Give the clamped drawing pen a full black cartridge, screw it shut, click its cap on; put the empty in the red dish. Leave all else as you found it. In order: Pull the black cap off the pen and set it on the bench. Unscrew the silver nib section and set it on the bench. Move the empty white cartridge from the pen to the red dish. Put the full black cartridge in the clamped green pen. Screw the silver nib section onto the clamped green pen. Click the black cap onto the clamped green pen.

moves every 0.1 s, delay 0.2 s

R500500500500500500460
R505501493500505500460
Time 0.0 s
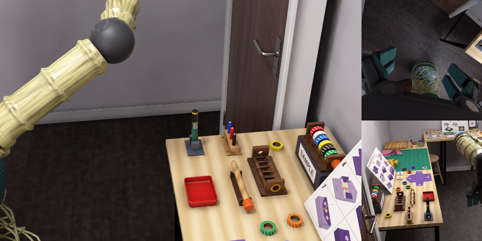C535 R448681658500600500538500407112e455640539

R513502482500512500460
R522502470500521500468
R528503461500531500500
R530504459500538501500
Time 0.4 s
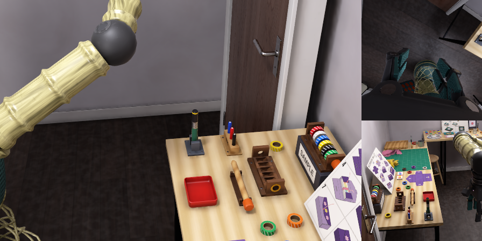C535 R452681653500600499526499403065e457639535

R529503460500540501500
R527503463500541500500
R525503465500542500500
R524502467500542500500
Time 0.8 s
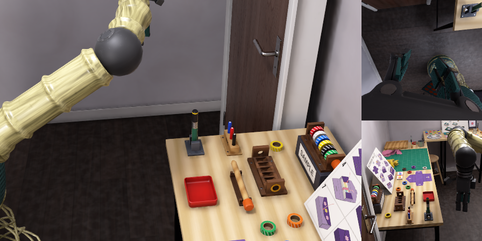C535 R465683635499600500468500405060e462636517

R523503468500541500500
R523503468500542500500
R523503469500542501500
R523502469500542501500
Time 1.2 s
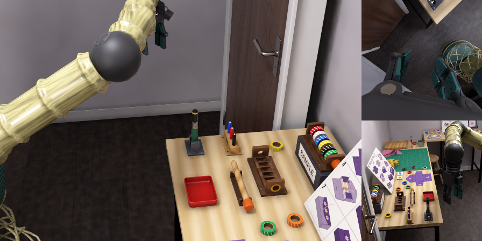C535 R476685621500600501418500443060e463632502

R522504470499542500500
R523505468499542500500
R523506469500541500500
R524507467500542500500
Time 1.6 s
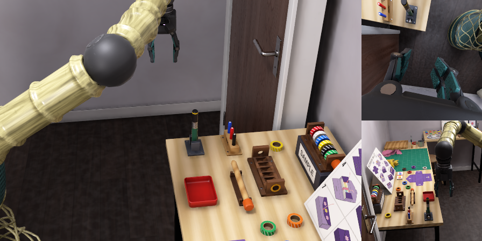C535 R487686607500600500400500505060e461628490

R524509467500542500500
R525513466500542500500
R526517464499541500500
R525520466499536500500
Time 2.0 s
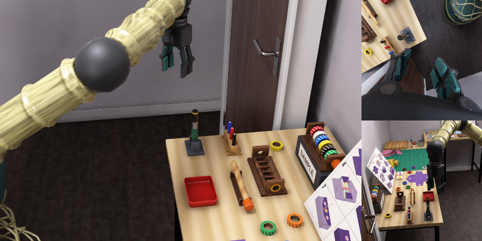C535 R498690592500600501423499564060e459624479

R522520471500529500500
R517520477500522500500
R512517484500515500500
R506511491499508500500
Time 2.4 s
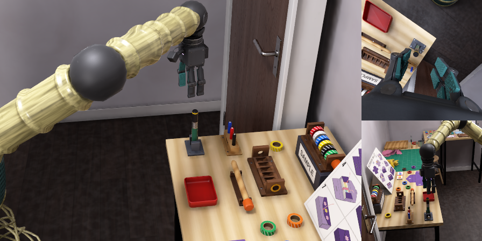C535 R508699578500600500465499594060e458624470

R502504497499503499500
hold
R499500501500500500500
R500500501500500500492
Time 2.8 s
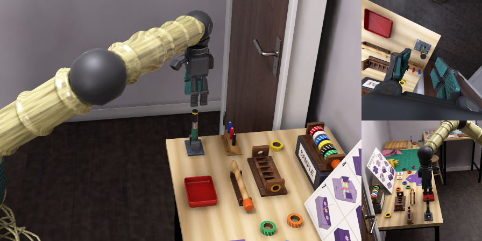C535 R511703575500600500475500597060e458625468

R499506501500510500500
R498514502500525500500
R498518502500535500500
R498518502500540500500
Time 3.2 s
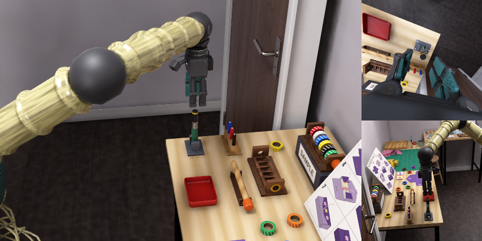C535 R511705575500600500487500599052e458625468

R498516501501542500500
R498516501501542500500e491486515
R499517501500541501500
R500519501500541501484
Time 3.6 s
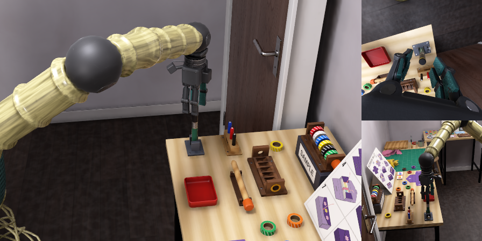C535 R510712575500600500539500592052e455621473

R500519500500532500500
R500515500500517500500
R500509500500507500500
R500504501500502500464
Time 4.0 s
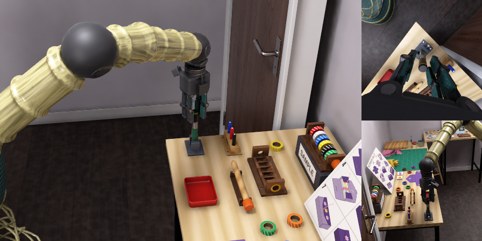C535 R510721575500600500585500553036e452616480

hold
hold
hold
hold
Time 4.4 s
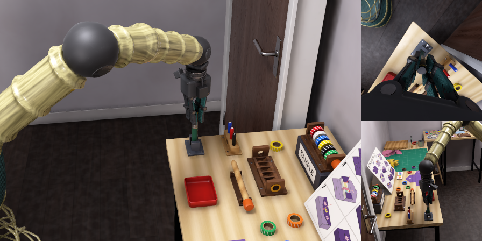C535 R511723576500600500587500550014e453616481

hold
R497487499
R497475499
R500471497500499500500
R506477494500497500500
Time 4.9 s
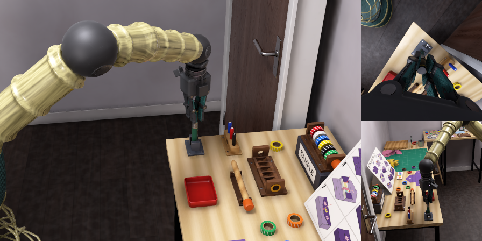C535 R510720575500600500587500550014e452616481

R517490487500496500500
R524503481500495500500
R526517479500493500500
R525530481499492500500
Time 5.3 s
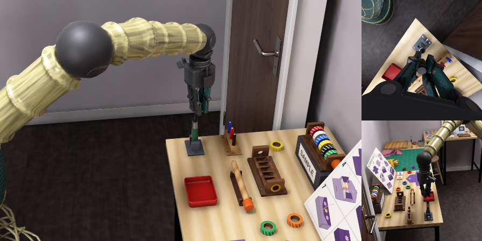C535 R515713571500600501584500554014e451615477

R520540486500493499500
R513547490500494499500
R507548494
R504546497
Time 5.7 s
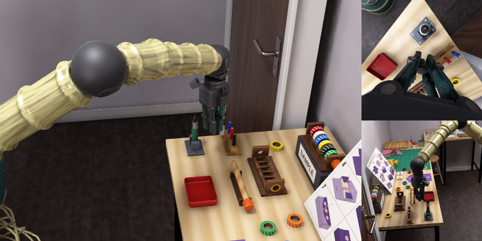C535 R525727564499600500578500563014e458624473

R501538499
R500531500
R500522500
R499515501
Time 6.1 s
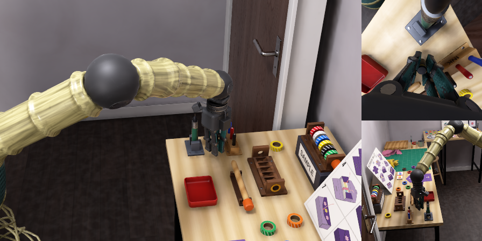C535 R526746562500600500577500564014e463632475

R499506501
hold
R500500500
hold
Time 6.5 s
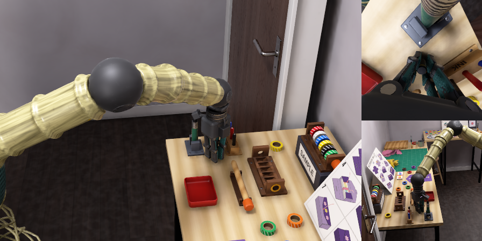C535 R526751563500600500577500564014e465635476

R500500500500499500518
hold
R500500500500500500500
hold
R499498500
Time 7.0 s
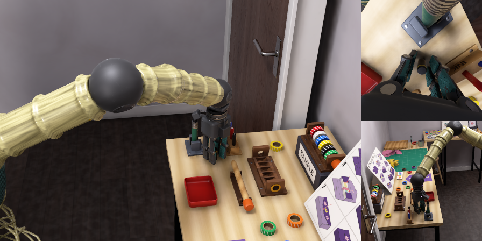C535 R526752562500600500576500565032e465635476

R499486500
R499471500
R499456501
R497449503
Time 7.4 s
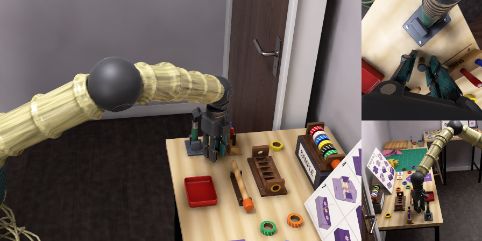C535 R526748562500600500576500565032e465634476

R493447505500503500500
R489449509500505500500
R482457516499507500500
R476467521499508501500
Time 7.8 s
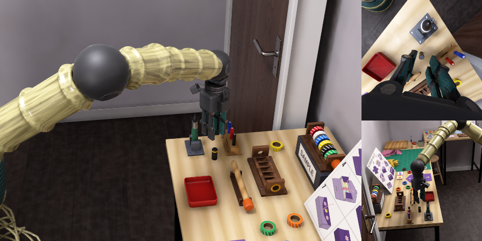C535 R525728563500600501577499563032e459625473

R474481523500507501500
R476495520500506500500
R483511514500505500500
R491523509
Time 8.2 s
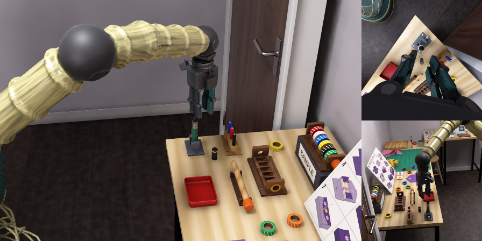C535 R514713573500600500584500554032e452616476

R496530504500501501500
R499530501
R500523500
R500516500
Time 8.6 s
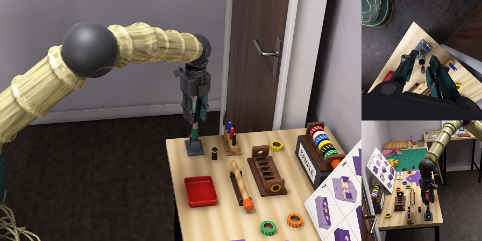C535 R510724576500600500586500550032e453617481

R500508500
hold
hold
R499499500500500500467
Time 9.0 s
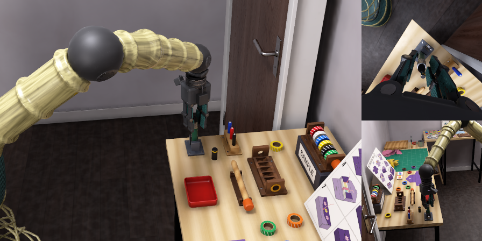C535 R511730576500600500586500550032e455619482

hold
hold
hold
hold
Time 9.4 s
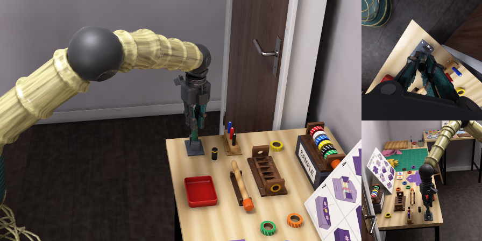C535 R511730576500600500586500550015e455619482

hold
R499500500500476500500
R499500500500453499500
R500500500500445499500
R500500500500444500500
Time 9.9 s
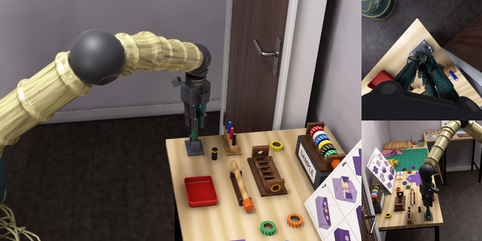C535 R511730576500600500572500570014e456621480

R500500500501445500500
R500500500501446500500
R500500500500446499500e509517489
R500500500501447499500
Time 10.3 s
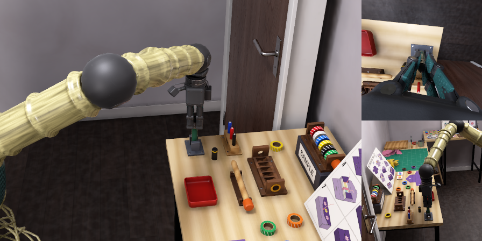C535 R511730576500600500496500600014e462631473

R500500500500448500500
R500500500500448500500
R500500500501447500500
R500500500501447499500
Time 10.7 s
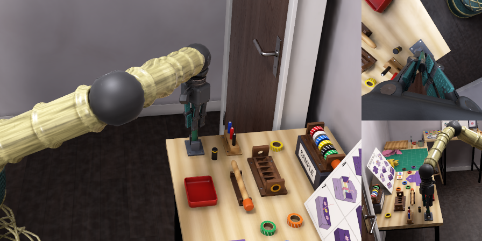C535 R510730576500600499424500565014e466638469

R500500499500447499500
R500500499500449500500
R500500500501449500500
R500500500500449499500
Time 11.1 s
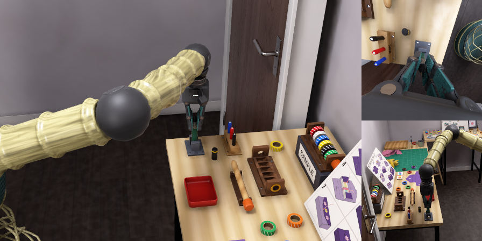C535 R510729576500600500400500491014e470646465

R500500499500450499500
R500500499501450500500
R500500499500450500500
R500500499500449499500
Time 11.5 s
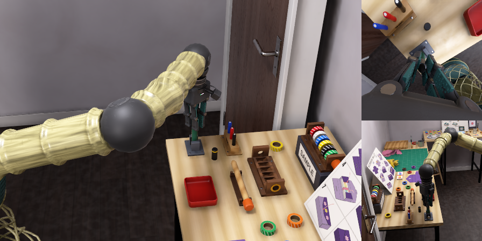C535 R510729576500600500436500423014e472652463

R500500499501449499500
R500500499500450500500
R500500499500450499500
R500500499501450499500
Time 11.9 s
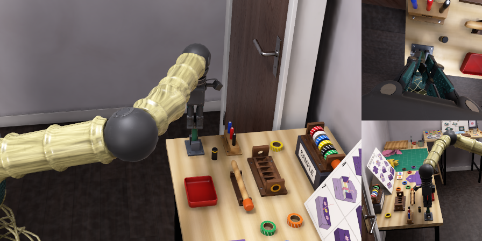C535 R510729576500600500508500400014e473657462

R500500499500461500500
R500500499500481500500
hold
hold
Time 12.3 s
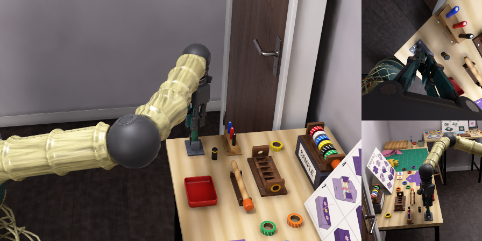C535 R510729576500600500566500425014e475661461

R500500500500500500500
hold
hold
hold
R500500500500500500500
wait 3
R500500500500501500510
hold
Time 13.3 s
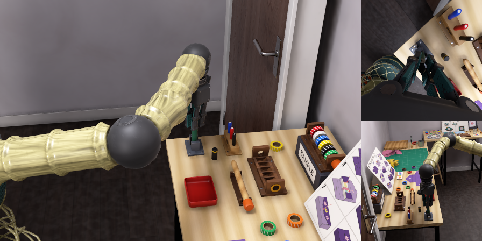C535 R510729576500600500567500426014e475661461

hold
R499500501500500500500
hold
R499500501500512500500
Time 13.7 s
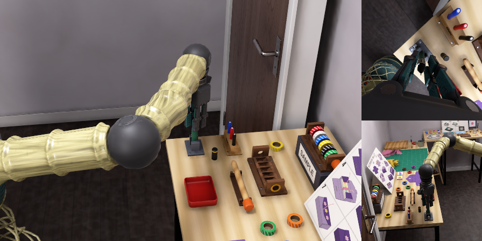C535 R511729576500600500567500426024e475661461

R499499500500530500500
R499499500500541500500
R499500501500546500500
R500500501500549500500
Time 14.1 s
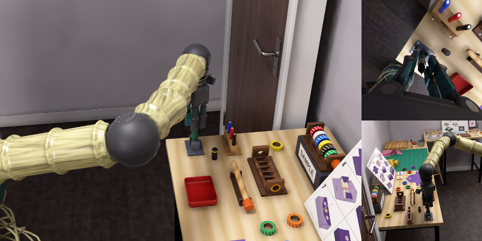C535 R510729576500600500542500409024e474660461

R500500500500551500500
R500499500501550500500
R500499500501550501500
R500499500500550501500
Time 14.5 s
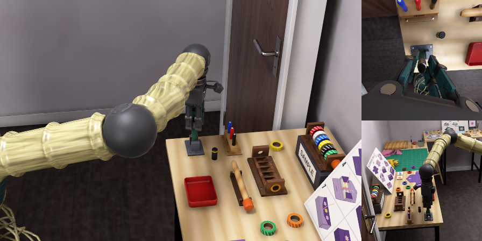C535 R510730576500600500469500405024e473655463

R500499501500551500500
R499500501500551500500
R499499500500551501500
R500500500500551501500
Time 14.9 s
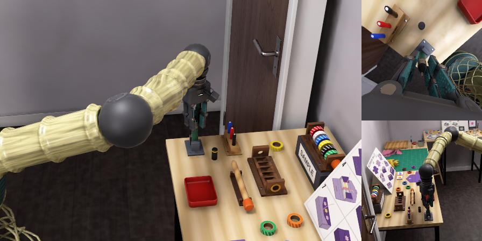C535 R510730576500600500411500454024e471649464

R500499500500552500500
R499499500500552500500
R499499500500553500500
R500500500500553501500
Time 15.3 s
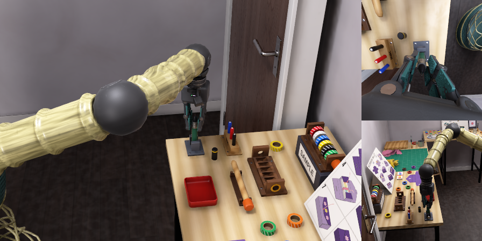C535 R510730576500600500405500531024e468643466

R500500501500553501500e493485508
R500500500500553500500
R500499500500553500500
R499499501500553500500
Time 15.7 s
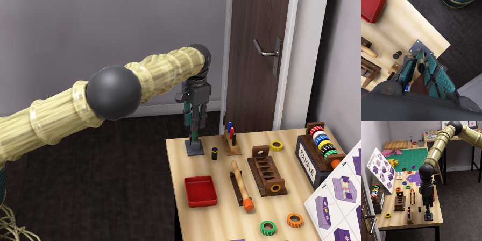C535 R510730576499600500457499590024e465636470

R500499501500553500500
R500499500500554501500
R500499500500555501500
R499500500500555500500
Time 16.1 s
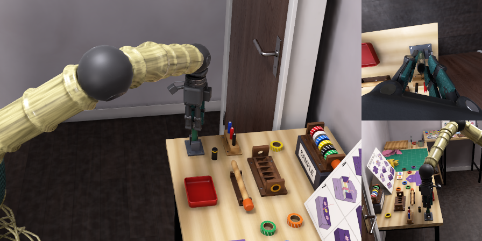C535 R511729576500600500537500593024e460627475

R499500501500538500500
R500499500500516500475
hold
R500500500
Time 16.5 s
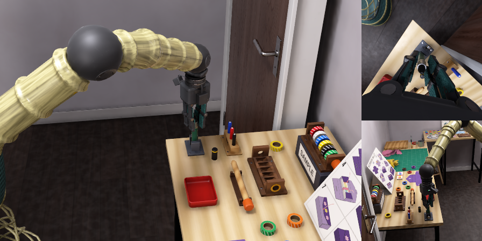C535 R510729576500600501586500551024e455619482

hold
R500500501500499500500
R500500501500483500500
R499500501500460500500
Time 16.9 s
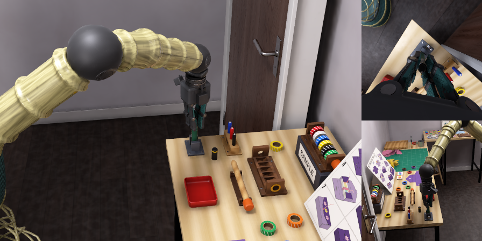C535 R511729576500600500586500550015e455619482

R499500501500447500500
R499500501500444499500
R499500501500444499500
R500500501500445500500
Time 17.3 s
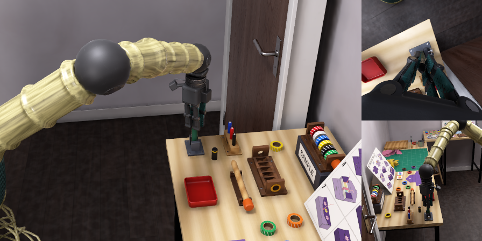C535 R511729576500600500543500590015e459625477

R500500501500446500500
R499500501501447499500
R499500501501446499500
R499500501500445500500
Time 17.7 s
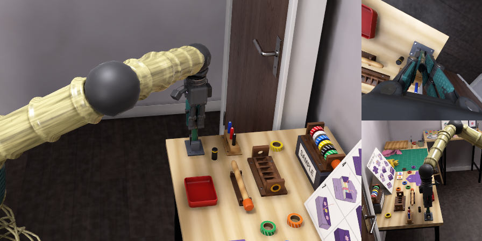C535 R511729576500600500463500593015e464634471

R500500501500446500500
R499500501501447499500
R499500501501447499500
R500500501500447500500
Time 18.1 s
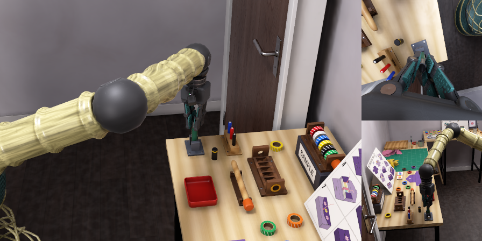C535 R510729576500600500407500537015e468642467

R500500501500448500500
R499500501501449499500
R499500501501449499500
R499500501500449499500
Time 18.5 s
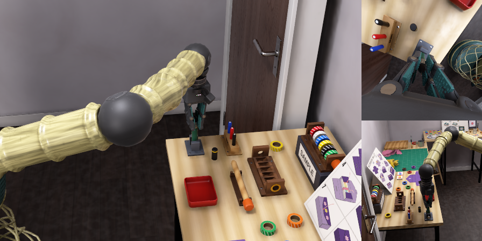C535 R510729576500600500409500459015e471649464

R499500501500449499500
R499499501501450500500
R499499501501449500500
R499499501501448499500
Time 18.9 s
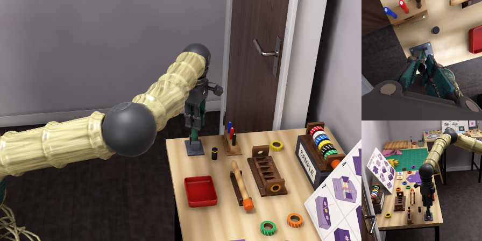C535 R510729576500600500463500407014e473654463

R499499501501449499500
R499499501500449500500
R499499501500456500500
R499499501501475500500
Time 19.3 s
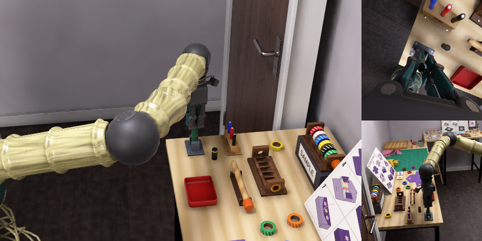C535 R510729576500600500530500405014e474659462

hold
hold
R499500501501500500510
hold
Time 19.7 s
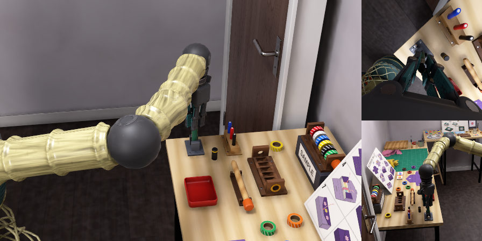C535 R510729576500600500567500425014e475661461

hold
R500499500
R500499500500501500500
R500500500500516500500
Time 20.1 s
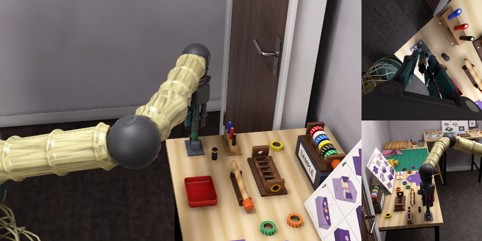C535 R510729576500600500567500426025e475662461

R500500500500536500500
R500499500500547500500
R499499500500550500500
R499500500500551501500
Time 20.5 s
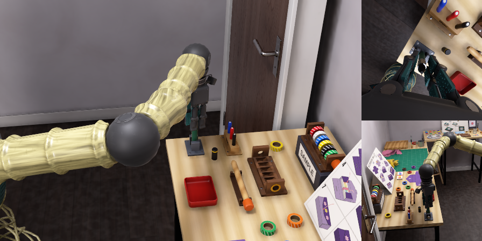C535 R510729576500600500536500407025e474660461

R500500500500551501500
R500499500500551500500
R500499501500551500500
R500499501500551500500
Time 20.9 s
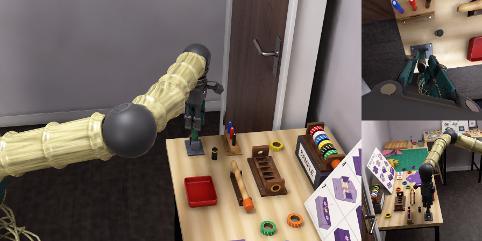C535 R510729576500600500460500408025e473655462

R500500500500550500500e497491503
R499500500500550500500
R500500500500551501500
R500499501501552501500
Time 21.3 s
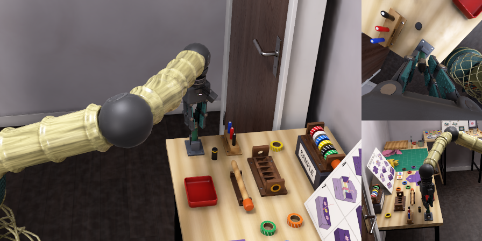C535 R510729576500600500407500462025e471650464

R500499500500553500500
R499499500500553500500
R499499501500553500500
R499500500500553500500
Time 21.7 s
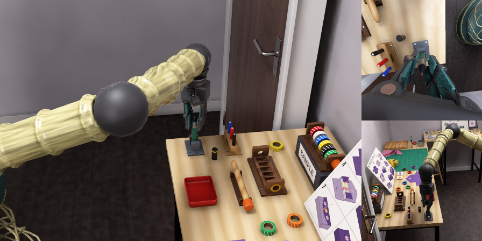C535 R511729576500600500405500531025e469644466

R500500500500552500500
R500500500500552501500
R500499501500553501500
R499499500500553500500
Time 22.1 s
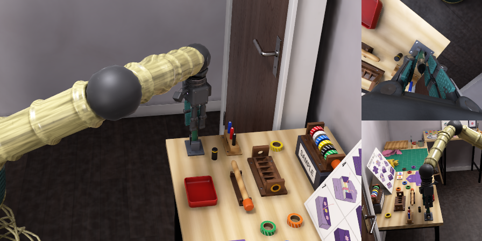C535 R510729576500600500466500594025e465636470

R500499500500554500500
R500499500500555500500
R500500500500555500500
R499499501500548500500
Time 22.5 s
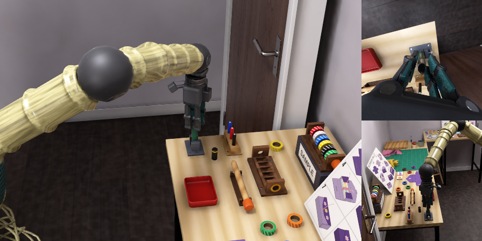C535 R511729576500600500546500589025e461627475

R499499501500528500500
R500499500500509500475
hold
R500500500
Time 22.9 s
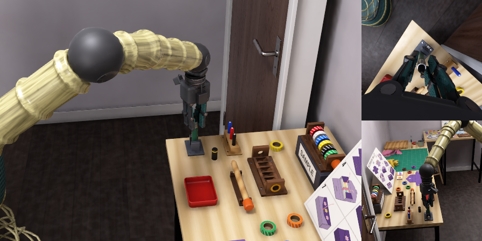C535 R510729576500600500587500550025e456620481

hold
R500500501500493500500
R500500501500472500500e507510492
R500500501500452500500
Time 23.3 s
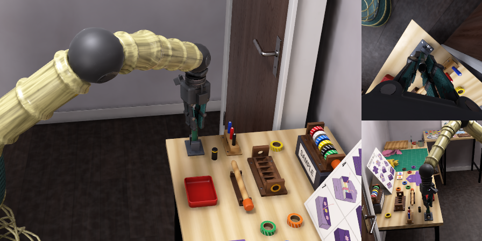C535 R511729576500600500586500551015e456620481

R500500501500445500500
R500500501500445499500
R500500501501445499500
R500500501501445500500
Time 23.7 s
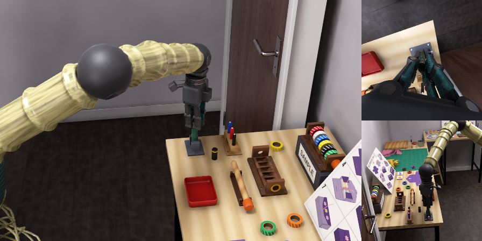C535 R511729576500600500534500594015e460627476

R500500501500446500500
R500500501501447499500
R500500501501447499500
R500500501500446500500
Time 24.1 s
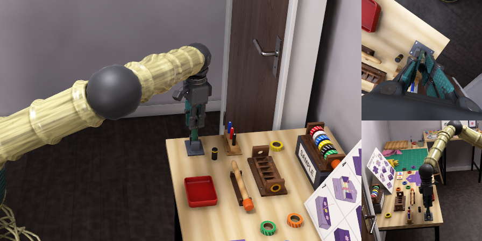C535 R510729576500600500453500588014e465636470

R500500501500446500500
R500500501501447499500
R500500501501448499500
R500500501500447500500
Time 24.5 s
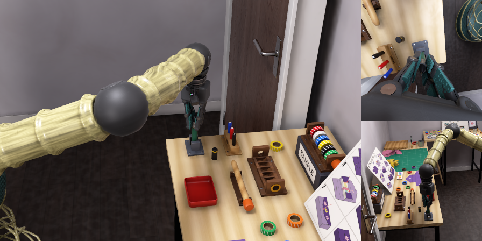C535 R510729576500600500404500527014e469643466

R500500501500449499500
R499500501501450499500
R500500501501449500500
R500500501500449499500
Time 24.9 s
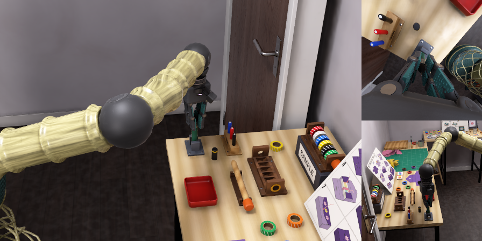C535 R510729576500600500413500450014e471650464

R499500501501450499500
R499500501501450500500
R499500501501450499500
R499500501501450499500
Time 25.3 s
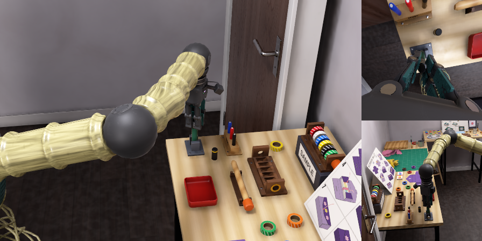C535 R510729576500600500473500404014e473655462

R499500501500449500500
R499500501501450500500
R499500501501465500500
R499500501500485500500
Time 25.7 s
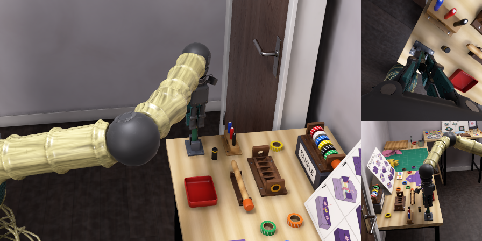C535 R510729576500600499548500412014e474660462

hold
hold
R499500501501501500510
hold
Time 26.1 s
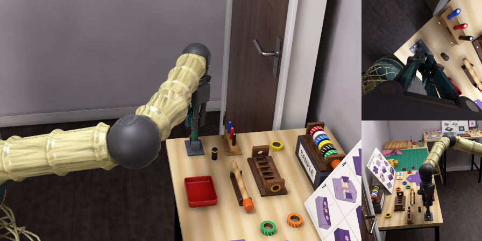C535 R510729576500600500567500426014e475662461

R500499500
R500499500500500500500
R500500500500506500500
R500500500500526500500
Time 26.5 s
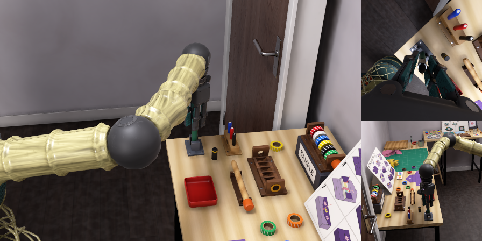C535 R510729576500600500566500425025e475662461

R500499500500543500500
R499499501500550500500
R499500501500551501500
R500500500500550501500
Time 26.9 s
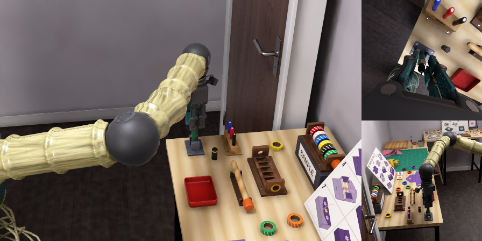C535 R510729576500600500527500404025e474659461

R500499500500551500500
R500499500500551500500e497491501
R499500500500551500500
R500500500500550500500
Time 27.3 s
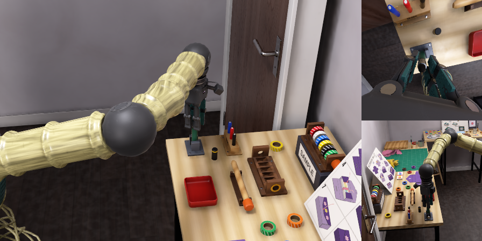C535 R510729576500600500451500413025e472654463

R500499501500550501500
R499499501500551501500
R500500500500552500500
R500500499500552500500
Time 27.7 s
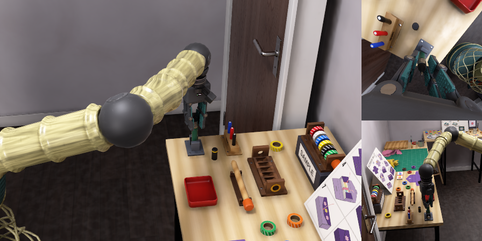C535 R510729576499600500404499471025e471649464

R499499500500552500500
R499499501500552500500
R500499501500553500500
R500500500500553500500
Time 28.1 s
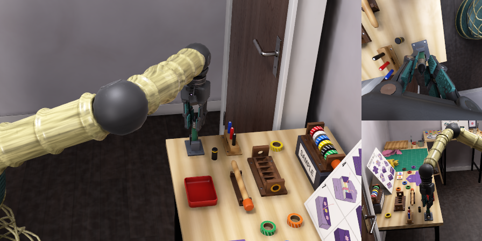C535 R510729576500600500413500549025e468643466

R500500500500553500500
R499499500500553500500
R500499500500553500500
R500499500500554501500
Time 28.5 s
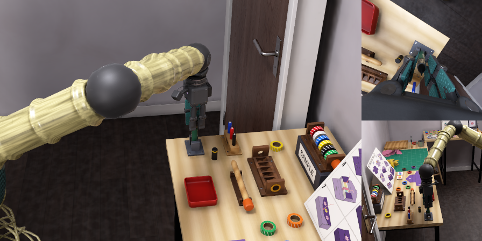C535 R511729576500600500476500597025e465635470

R500500501501555501500
R499499501500555500500
R499499500500555500500
R499499500500539500500
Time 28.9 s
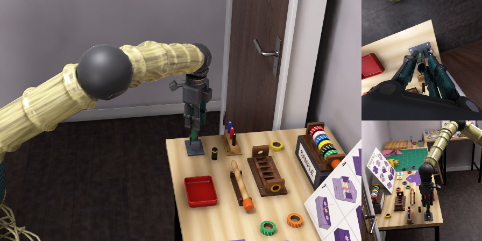C535 R511729576499600501555500583025e460627475

R500500500500515500475
hold
R500500500
R500499501500500500500
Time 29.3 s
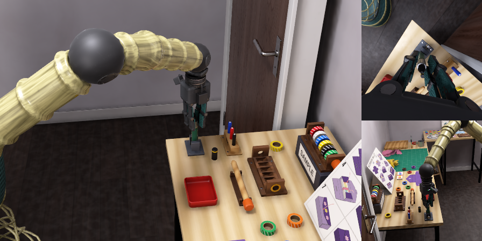C535 R511729576500600501586500550018e456620480

R500499501500499500500
R500499501500483500500
R500499501500460500500
R500499501500447499500
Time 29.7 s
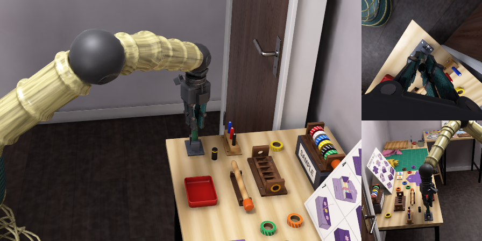C535 R511729576500600500584500554015e456620480

R500499501500445499500
R500499501500445499500
R500499501500445499500
R500499501500446499500
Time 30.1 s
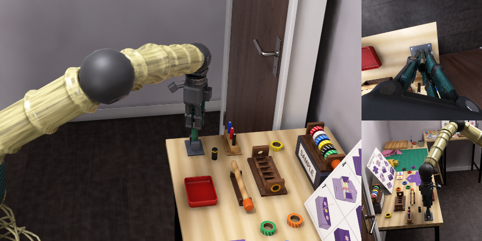C535 R510729576499600500523500597015e461628474

R500499501501446499500
R500499501501447499500
R500499501501447499500
R500499501501447499500
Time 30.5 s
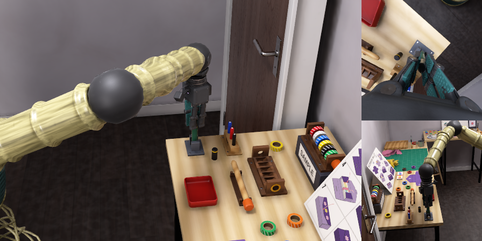C535 R510729576499600500444500583015e466637469

R500499501501447499500
R500499501501447499500
R500499501501448499500
R499499501501449500500
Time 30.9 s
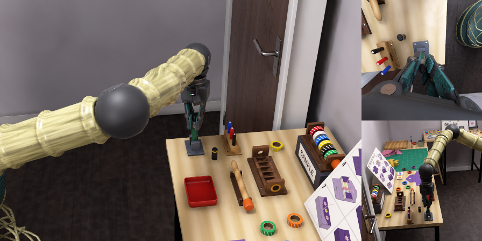C535 R510729576500600499401500516015e469645466

R499499501501449500500
R499499501501449499500
R499499501501450499500
R499499501501450500500
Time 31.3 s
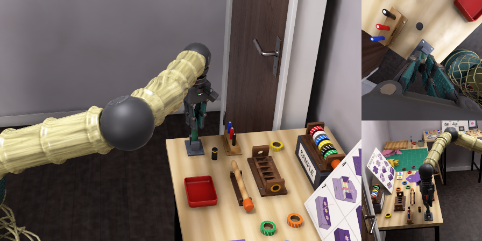C535 R510729576500600500419500442015e471651464

R499499501501449500500
R499499501501449500500
R499498501501450500500
R499497501501450500500
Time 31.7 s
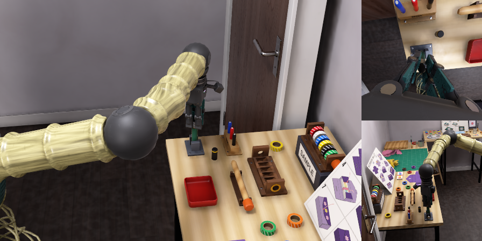C535 R510729576500600500483500401015e473656462

R499497500500449499500
R500497501500456499500
R500499501500475500500
R500500500
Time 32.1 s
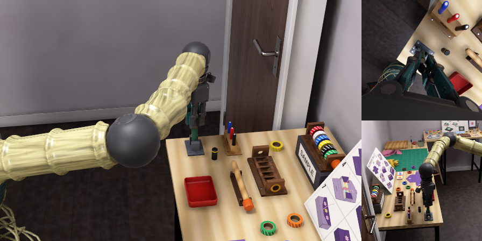C535 R510728576500600500556500417015e474660461

hold
hold
R499488500
R499478498
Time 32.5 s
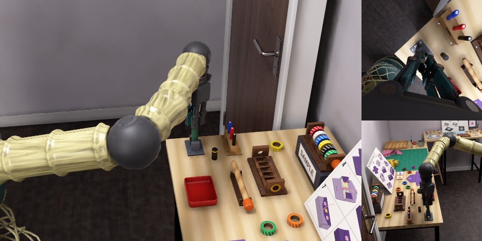C535 R510728576500600501567501425015e475662461

R498479489
R496488479
R496500467
R495511461
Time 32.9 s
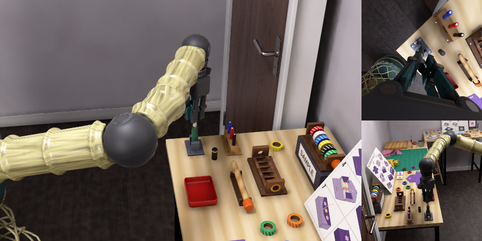C535 R510720573500600500566500425015e473659459

R495525464
R496536472
R498543483e500522484
R499544490
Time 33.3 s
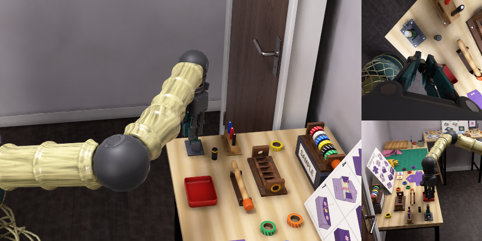C535 R508728557500600501566501425015e470662444

R499540496
R499531499
R499522500
R500515500
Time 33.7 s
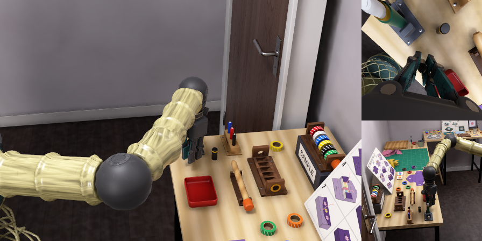C535 R508746553499600500566501425015e471670439

R500508501
hold
hold
hold
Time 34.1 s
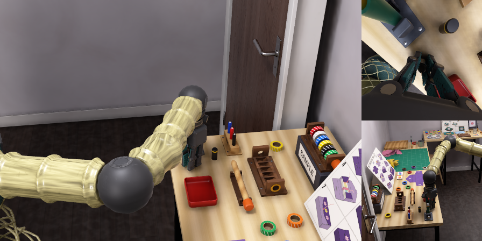C535 R508752553500600500566501425015e471673440

R500500500500500500517
hold
hold
hold
R500493500
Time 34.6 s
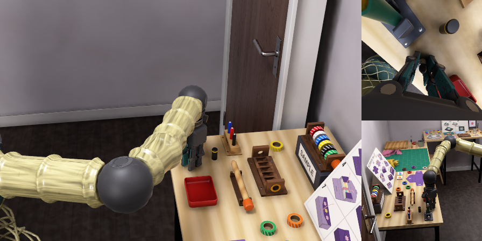C535 R508752553500600500566501425028e471673440

R500480500
R499466501
R499454502
R501452507e497483504
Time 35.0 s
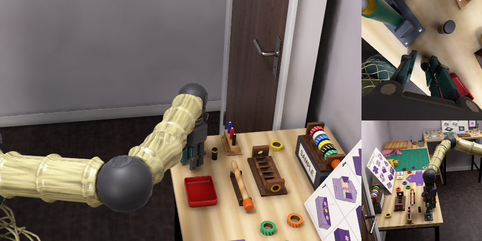C535 R508748553500600500566501425032e471671439

R503455515
R505465526
R508474537
R509486540
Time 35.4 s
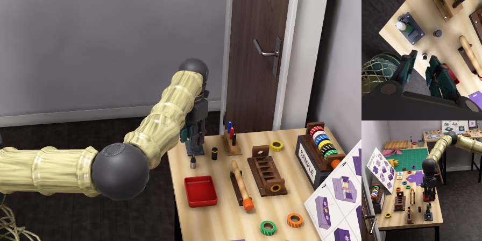C535 R508728556500600501566501425032e470664442

R509496539
R507505531
R504513521
R502516511
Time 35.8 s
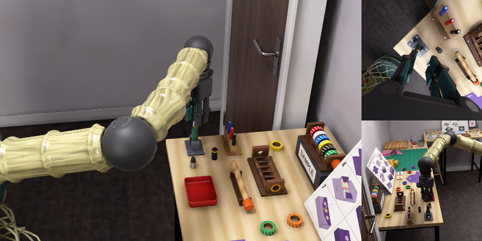C535 R512721573499600500566500425032e473659458

R501515503
R500511501
hold
hold
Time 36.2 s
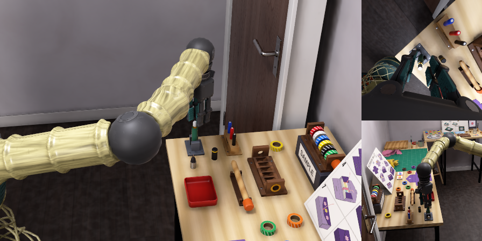C535 R513727578500600500566500425032e475661464

R499499500500500500474
hold
hold
hold
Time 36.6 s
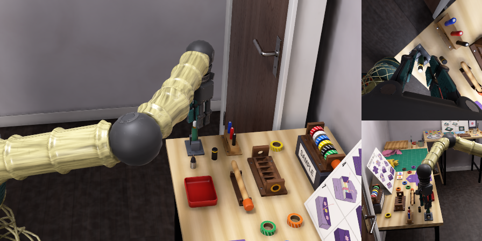C535 R513728579500600500566501425031e475662464

hold
hold
R500486500
R499472500
R499463500
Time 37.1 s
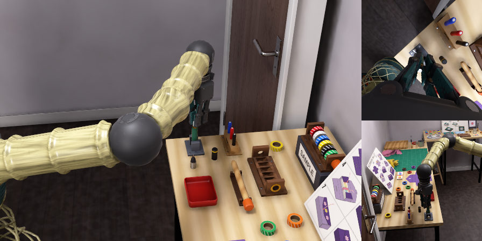C535 R513728579500600500566500425010e475662464

R499462499
R500469491498500501500
R500479480497500503500
R502493464495501506500
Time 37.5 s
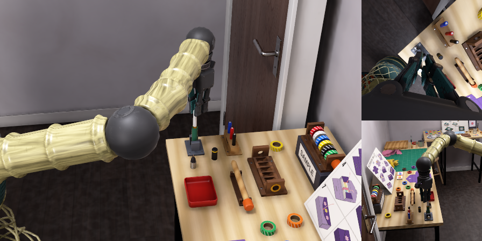C535 R513715578500600501566501425010e474656464

R503499451493501508500
R503500446492501509500
R502500445491501510500
R502504444491502511500
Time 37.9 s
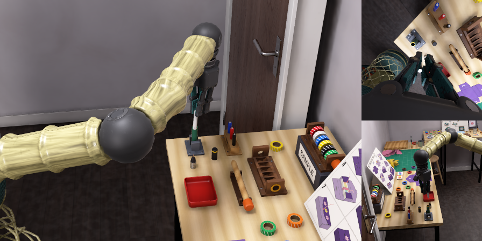C535 R514710567494600495566500425010e471655456

R503509445491502511500
R503517449491501510500
R502524455492500508500e498517480
R501531467495500505500
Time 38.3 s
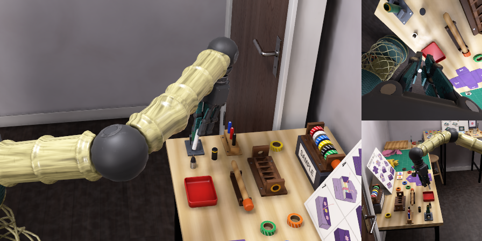C535 R516711539477596482564501423010e469658445

R501535479497501503500
R500531491
R499523498
R499512500
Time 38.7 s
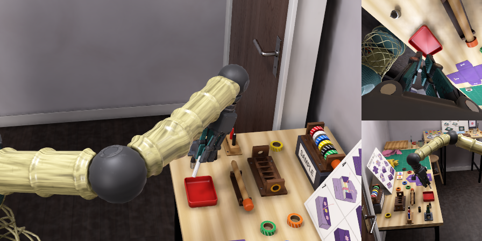C535 R517724524469592475563500422010e468665438

hold
hold
hold
hold
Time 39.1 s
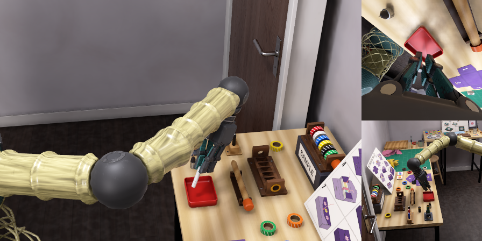C535 R517731523468591475563500422010e469667437

hold
R500499501
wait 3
R499508500
R499516499
R499518499
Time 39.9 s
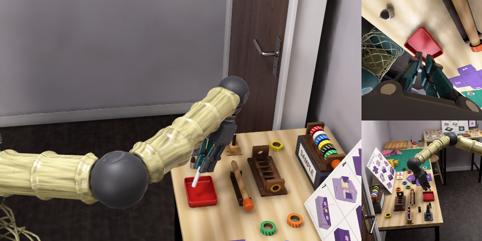C535 R517731523469592475563500422010e469667437

R499516499
R499513500
R499509501
R500505501
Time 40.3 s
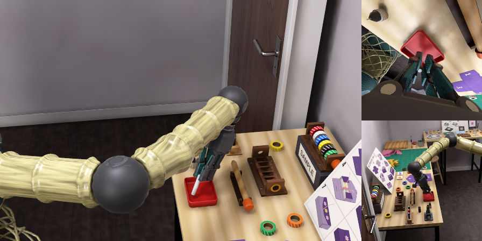C535 R516738523468591475563500422010e470670437

R500501500500500500519
hold
hold
hold
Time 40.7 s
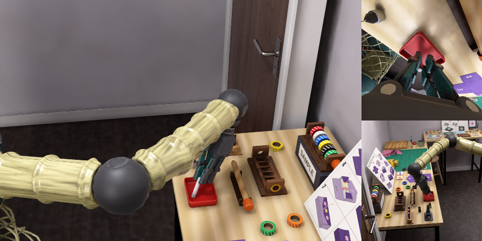C535 R517740523468591475563500422020e470671437

hold
hold
hold
hold
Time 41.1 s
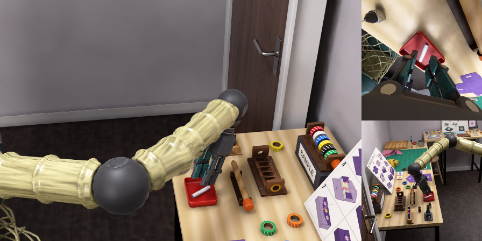C535 R517740523468591475563500422030e470671437

R500488501500500500494
R501475503
R505469512501501499500
R511470522502504497500
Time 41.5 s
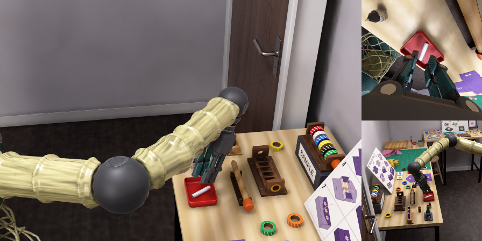C535 R517737523468591475563500422023e470670437

R518477532503506494500
R523485539505508492500
R525491543506510491500
R525495544506511490500
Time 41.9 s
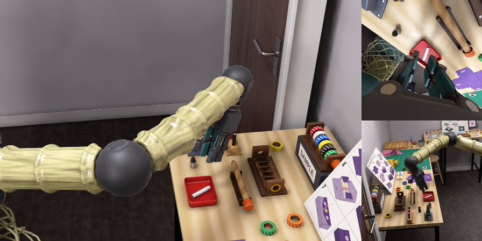C535 R523726534473594481557500418024e471665443

R526498544506512489500
R526500544506512488500
R525501543505510489500
R523502541504509490500
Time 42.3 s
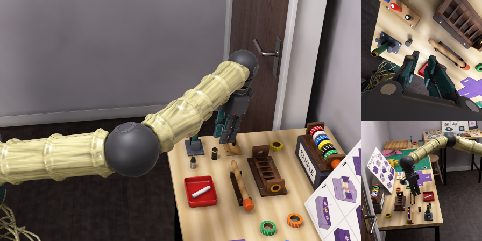C535 R534724553485599493542500409024e474663456

R520505534503507492500
R516507527502505494500
R511511518501503496500
R506513509501502497500
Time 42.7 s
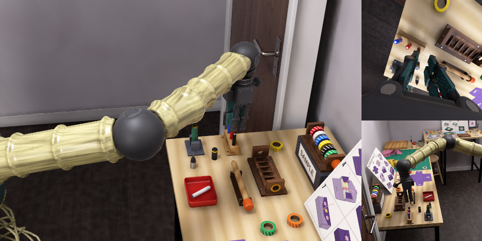C535 R543725569496600499531500405024e477663470

R502509503
R500502500
hold
hold
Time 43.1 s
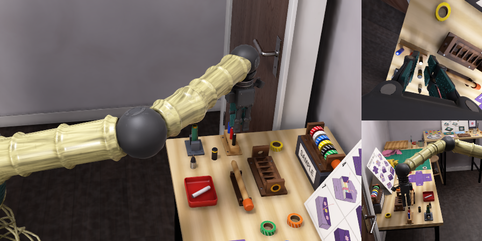C535 R546729573499600500529500404024e478665474

R501510500500500500496
R502520499
R502521500
R500515500
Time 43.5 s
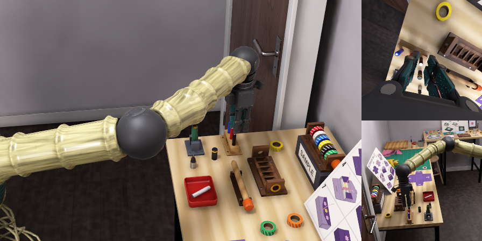C535 R546732573500600500529500404019e478665474

R499506500
hold
R500499501500500499487
hold
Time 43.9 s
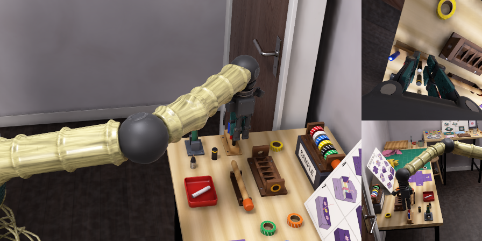C535 R546737573500600500529500404020e479668474

R499500501500500500500
hold
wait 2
R500487500
R499473500
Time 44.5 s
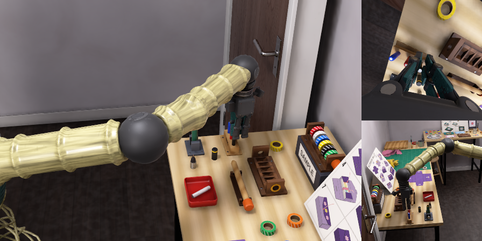C535 R546737573500600500529500404010e479668474

R496461501
R492458501500499500500
R485459503500495500500
R476465504499490500500
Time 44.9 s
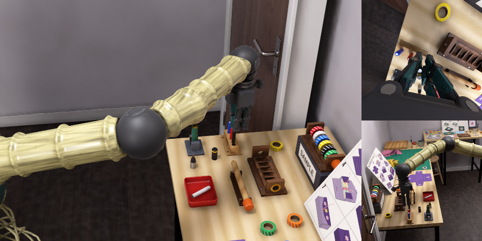C535 R546727573500600500529500404010e477664474

R466473506499486500500
R459481508500483501500
R457490508500483501500
R459496507500484501500
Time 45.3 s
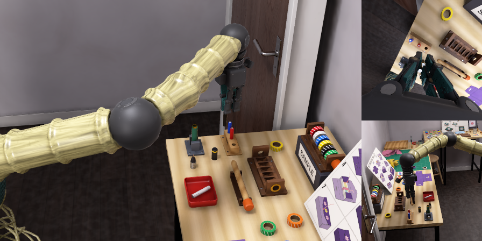C535 R536712575501600500542499409010e474656471

R465502507500487501500
R472506505500491501500
R483510503500494501500
R492511502
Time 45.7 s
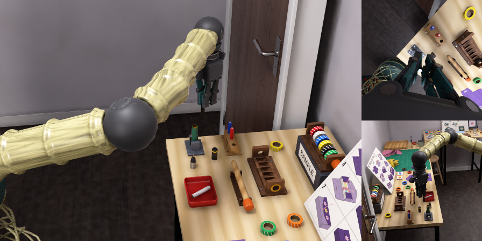C535 R518709578501600500562500421010e473653466

R497508501500499500500
hold
R499499500
hold
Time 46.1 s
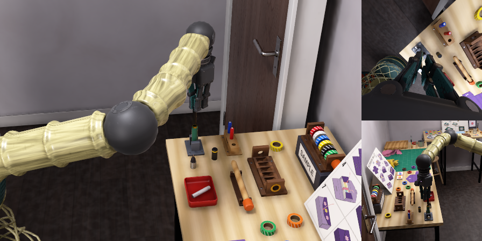C535 R513713578500600500566500425010e473655465

hold
R500502501
R501504501
R501506501
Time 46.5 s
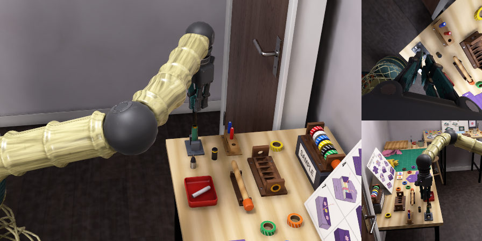C535 R513713578500600500566500425010e473655464

R500506501
R500506500
R500506500
hold
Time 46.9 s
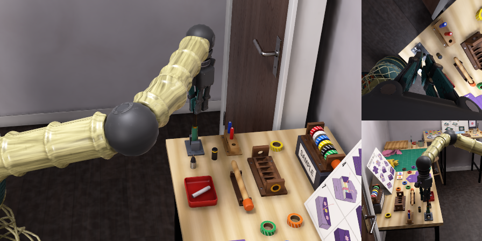C535 R513716579500600500566500425010e473656465

hold
hold
R499513501
R500521501
R500524500e504513498
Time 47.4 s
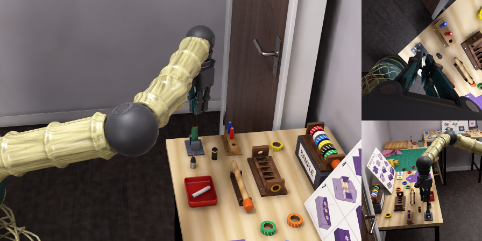C535 R513716579500600500566500425010e474656465

R500524500e504514498
R500521500
R500517500
R500514500
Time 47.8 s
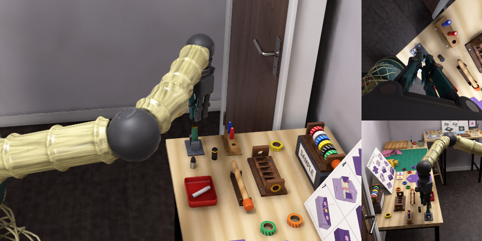C535 R513724579500600500566500425010e475660465

R500511500
R500508501
hold
hold
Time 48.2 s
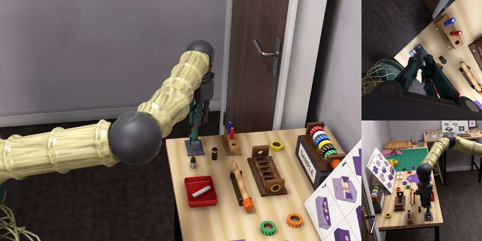C535 R513728579500600500566500425011e475662465

R500504500
R500500500500500500517
hold
hold
hold
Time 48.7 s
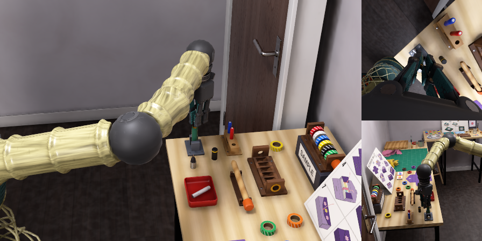C535 R513728579500600500566500425018e475662465

R500497501500500500512
R499489500
R499482498
R497482489
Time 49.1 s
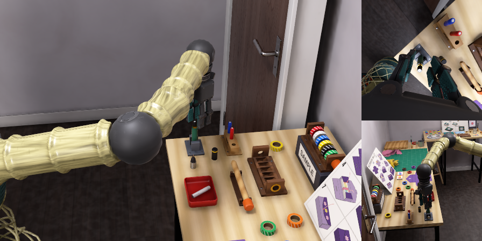C535 R514727579500600500566500425040e475661465

R494487478
R492495466
R490503459
R490511461
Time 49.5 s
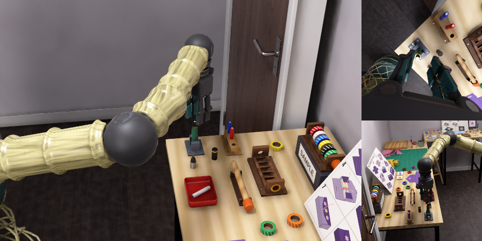C535 R512720572500600500566500425040e473659460

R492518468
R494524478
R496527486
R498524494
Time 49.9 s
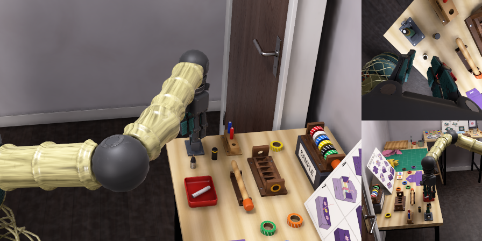C535 R508726556500600500566500425040e469661443

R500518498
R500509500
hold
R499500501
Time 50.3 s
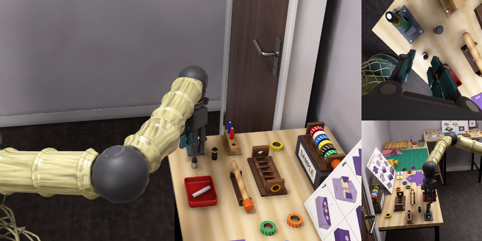C535 R508736553500600500566500425040e469666440

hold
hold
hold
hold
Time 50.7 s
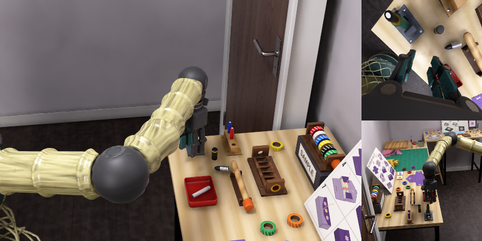C535 R508736553500600500566500425040e469666440

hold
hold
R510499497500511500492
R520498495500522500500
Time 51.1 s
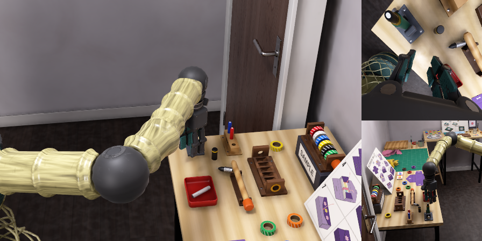C535 R508736553500600500566500425040e470666440

R524498494500530500500e501501501
R524499495500535500500
R523500495500537500500
R523501495500536499500
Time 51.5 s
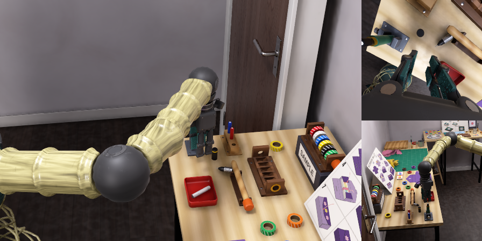C535 R516736551499600500536500407032e470666440

R524502494500532499500
R523505494500527500500
R516509496500515500500
R508511498
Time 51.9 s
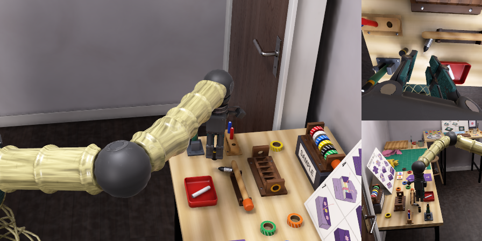C535 R527737549500600500484500401032e470665443

R503507499500500499500
hold
hold
R499509499500499500496
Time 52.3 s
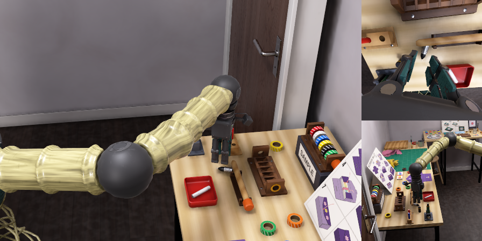C535 R530740548500600500476500403032e471666444

R500518498500498500500
R500522498
R500520500
R499515501
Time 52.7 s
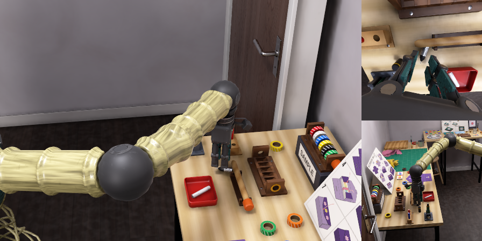C535 R530745547500600500478500402028e472668443

R499511500
R500505500
hold
hold
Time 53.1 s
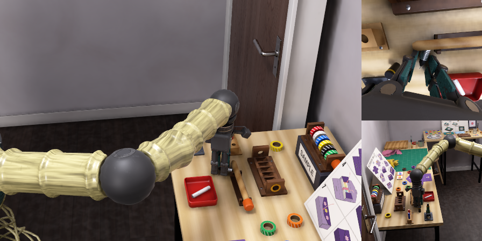C535 R530752547500600500478500402028e472671444

R500499500500500500479
R500500500
hold
hold
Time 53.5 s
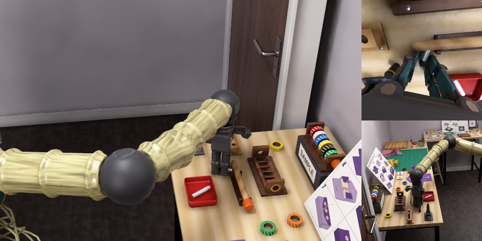C535 R530752547500600500478500402025e472671444

hold
hold
R494499502
R488498503
R486493503
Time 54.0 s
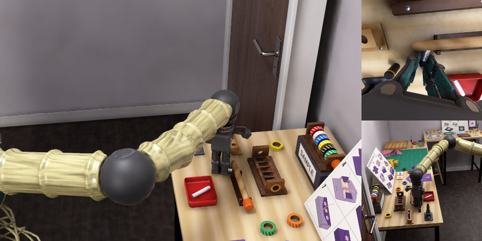C535 R530752547500600500478500402017e472671444

R488488503
R492480502500504500500
R496472502500510500500
R498471501500519500500
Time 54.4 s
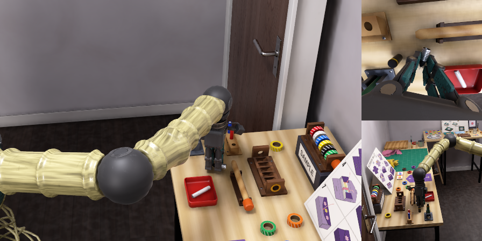C535 R525748548500600500477500403017e471669442

R498474501500528500500e497489500
R499478501500532501500
R499481500500533501500
R499482500500533500500
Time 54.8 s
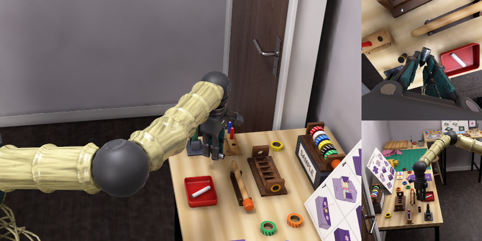C535 R524736549501600500446500416017e470663442

R498482501500532500500
R498484501500532500500
R499485501500532500500
R498484501502533501500
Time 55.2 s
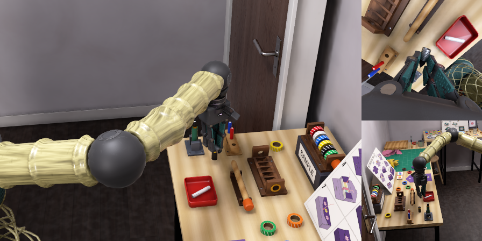C535 R524728549500600500412500452017e468658442

R497484502504532501500
R498486503508530500500
R497486505512530499500
R496486505514529497500
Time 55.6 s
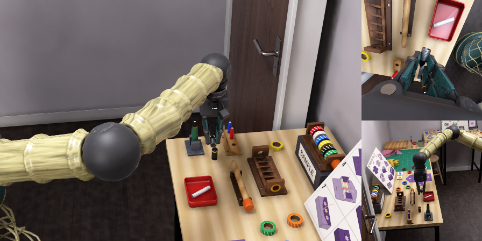C535 R523722549500600504400501500017e466653442

R496487507515528495500
R496488508517527493500
R496489509517526491500e486502473
R495489509517526488500e486500477
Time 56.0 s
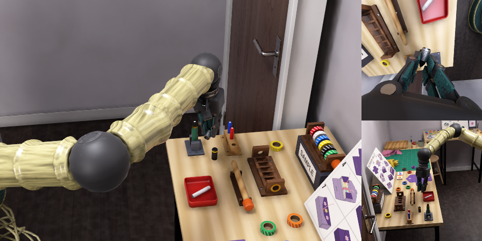C535 R522716552512597523410501543017e461651432

R495491510517524486500e487497482
R494492511516522484500e490495488
R493493511514520483500e495496495
R493495512513517481500e497490503
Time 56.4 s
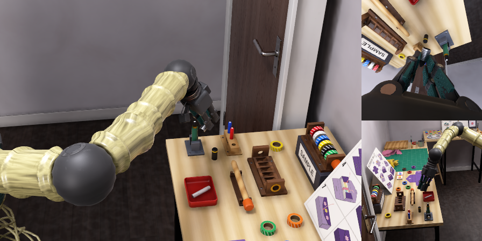C535 R520712556541584537432501573017e455651423

R493496513513514480500e500490509
R492496514512511479500e508504510
R492498514512506478500e513519506
R493499515512501477500
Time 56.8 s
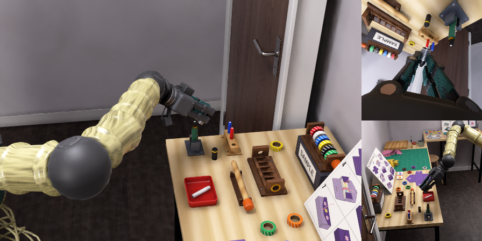C535 R516710561571559538452500588017e454647423

R491499516512500475500
R489500518512500474500
R488506519511500477500
R489515518509500483500
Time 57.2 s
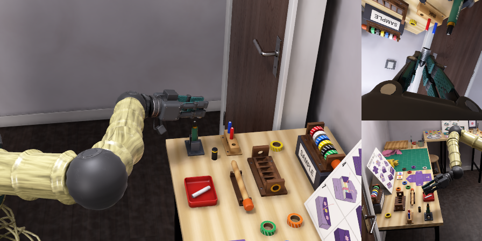C535 R512709568586524544454500589017e460657426

R492520513505500490500
R497518507502501496500
R499512502
R500506501
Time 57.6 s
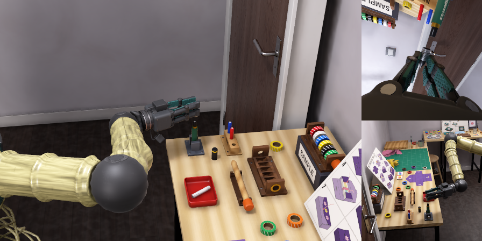C535 R508715574589500546454500589017e469669436

hold
R500500500
hold
hold
hold
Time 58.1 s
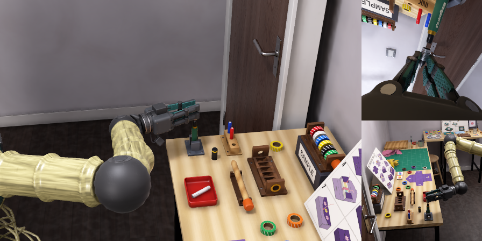C535 R508717575589500546454500589017e470671438

R499502500
R499504500
R500505500
R500505500
R499505500
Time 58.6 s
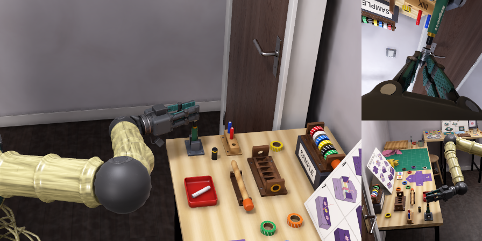C535 R508718575589500546454500589017e470671438

R499505500
R500505501
R500505501
R500504500
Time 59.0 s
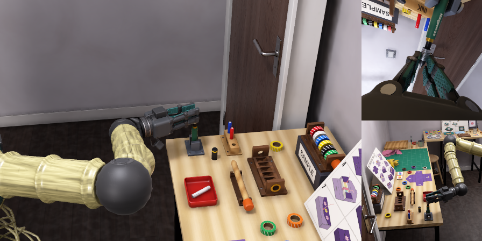C535 R507721574589500546454500589017e471673438

R500504500
R500504500
R500505500
R500505500
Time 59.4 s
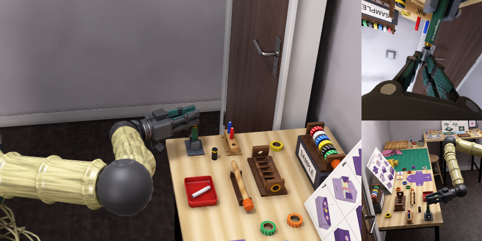C535 R508723575589500546454500589017e471674439

R500505500
R500505500
R500500500
hold
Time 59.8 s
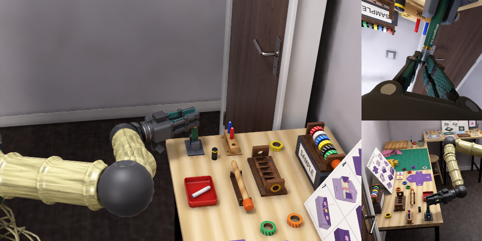C535 R508724575589499546454500589017e472675439

hold
hold
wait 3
R500500500500500500520
hold
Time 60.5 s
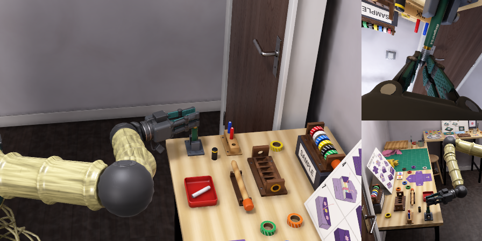C535 R508724575589500546454500589017e472675439

hold
R499499501
R498498500
R495492498498500502500
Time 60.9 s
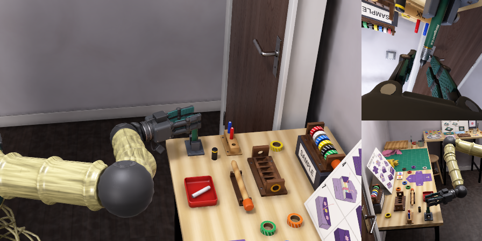C535 R508724574589500546454500589037e472675439

R491487496497500506500
R492487497493500514500
R496491499489500521500
R497493500488500524500
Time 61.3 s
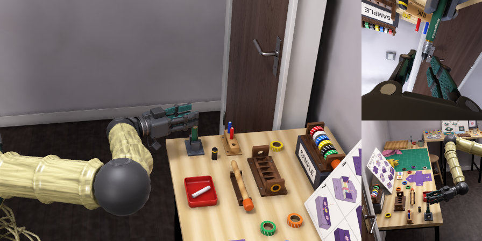C535 R505721573589508545454500589037e470672437

R498494500488500525500
R498494500488500525500
R499495500488498524500
R499495500487494524500e488473502
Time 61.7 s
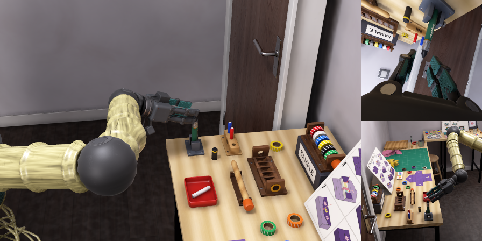C535 R505718573579546540455500589037e464656435

R499495499487491523500e495491499
R499495500487485521500e500502498
R500498500486479519500e503504502
R500497501486475517500
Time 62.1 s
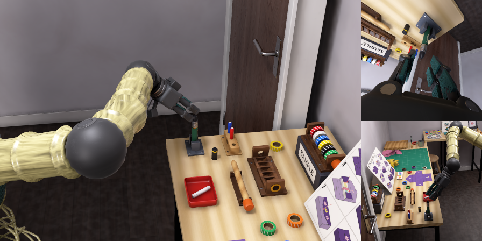C535 R504715573554576535445501584037e460646435

R499496501485473514500
R499497501484471512500
R500497501483468510500
R501497501483466507500
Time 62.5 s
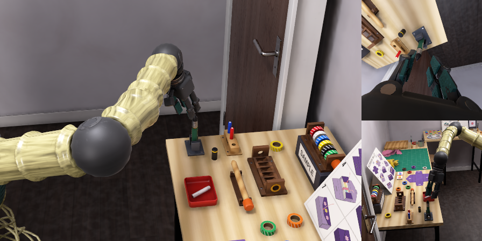C535 R504714573522593530417501556037e462647438

R500496501484465504500
R500497500485465502500
R501497500487464500500
R502497500490463498500
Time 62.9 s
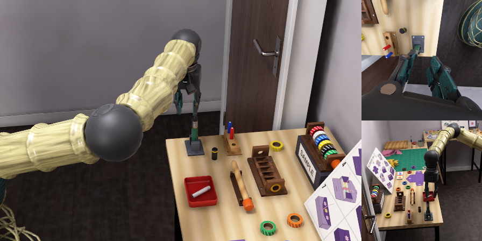C535 R505712573501599512400500508037e466647450

R502497501494462498500
R502496501498462499500
R502496501499462500500
R503496501499462499500
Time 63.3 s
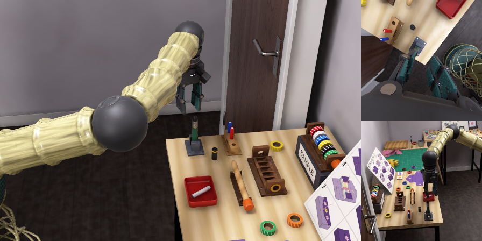C535 R505710573500600500412500452037e469647458

R503497503500462499500
R504498502500461500500
R504499502500461500500
R504501503500462500500
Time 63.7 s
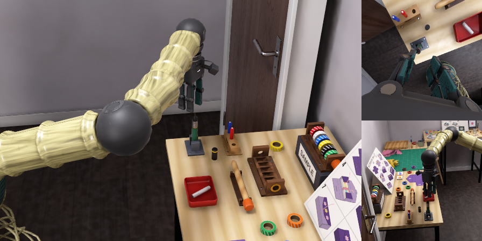C535 R507709574500600500454500411037e470651459

R503502503500462499500
R503504502499462499500
R503505502499461500500
R503506502500463500500
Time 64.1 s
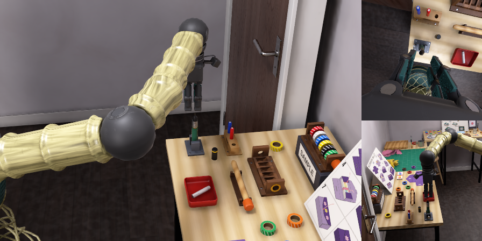C535 R509709575500600500511500401037e472655460

R503508502500467500500
R503508502500473500500
R502505502500485500500
R500502500500496499500
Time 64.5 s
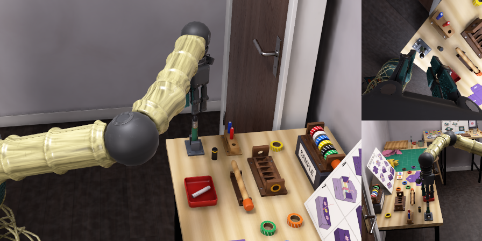C535 R510712576500600500560500420037e474659461

hold
R499499500500500500500
hold
R500503501500500500494
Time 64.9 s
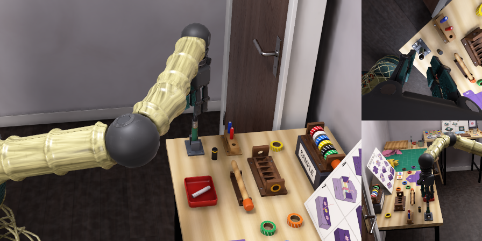C535 R510713576501600500566500425037e474660461

R500514500
R500524500
R500528501e504515499
R500525501
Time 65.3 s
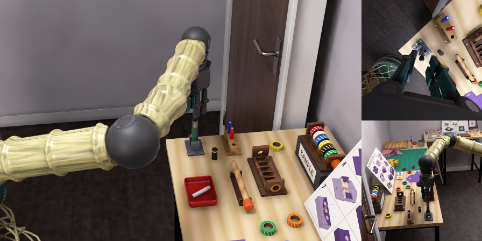C535 R510718576500600500567500425031e474661461

R499520500
R499513500
R499506500
hold
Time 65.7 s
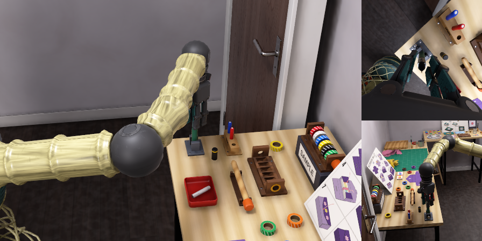C535 R510728576500600500567500425031e476667460

R500500500500500500468
hold
hold
hold
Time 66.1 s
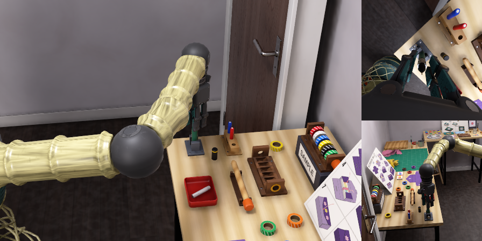C535 R510729576500600500567500425027e476667460

hold
hold
R500500501500522500500
R500500501500543501500
R500500501500550500500
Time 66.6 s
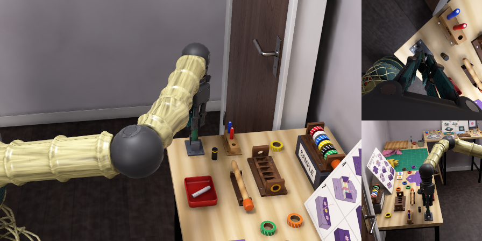C535 R510729576500600500567500425015e476667460

R500500500500550500500
R500500500500550500500e498493500
R500500500500550500500
R500500500500550500500
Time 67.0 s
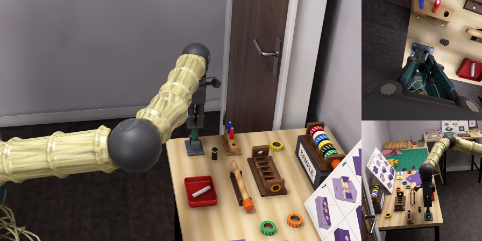C535 R510729576500600500501500400015e475663461

R500500500500550500500
R500500500500551500500
R500500500500551500500
R500500500501550500500e497491501
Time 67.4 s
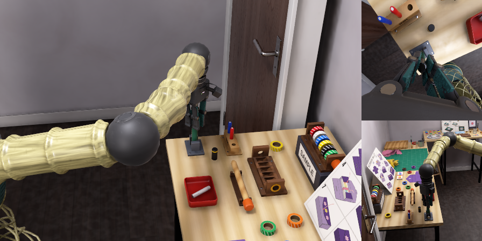C535 R510729576500600500432500427015e474659462

R500500500501550500500
R500500500500550500500
R500500500500551500500
R500500500501551500500e497491502
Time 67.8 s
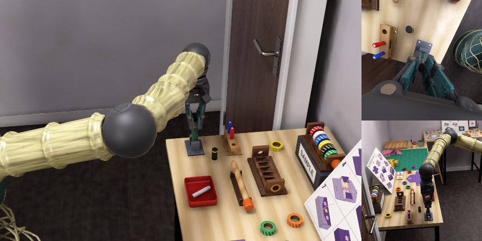C535 R510729576500600500400500495015e472654463

R499500500500550500500
R500500500500551501500
R500500500501552500500
R499500500500553500500
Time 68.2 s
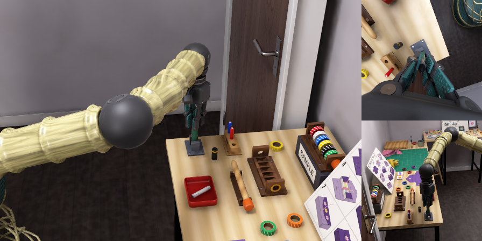C535 R510729576500600500425500566015e471649464

R500500500500553501500
R499500500500552500500
R499499500500553500500
R499499500501552500500
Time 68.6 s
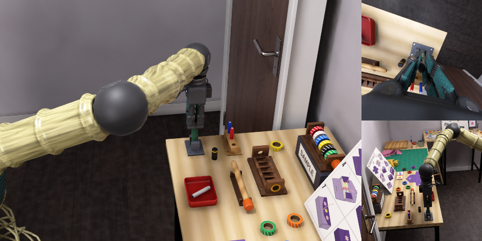C535 R511729576500600500496500600015e468642467

R499499500501552500500
R500499500500548501500e493486508
R500499500500528500500
R499499500500509500500
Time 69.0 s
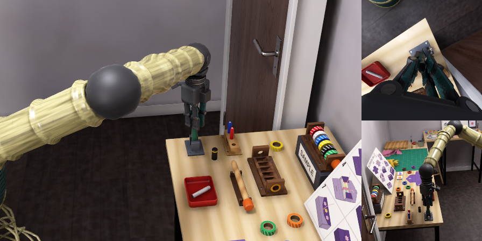C535 R511729576500600500569500572015e464634470

hold
hold
R500499500500500500510
hold
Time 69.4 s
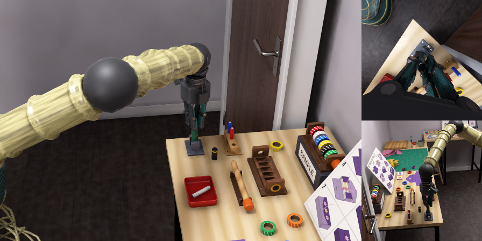C535 R511729576500600500585500552015e463632472

hold
hold
R499500501500494500500
R499500501500475500500
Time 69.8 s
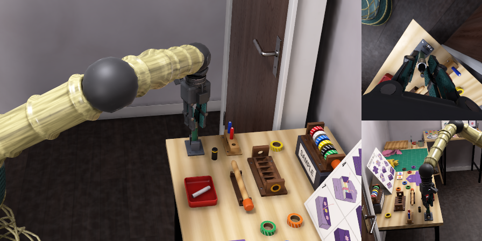C535 R511729576500600500585500552025e463632472

R500500500500456500500
R500500500500449500500
R500500500500448500500
R500500500500448500500
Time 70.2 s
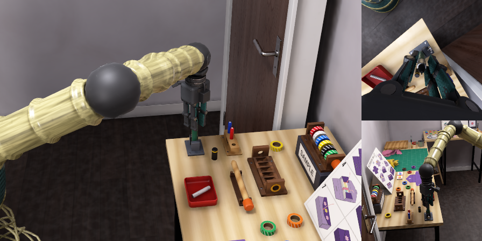C535 R510729576500600500569500572025e465636470

R499500500500447500500
R500500500500448499500
R500500500500447499500
R499500501500447500500
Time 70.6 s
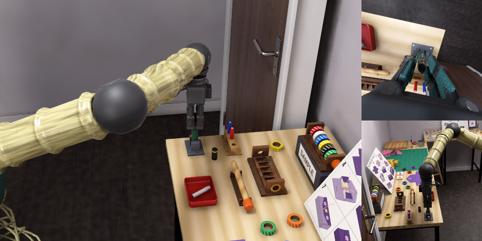C535 R510729576500600500486500599025e468643466

R499500501500449500500
R500500500500450500500e506516495
R500500500500450500500
R500500500500450500500
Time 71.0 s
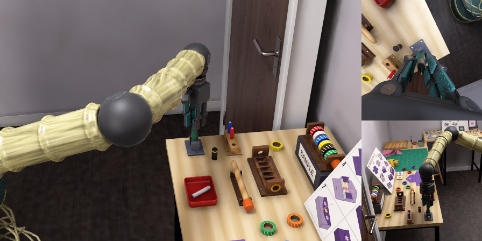C535 R510729576500600500419500559025e471649464

R499500501500450500500
R499500500500449499500
R500500500500449499500
R500500500500450500500
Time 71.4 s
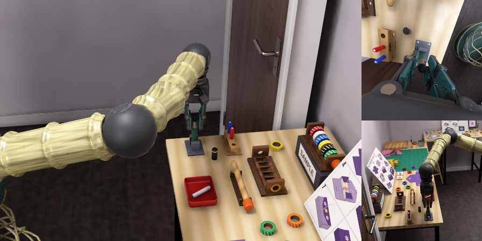C535 R510729576500600500401500486025e473655462

R500500501499450500500
R500500501499450500500e504514499
R499499501500449500500
R500500500500450500500
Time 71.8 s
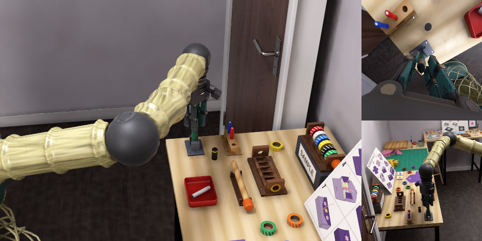C535 R510729576500600500439500421025e474660461

R500500500500450499500
R499500501500450499500
R499500500500449500500
R500500500500456500500
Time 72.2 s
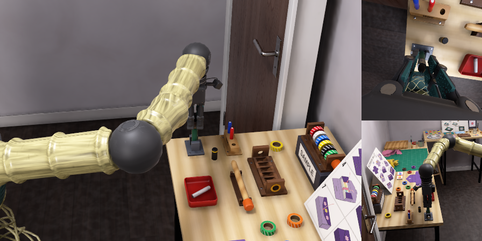C535 R510729576500600500511500401025e476665461

R500500500500475500500
R499500500500492500484
hold
hold
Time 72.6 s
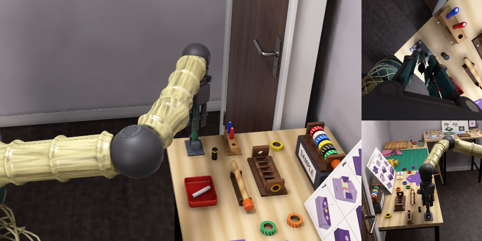C535 R510729576500600500566500425025e476667460

hold
R500500501500507500500
R500500501500526500494
R500500500500543500500e499495501
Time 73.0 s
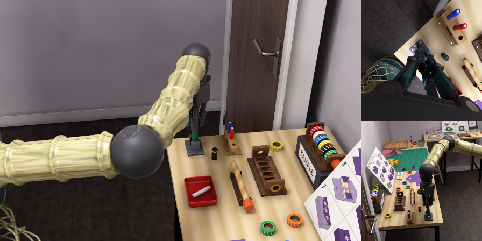C535 R510729576500600500567500425015e476667460

R500500500500549500500
R500500500500550501500
R500500500500551501500
R500500500500551500500
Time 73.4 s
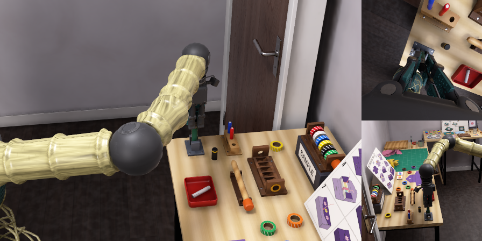C535 R510729576500600500518500402015e476665460

R499500500500550500500
R500500500500550500500e498493502
R500500500500550500500
R500500500500551500500
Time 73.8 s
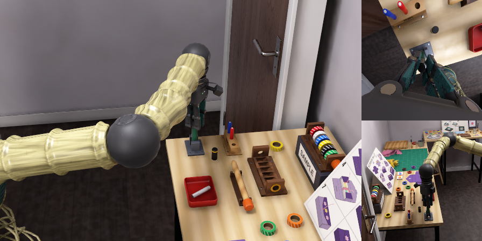C535 R510729576500600500444500417015e474660461

R500500500500551500500
R500500500500550500500
R500500500500550500500
R500500500500550500500
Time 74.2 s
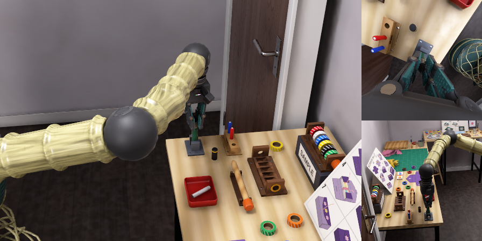C535 R510729576500600500402500481015e473656462

R500500500500551500500
R500500500501551500500e496489502
R500500500501551500500
R500500500500552501500
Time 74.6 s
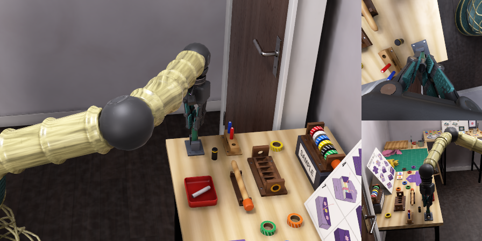C535 R510729576500600500416500554015e471650464

R500500500500553501500
R499500500500553500500
R499500500500552500500e494486506
R500500500500553500500
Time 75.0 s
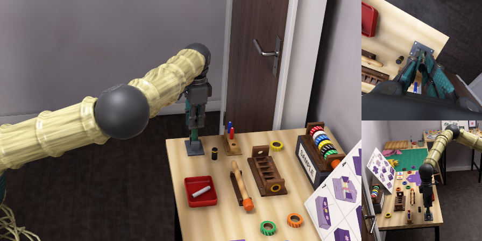C535 R511729576500600500480500598015e469644466

R500500500500553500500
R500500500500553500500
R500500500500544500500
R500500500500523500500
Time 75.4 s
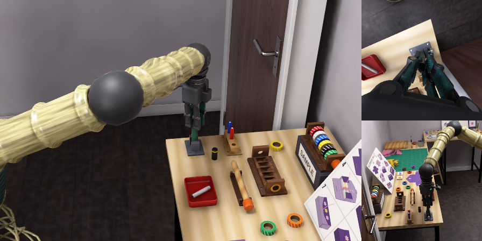C535 R511729576500600500549500587015e466637469

R500500500500506500500
hold
hold
R500500500500500500510
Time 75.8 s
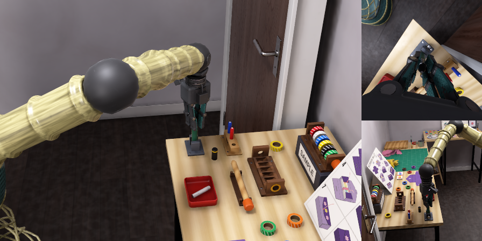C535 R511729576500600500585500552015e463633472

hold
hold
hold
hold
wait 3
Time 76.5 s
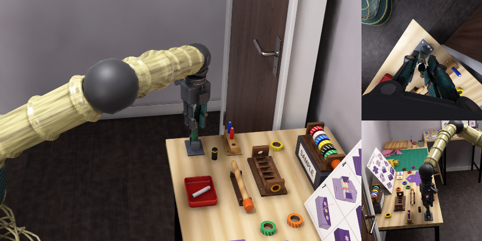C535 R511729576500600500585500552025e464633472

R499499501500492500500
R499499501500471500500
R500500500500454500500
R500501500500448500500
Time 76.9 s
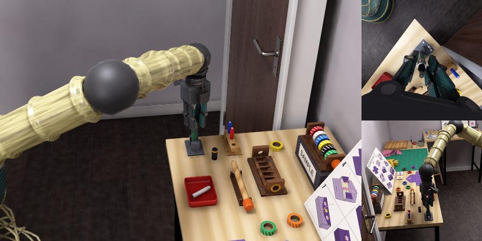C535 R510729576500600500579500561025e464633471

R500500500500448500500
R499499500500447499500
R499500501500447500500
R500501500500447500500
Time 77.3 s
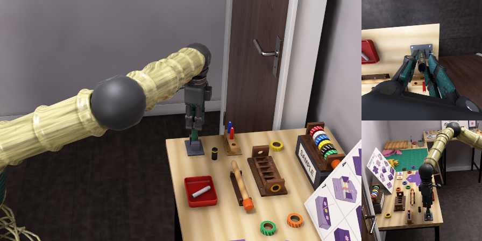C535 R511729576500600500512500599025e467641467

R500500500500447500500e507518493
R499500500500449500500
R500500500500449500500
R500500501500449500500
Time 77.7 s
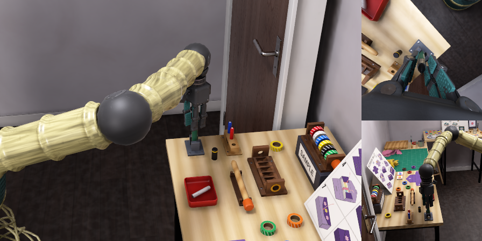C535 R510729576500600500437500577025e470648464

R500500501500450499500
R499500500500450499500
R499499500500450500500
R500500500500449500500
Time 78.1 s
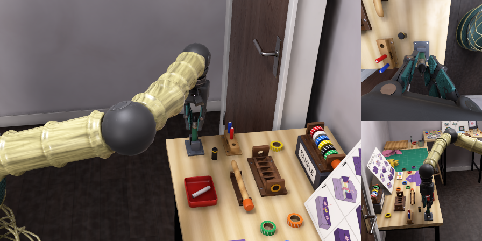C535 R510729576500600500401500511025e472654463

R500500501500450500500
R500500500500450500500e504513498
R500500500499450499500
R500500500500450499500
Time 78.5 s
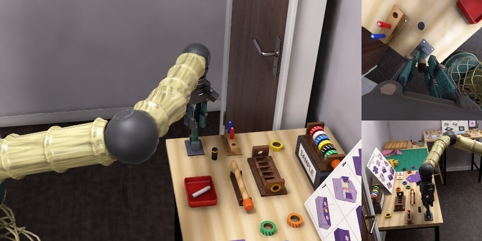C535 R510729576500600500422500438025e474658462

R499500501500450500500
R499500501499450500500
R500500501499450500500
R500500501500450500500e503512498
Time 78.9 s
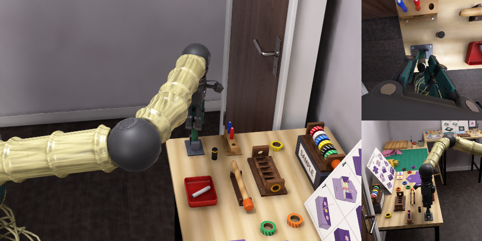C535 R510729576500600500487500401025e475663461

R499500500500449500500
R500500500500459500500
R500500500500480500500
R499499500500495500484
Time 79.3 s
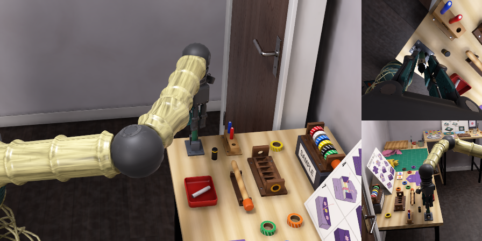C535 R510729576500600500559500419025e476667461

R499499500
hold
hold
R500500500500510500500
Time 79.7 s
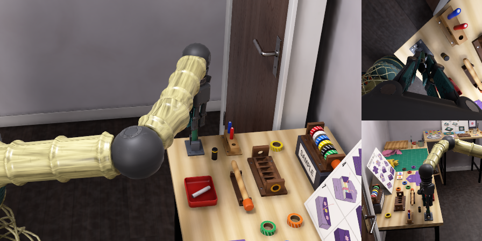C535 R510729576499600500567500426015e476668460

R500500500500530500493
R500500500500545500500
R500500500500550500500
R500500500500550500500e498493501
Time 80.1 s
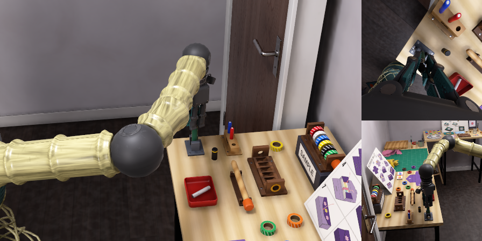C535 R510729576500600500541500409015e476667460

R500500500500550500500
R500500500500551500500
R500500500500550500500
R500500500500550500500e498492501
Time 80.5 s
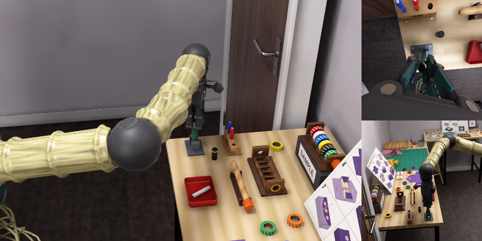C535 R510729576500600500475500403015e475663461

R500500500500550500500
R500500500500551500500
R500500500500551500500
R500500500501550500500
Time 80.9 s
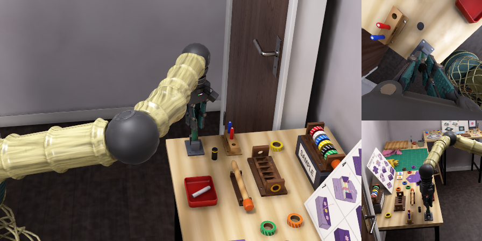C535 R510729576500600500410500456015e474659462

R500500500501550500500
R500500500500550500500
R500500500500550500500e497491503
R500500500500551500500
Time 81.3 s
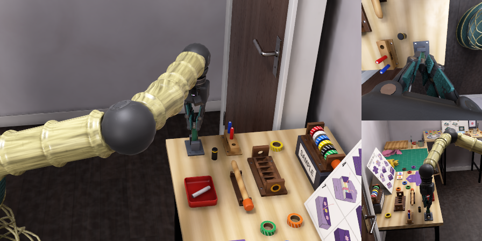C535 R510729576500600500405500531015e472653463

R500500500500552500500
R500500500501552500500
R500500500501552500500
R500500500500553501500
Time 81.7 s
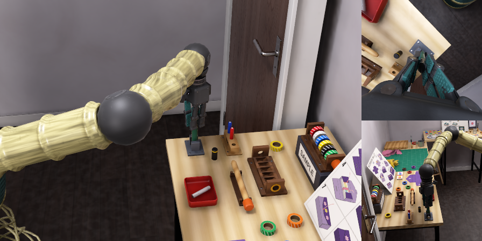C535 R510729576500600500455500589015e470648465

R500500500500552501500
R500500500500553500500
R500500500500553500500
R500500500500552500500
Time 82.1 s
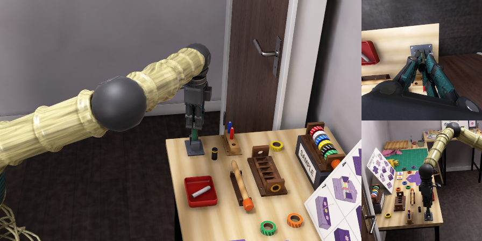C535 R511729576500600500524500597015e468641467

R500500500500541500500e494489506
R500500500500519500500
hold
hold
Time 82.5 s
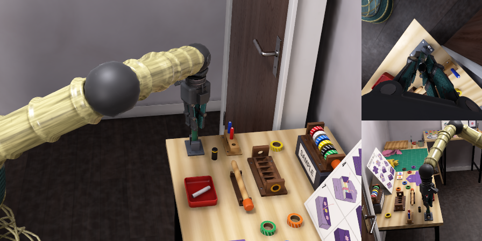C535 R511729576500600500585500553015e464634471

R500500500500500500510
hold
hold
R499499501
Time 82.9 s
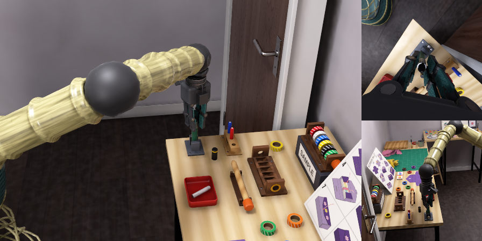C535 R511730576500600500585500552025e464634471

R499499501500496500500
R499500501500477500500
R500500500500457500500
R500501499500449500500
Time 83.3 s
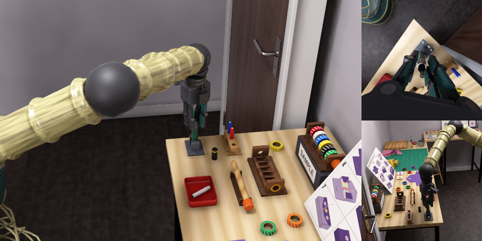C535 R510729576500600500581500558025e464634471

R500500500500448499500
R500500501500448499500
R500499501500447500500
R500500500500447500500
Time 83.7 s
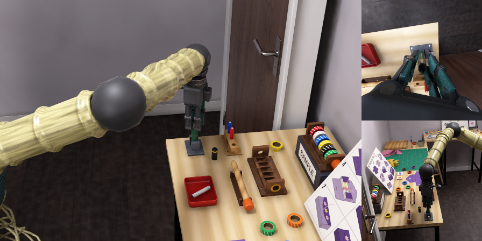C535 R510729576500600500518500598025e467641467

R500500499500447500500
R499500500500448500500
R500500501500449500500
R499500501500450500500
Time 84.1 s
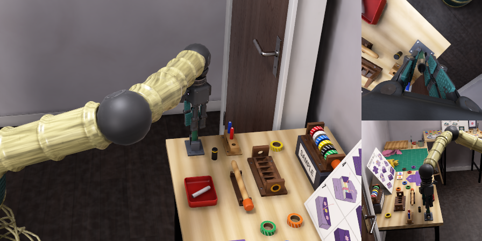C535 R510729576500600500441500581025e470648465

R500500500500449499500
R500500500500449499500e505515496
R499500500500450500500
R500500500500450500500
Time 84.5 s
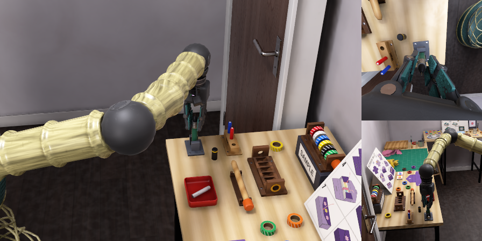C535 R510729576500600500401500516025e472653463

R500500500500450500500
R500500501499449500500
R499500501499449499500
R499499501500449499500
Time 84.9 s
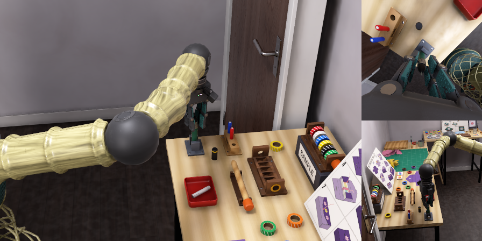C535 R510729576500600500418500443025e474659461

R500500499500450500500
R500501500500450500500e504514498
R500500501500450500500
R499500501500450500500
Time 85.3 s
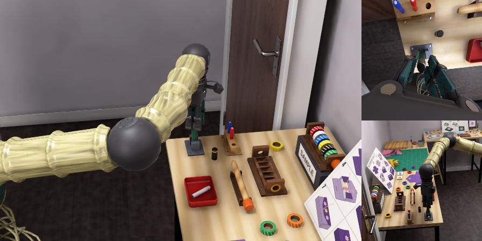C535 R510729576500600500481500402025e475663461

R499499500500450500500
R500500500500454499500
R500500500500473499500
R500500500500491500484
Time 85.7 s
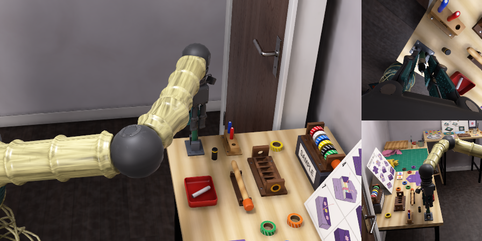C535 R510729576500600500554500416025e476667460

hold
hold
hold
R500499500499505500500
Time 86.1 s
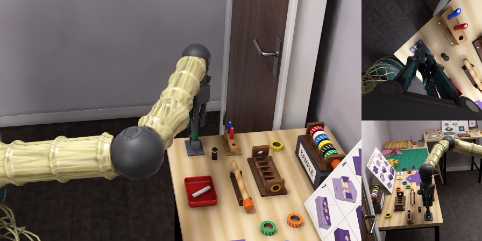C535 R510729576500600500567500426015e476668460

R500499500500524500493
R500500500500542500500
R500500500500549500500e499494502
R500500500500550500500
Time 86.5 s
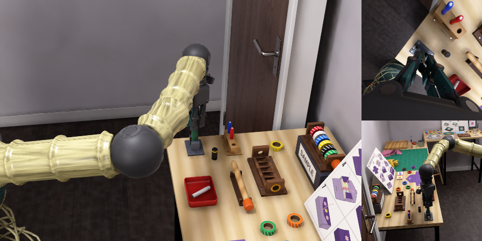C535 R510729576500600500547500412015e476667460

R500500500500550500500
R500500500500550500500
R500500500500550500500
R500500500500549501500
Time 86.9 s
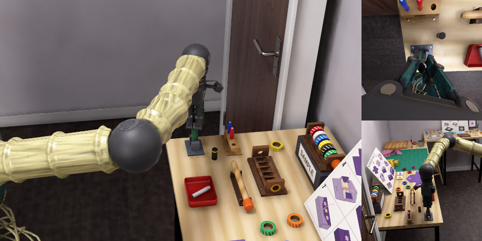C535 R510730576500600500472500404015e475664461

R500500500500550500500e498493501
R500500500500551500500
R500500500501552500500
R500500500500552500500
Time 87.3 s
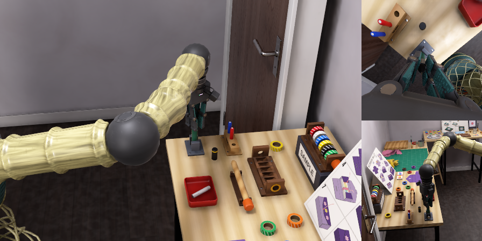C535 R510730576500600500413500450015e474660462

R500500500500552500500
R500500500501552500500
R500500500500551500500
R500500500500553500500
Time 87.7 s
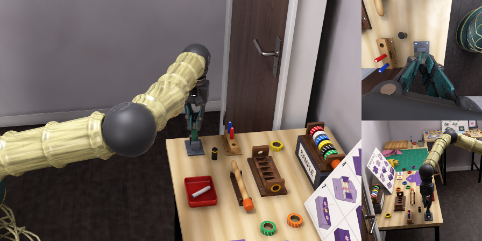C535 R510730576500600500404500527014e473654463

R500500500501553500500e496490502
R500500500500552500500
R500500500500552500500
R500500500501552500500
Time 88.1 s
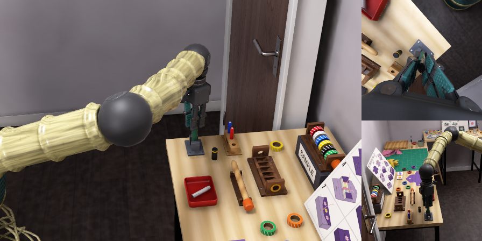C535 R510730576500600500452500588014e471649464

R500500500501552500500
R500500500500553500500
R500500500500546500500
R500499500500539500500
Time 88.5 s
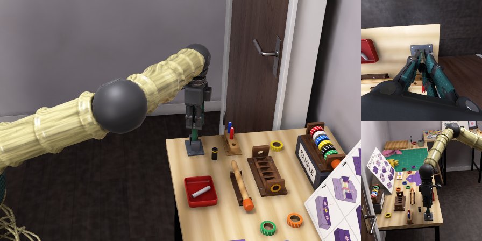C535 R510730576500600500530500595015e468642467

R500499500500533500500
R500499500500524500500
R500499500500517500500
R500499500500514500500
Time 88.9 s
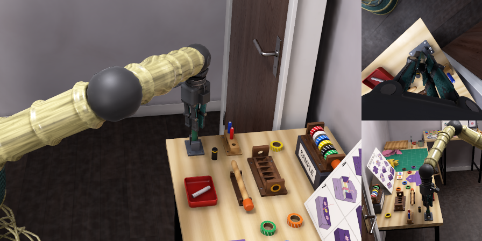C535 R511730576500600500575500566015e465636470

R500499500500511500500
hold
hold
R500499500500500500517
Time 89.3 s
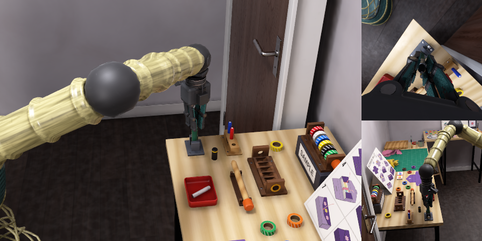C535 R511730576500600500585500553015e464634471

hold
hold
R499500501
hold
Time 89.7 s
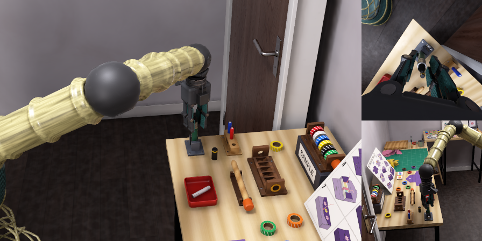C535 R511730576500600500585500553032e464634471

R499490501e499499497
R500476500500500500508
R500467499
R500466499
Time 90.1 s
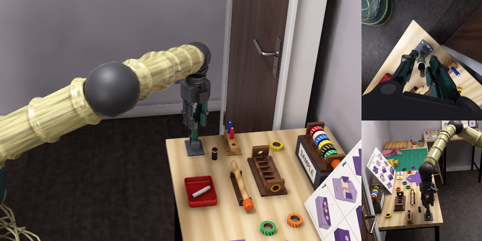C535 R510728576500600500585500553032e464634470

R506474495500498500500
R514485488500496500500
R522499481500494500500
R527511476500493500500
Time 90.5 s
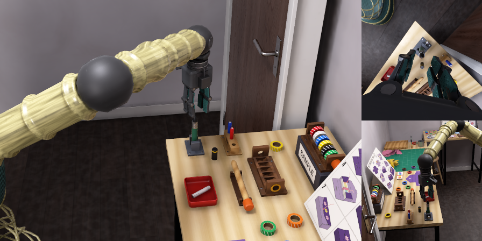C535 R512714574500600500584500554040e461630468

R526525478500492500500
R520537483500492500500
R513542490499494500500
R507539495
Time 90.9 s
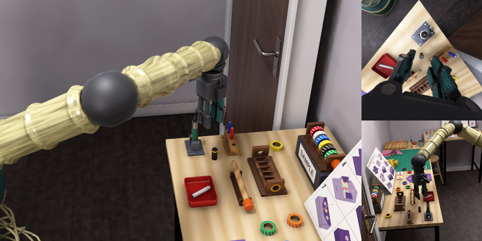C535 R523721565499600500577500563040e464635463

R502531498
R500523499
R500513500
hold
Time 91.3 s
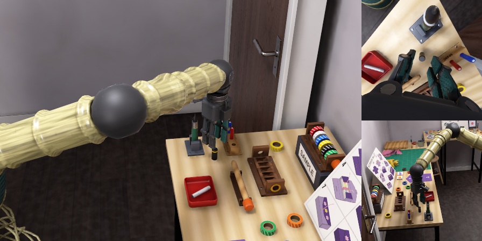C535 R526737563499600500575501566040e468643463

R499500501
hold
R500500500500500499492
R500506500
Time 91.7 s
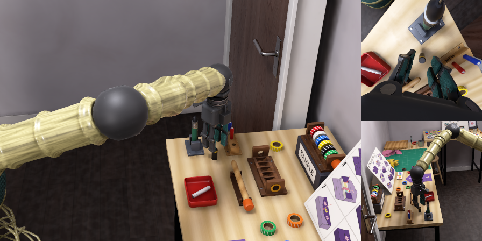C535 R526739563499600500575501566040e468644464

R500515501
R500520501
R501519501e505512500
R500515501e504511499
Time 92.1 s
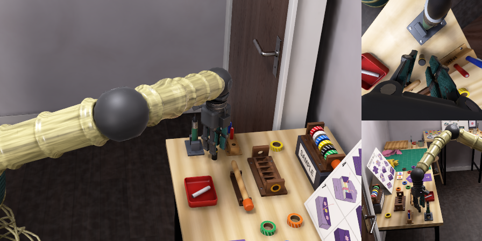C535 R526744563500600500575500566032e469645464

R499512500e503506500
R500506500e501502500
Re500501500
hold
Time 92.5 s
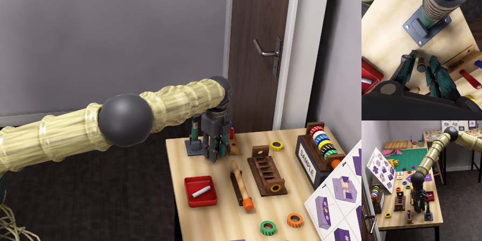C535 R526750563500600500575500566032e471649464

R499500501501500500468
R499500501
R500499500500500500500
hold
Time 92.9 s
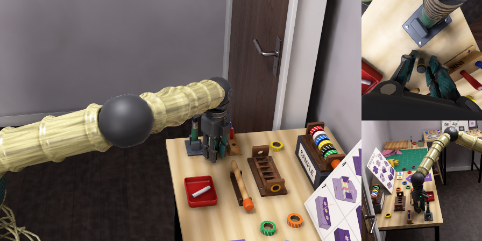C535 R526750563500600500575500566028e471650464

hold
hold
R499488500
R499474500
R498460501
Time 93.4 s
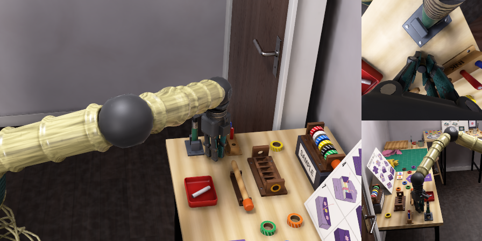C535 R526750563500600500575500566015e471650464

R497454502
R495451504
R492452507
R487455511
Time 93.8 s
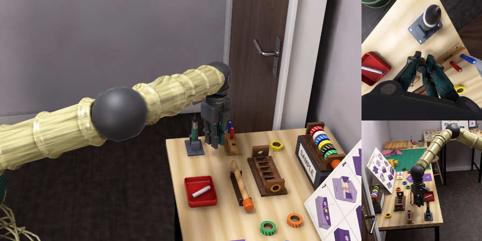C535 R526735563501600500575499566015e467643462

R483460515
R479471518
R477483519
R479495517
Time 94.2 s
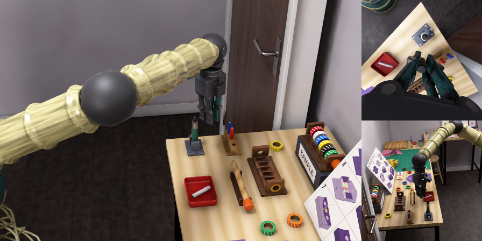C535 R521715568501600500575499566015e463634464

R483504515
R489515509
R496522504
R499522501
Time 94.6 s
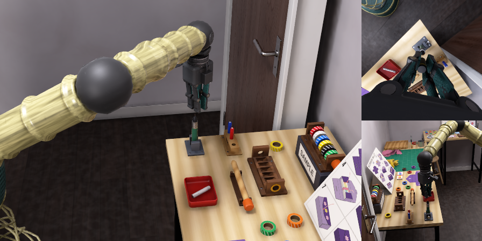C535 R511711575501600500575500566015e461630468

R500516500
R500508500
hold
R499501500
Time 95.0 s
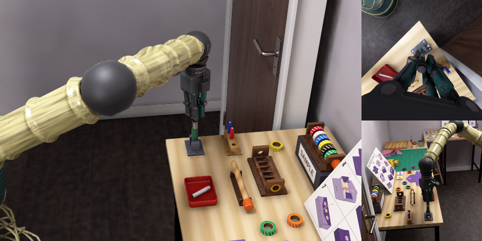C535 R511720576500600500575500566015e463632469

hold
hold
R499503501
R499506501
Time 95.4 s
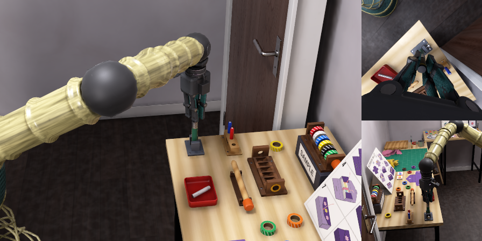C535 R511721576501600500575499566015e463633469

R499507501
R499507500
R500509500
R500511500
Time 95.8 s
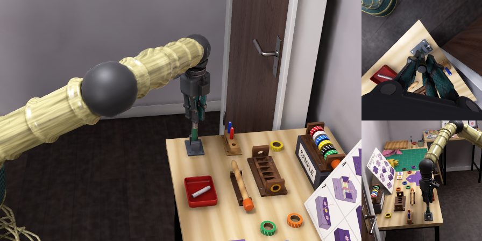C535 R511722576501600500575499566015e463633469

hold
hold
R499506501
R499503501
R499500501
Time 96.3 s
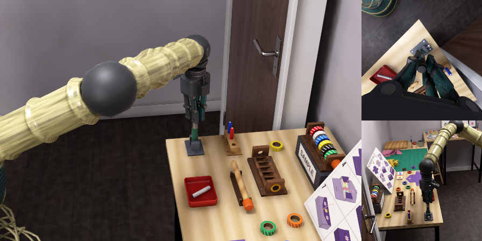C535 R511722576501600500575499566015e463633469

R499499501
hold
R499498501
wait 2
R499499501
R499500501500500500535
hold
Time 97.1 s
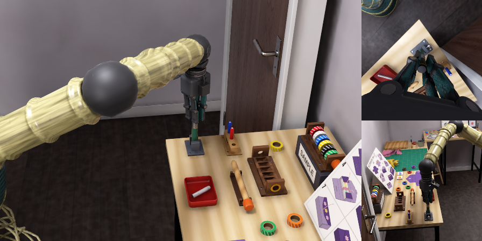C535 R511722576501600500575500566015e463633469

hold
hold
R500498499501500500519
R500491500
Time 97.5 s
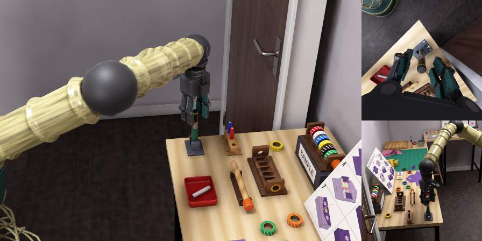C535 R510722576501600500575500566050e463633469

R499482500
R499471500e496493498
R500462500
R500458500
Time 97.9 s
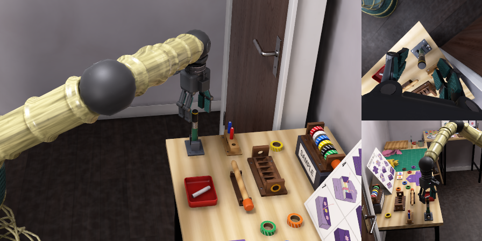C535 R510717576501600501575499566070e462632468

R499461500
R499469500
R499480500
R500491501
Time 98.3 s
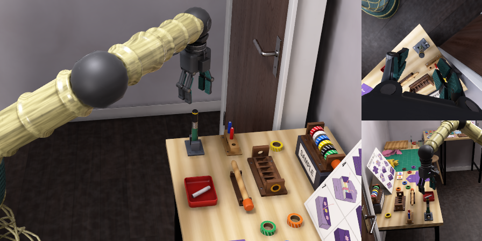C535 R510699576501600501575499566070e459626467

hold
hold
hold
hold
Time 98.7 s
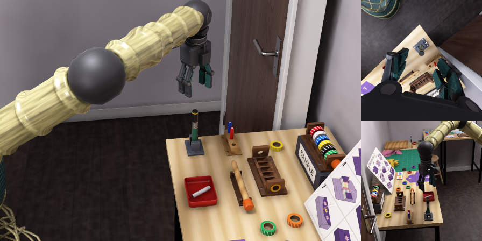C535 R510696576501600501575499566070e457625467

hold
hold
hold
hold
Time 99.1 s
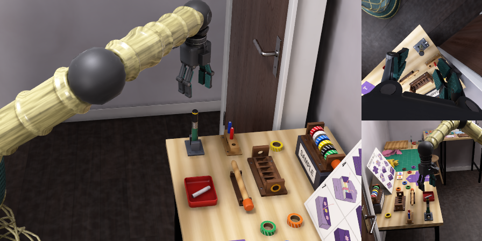C535 R510696576501600501575499566070e457625467

hold
hold
hold
hold
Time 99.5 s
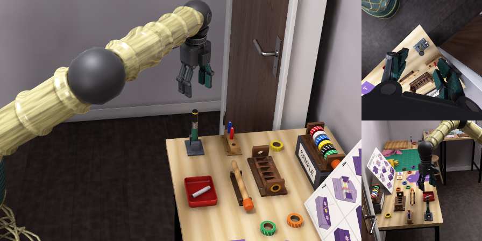C535 R510696576501600501575499566070e457625467

done
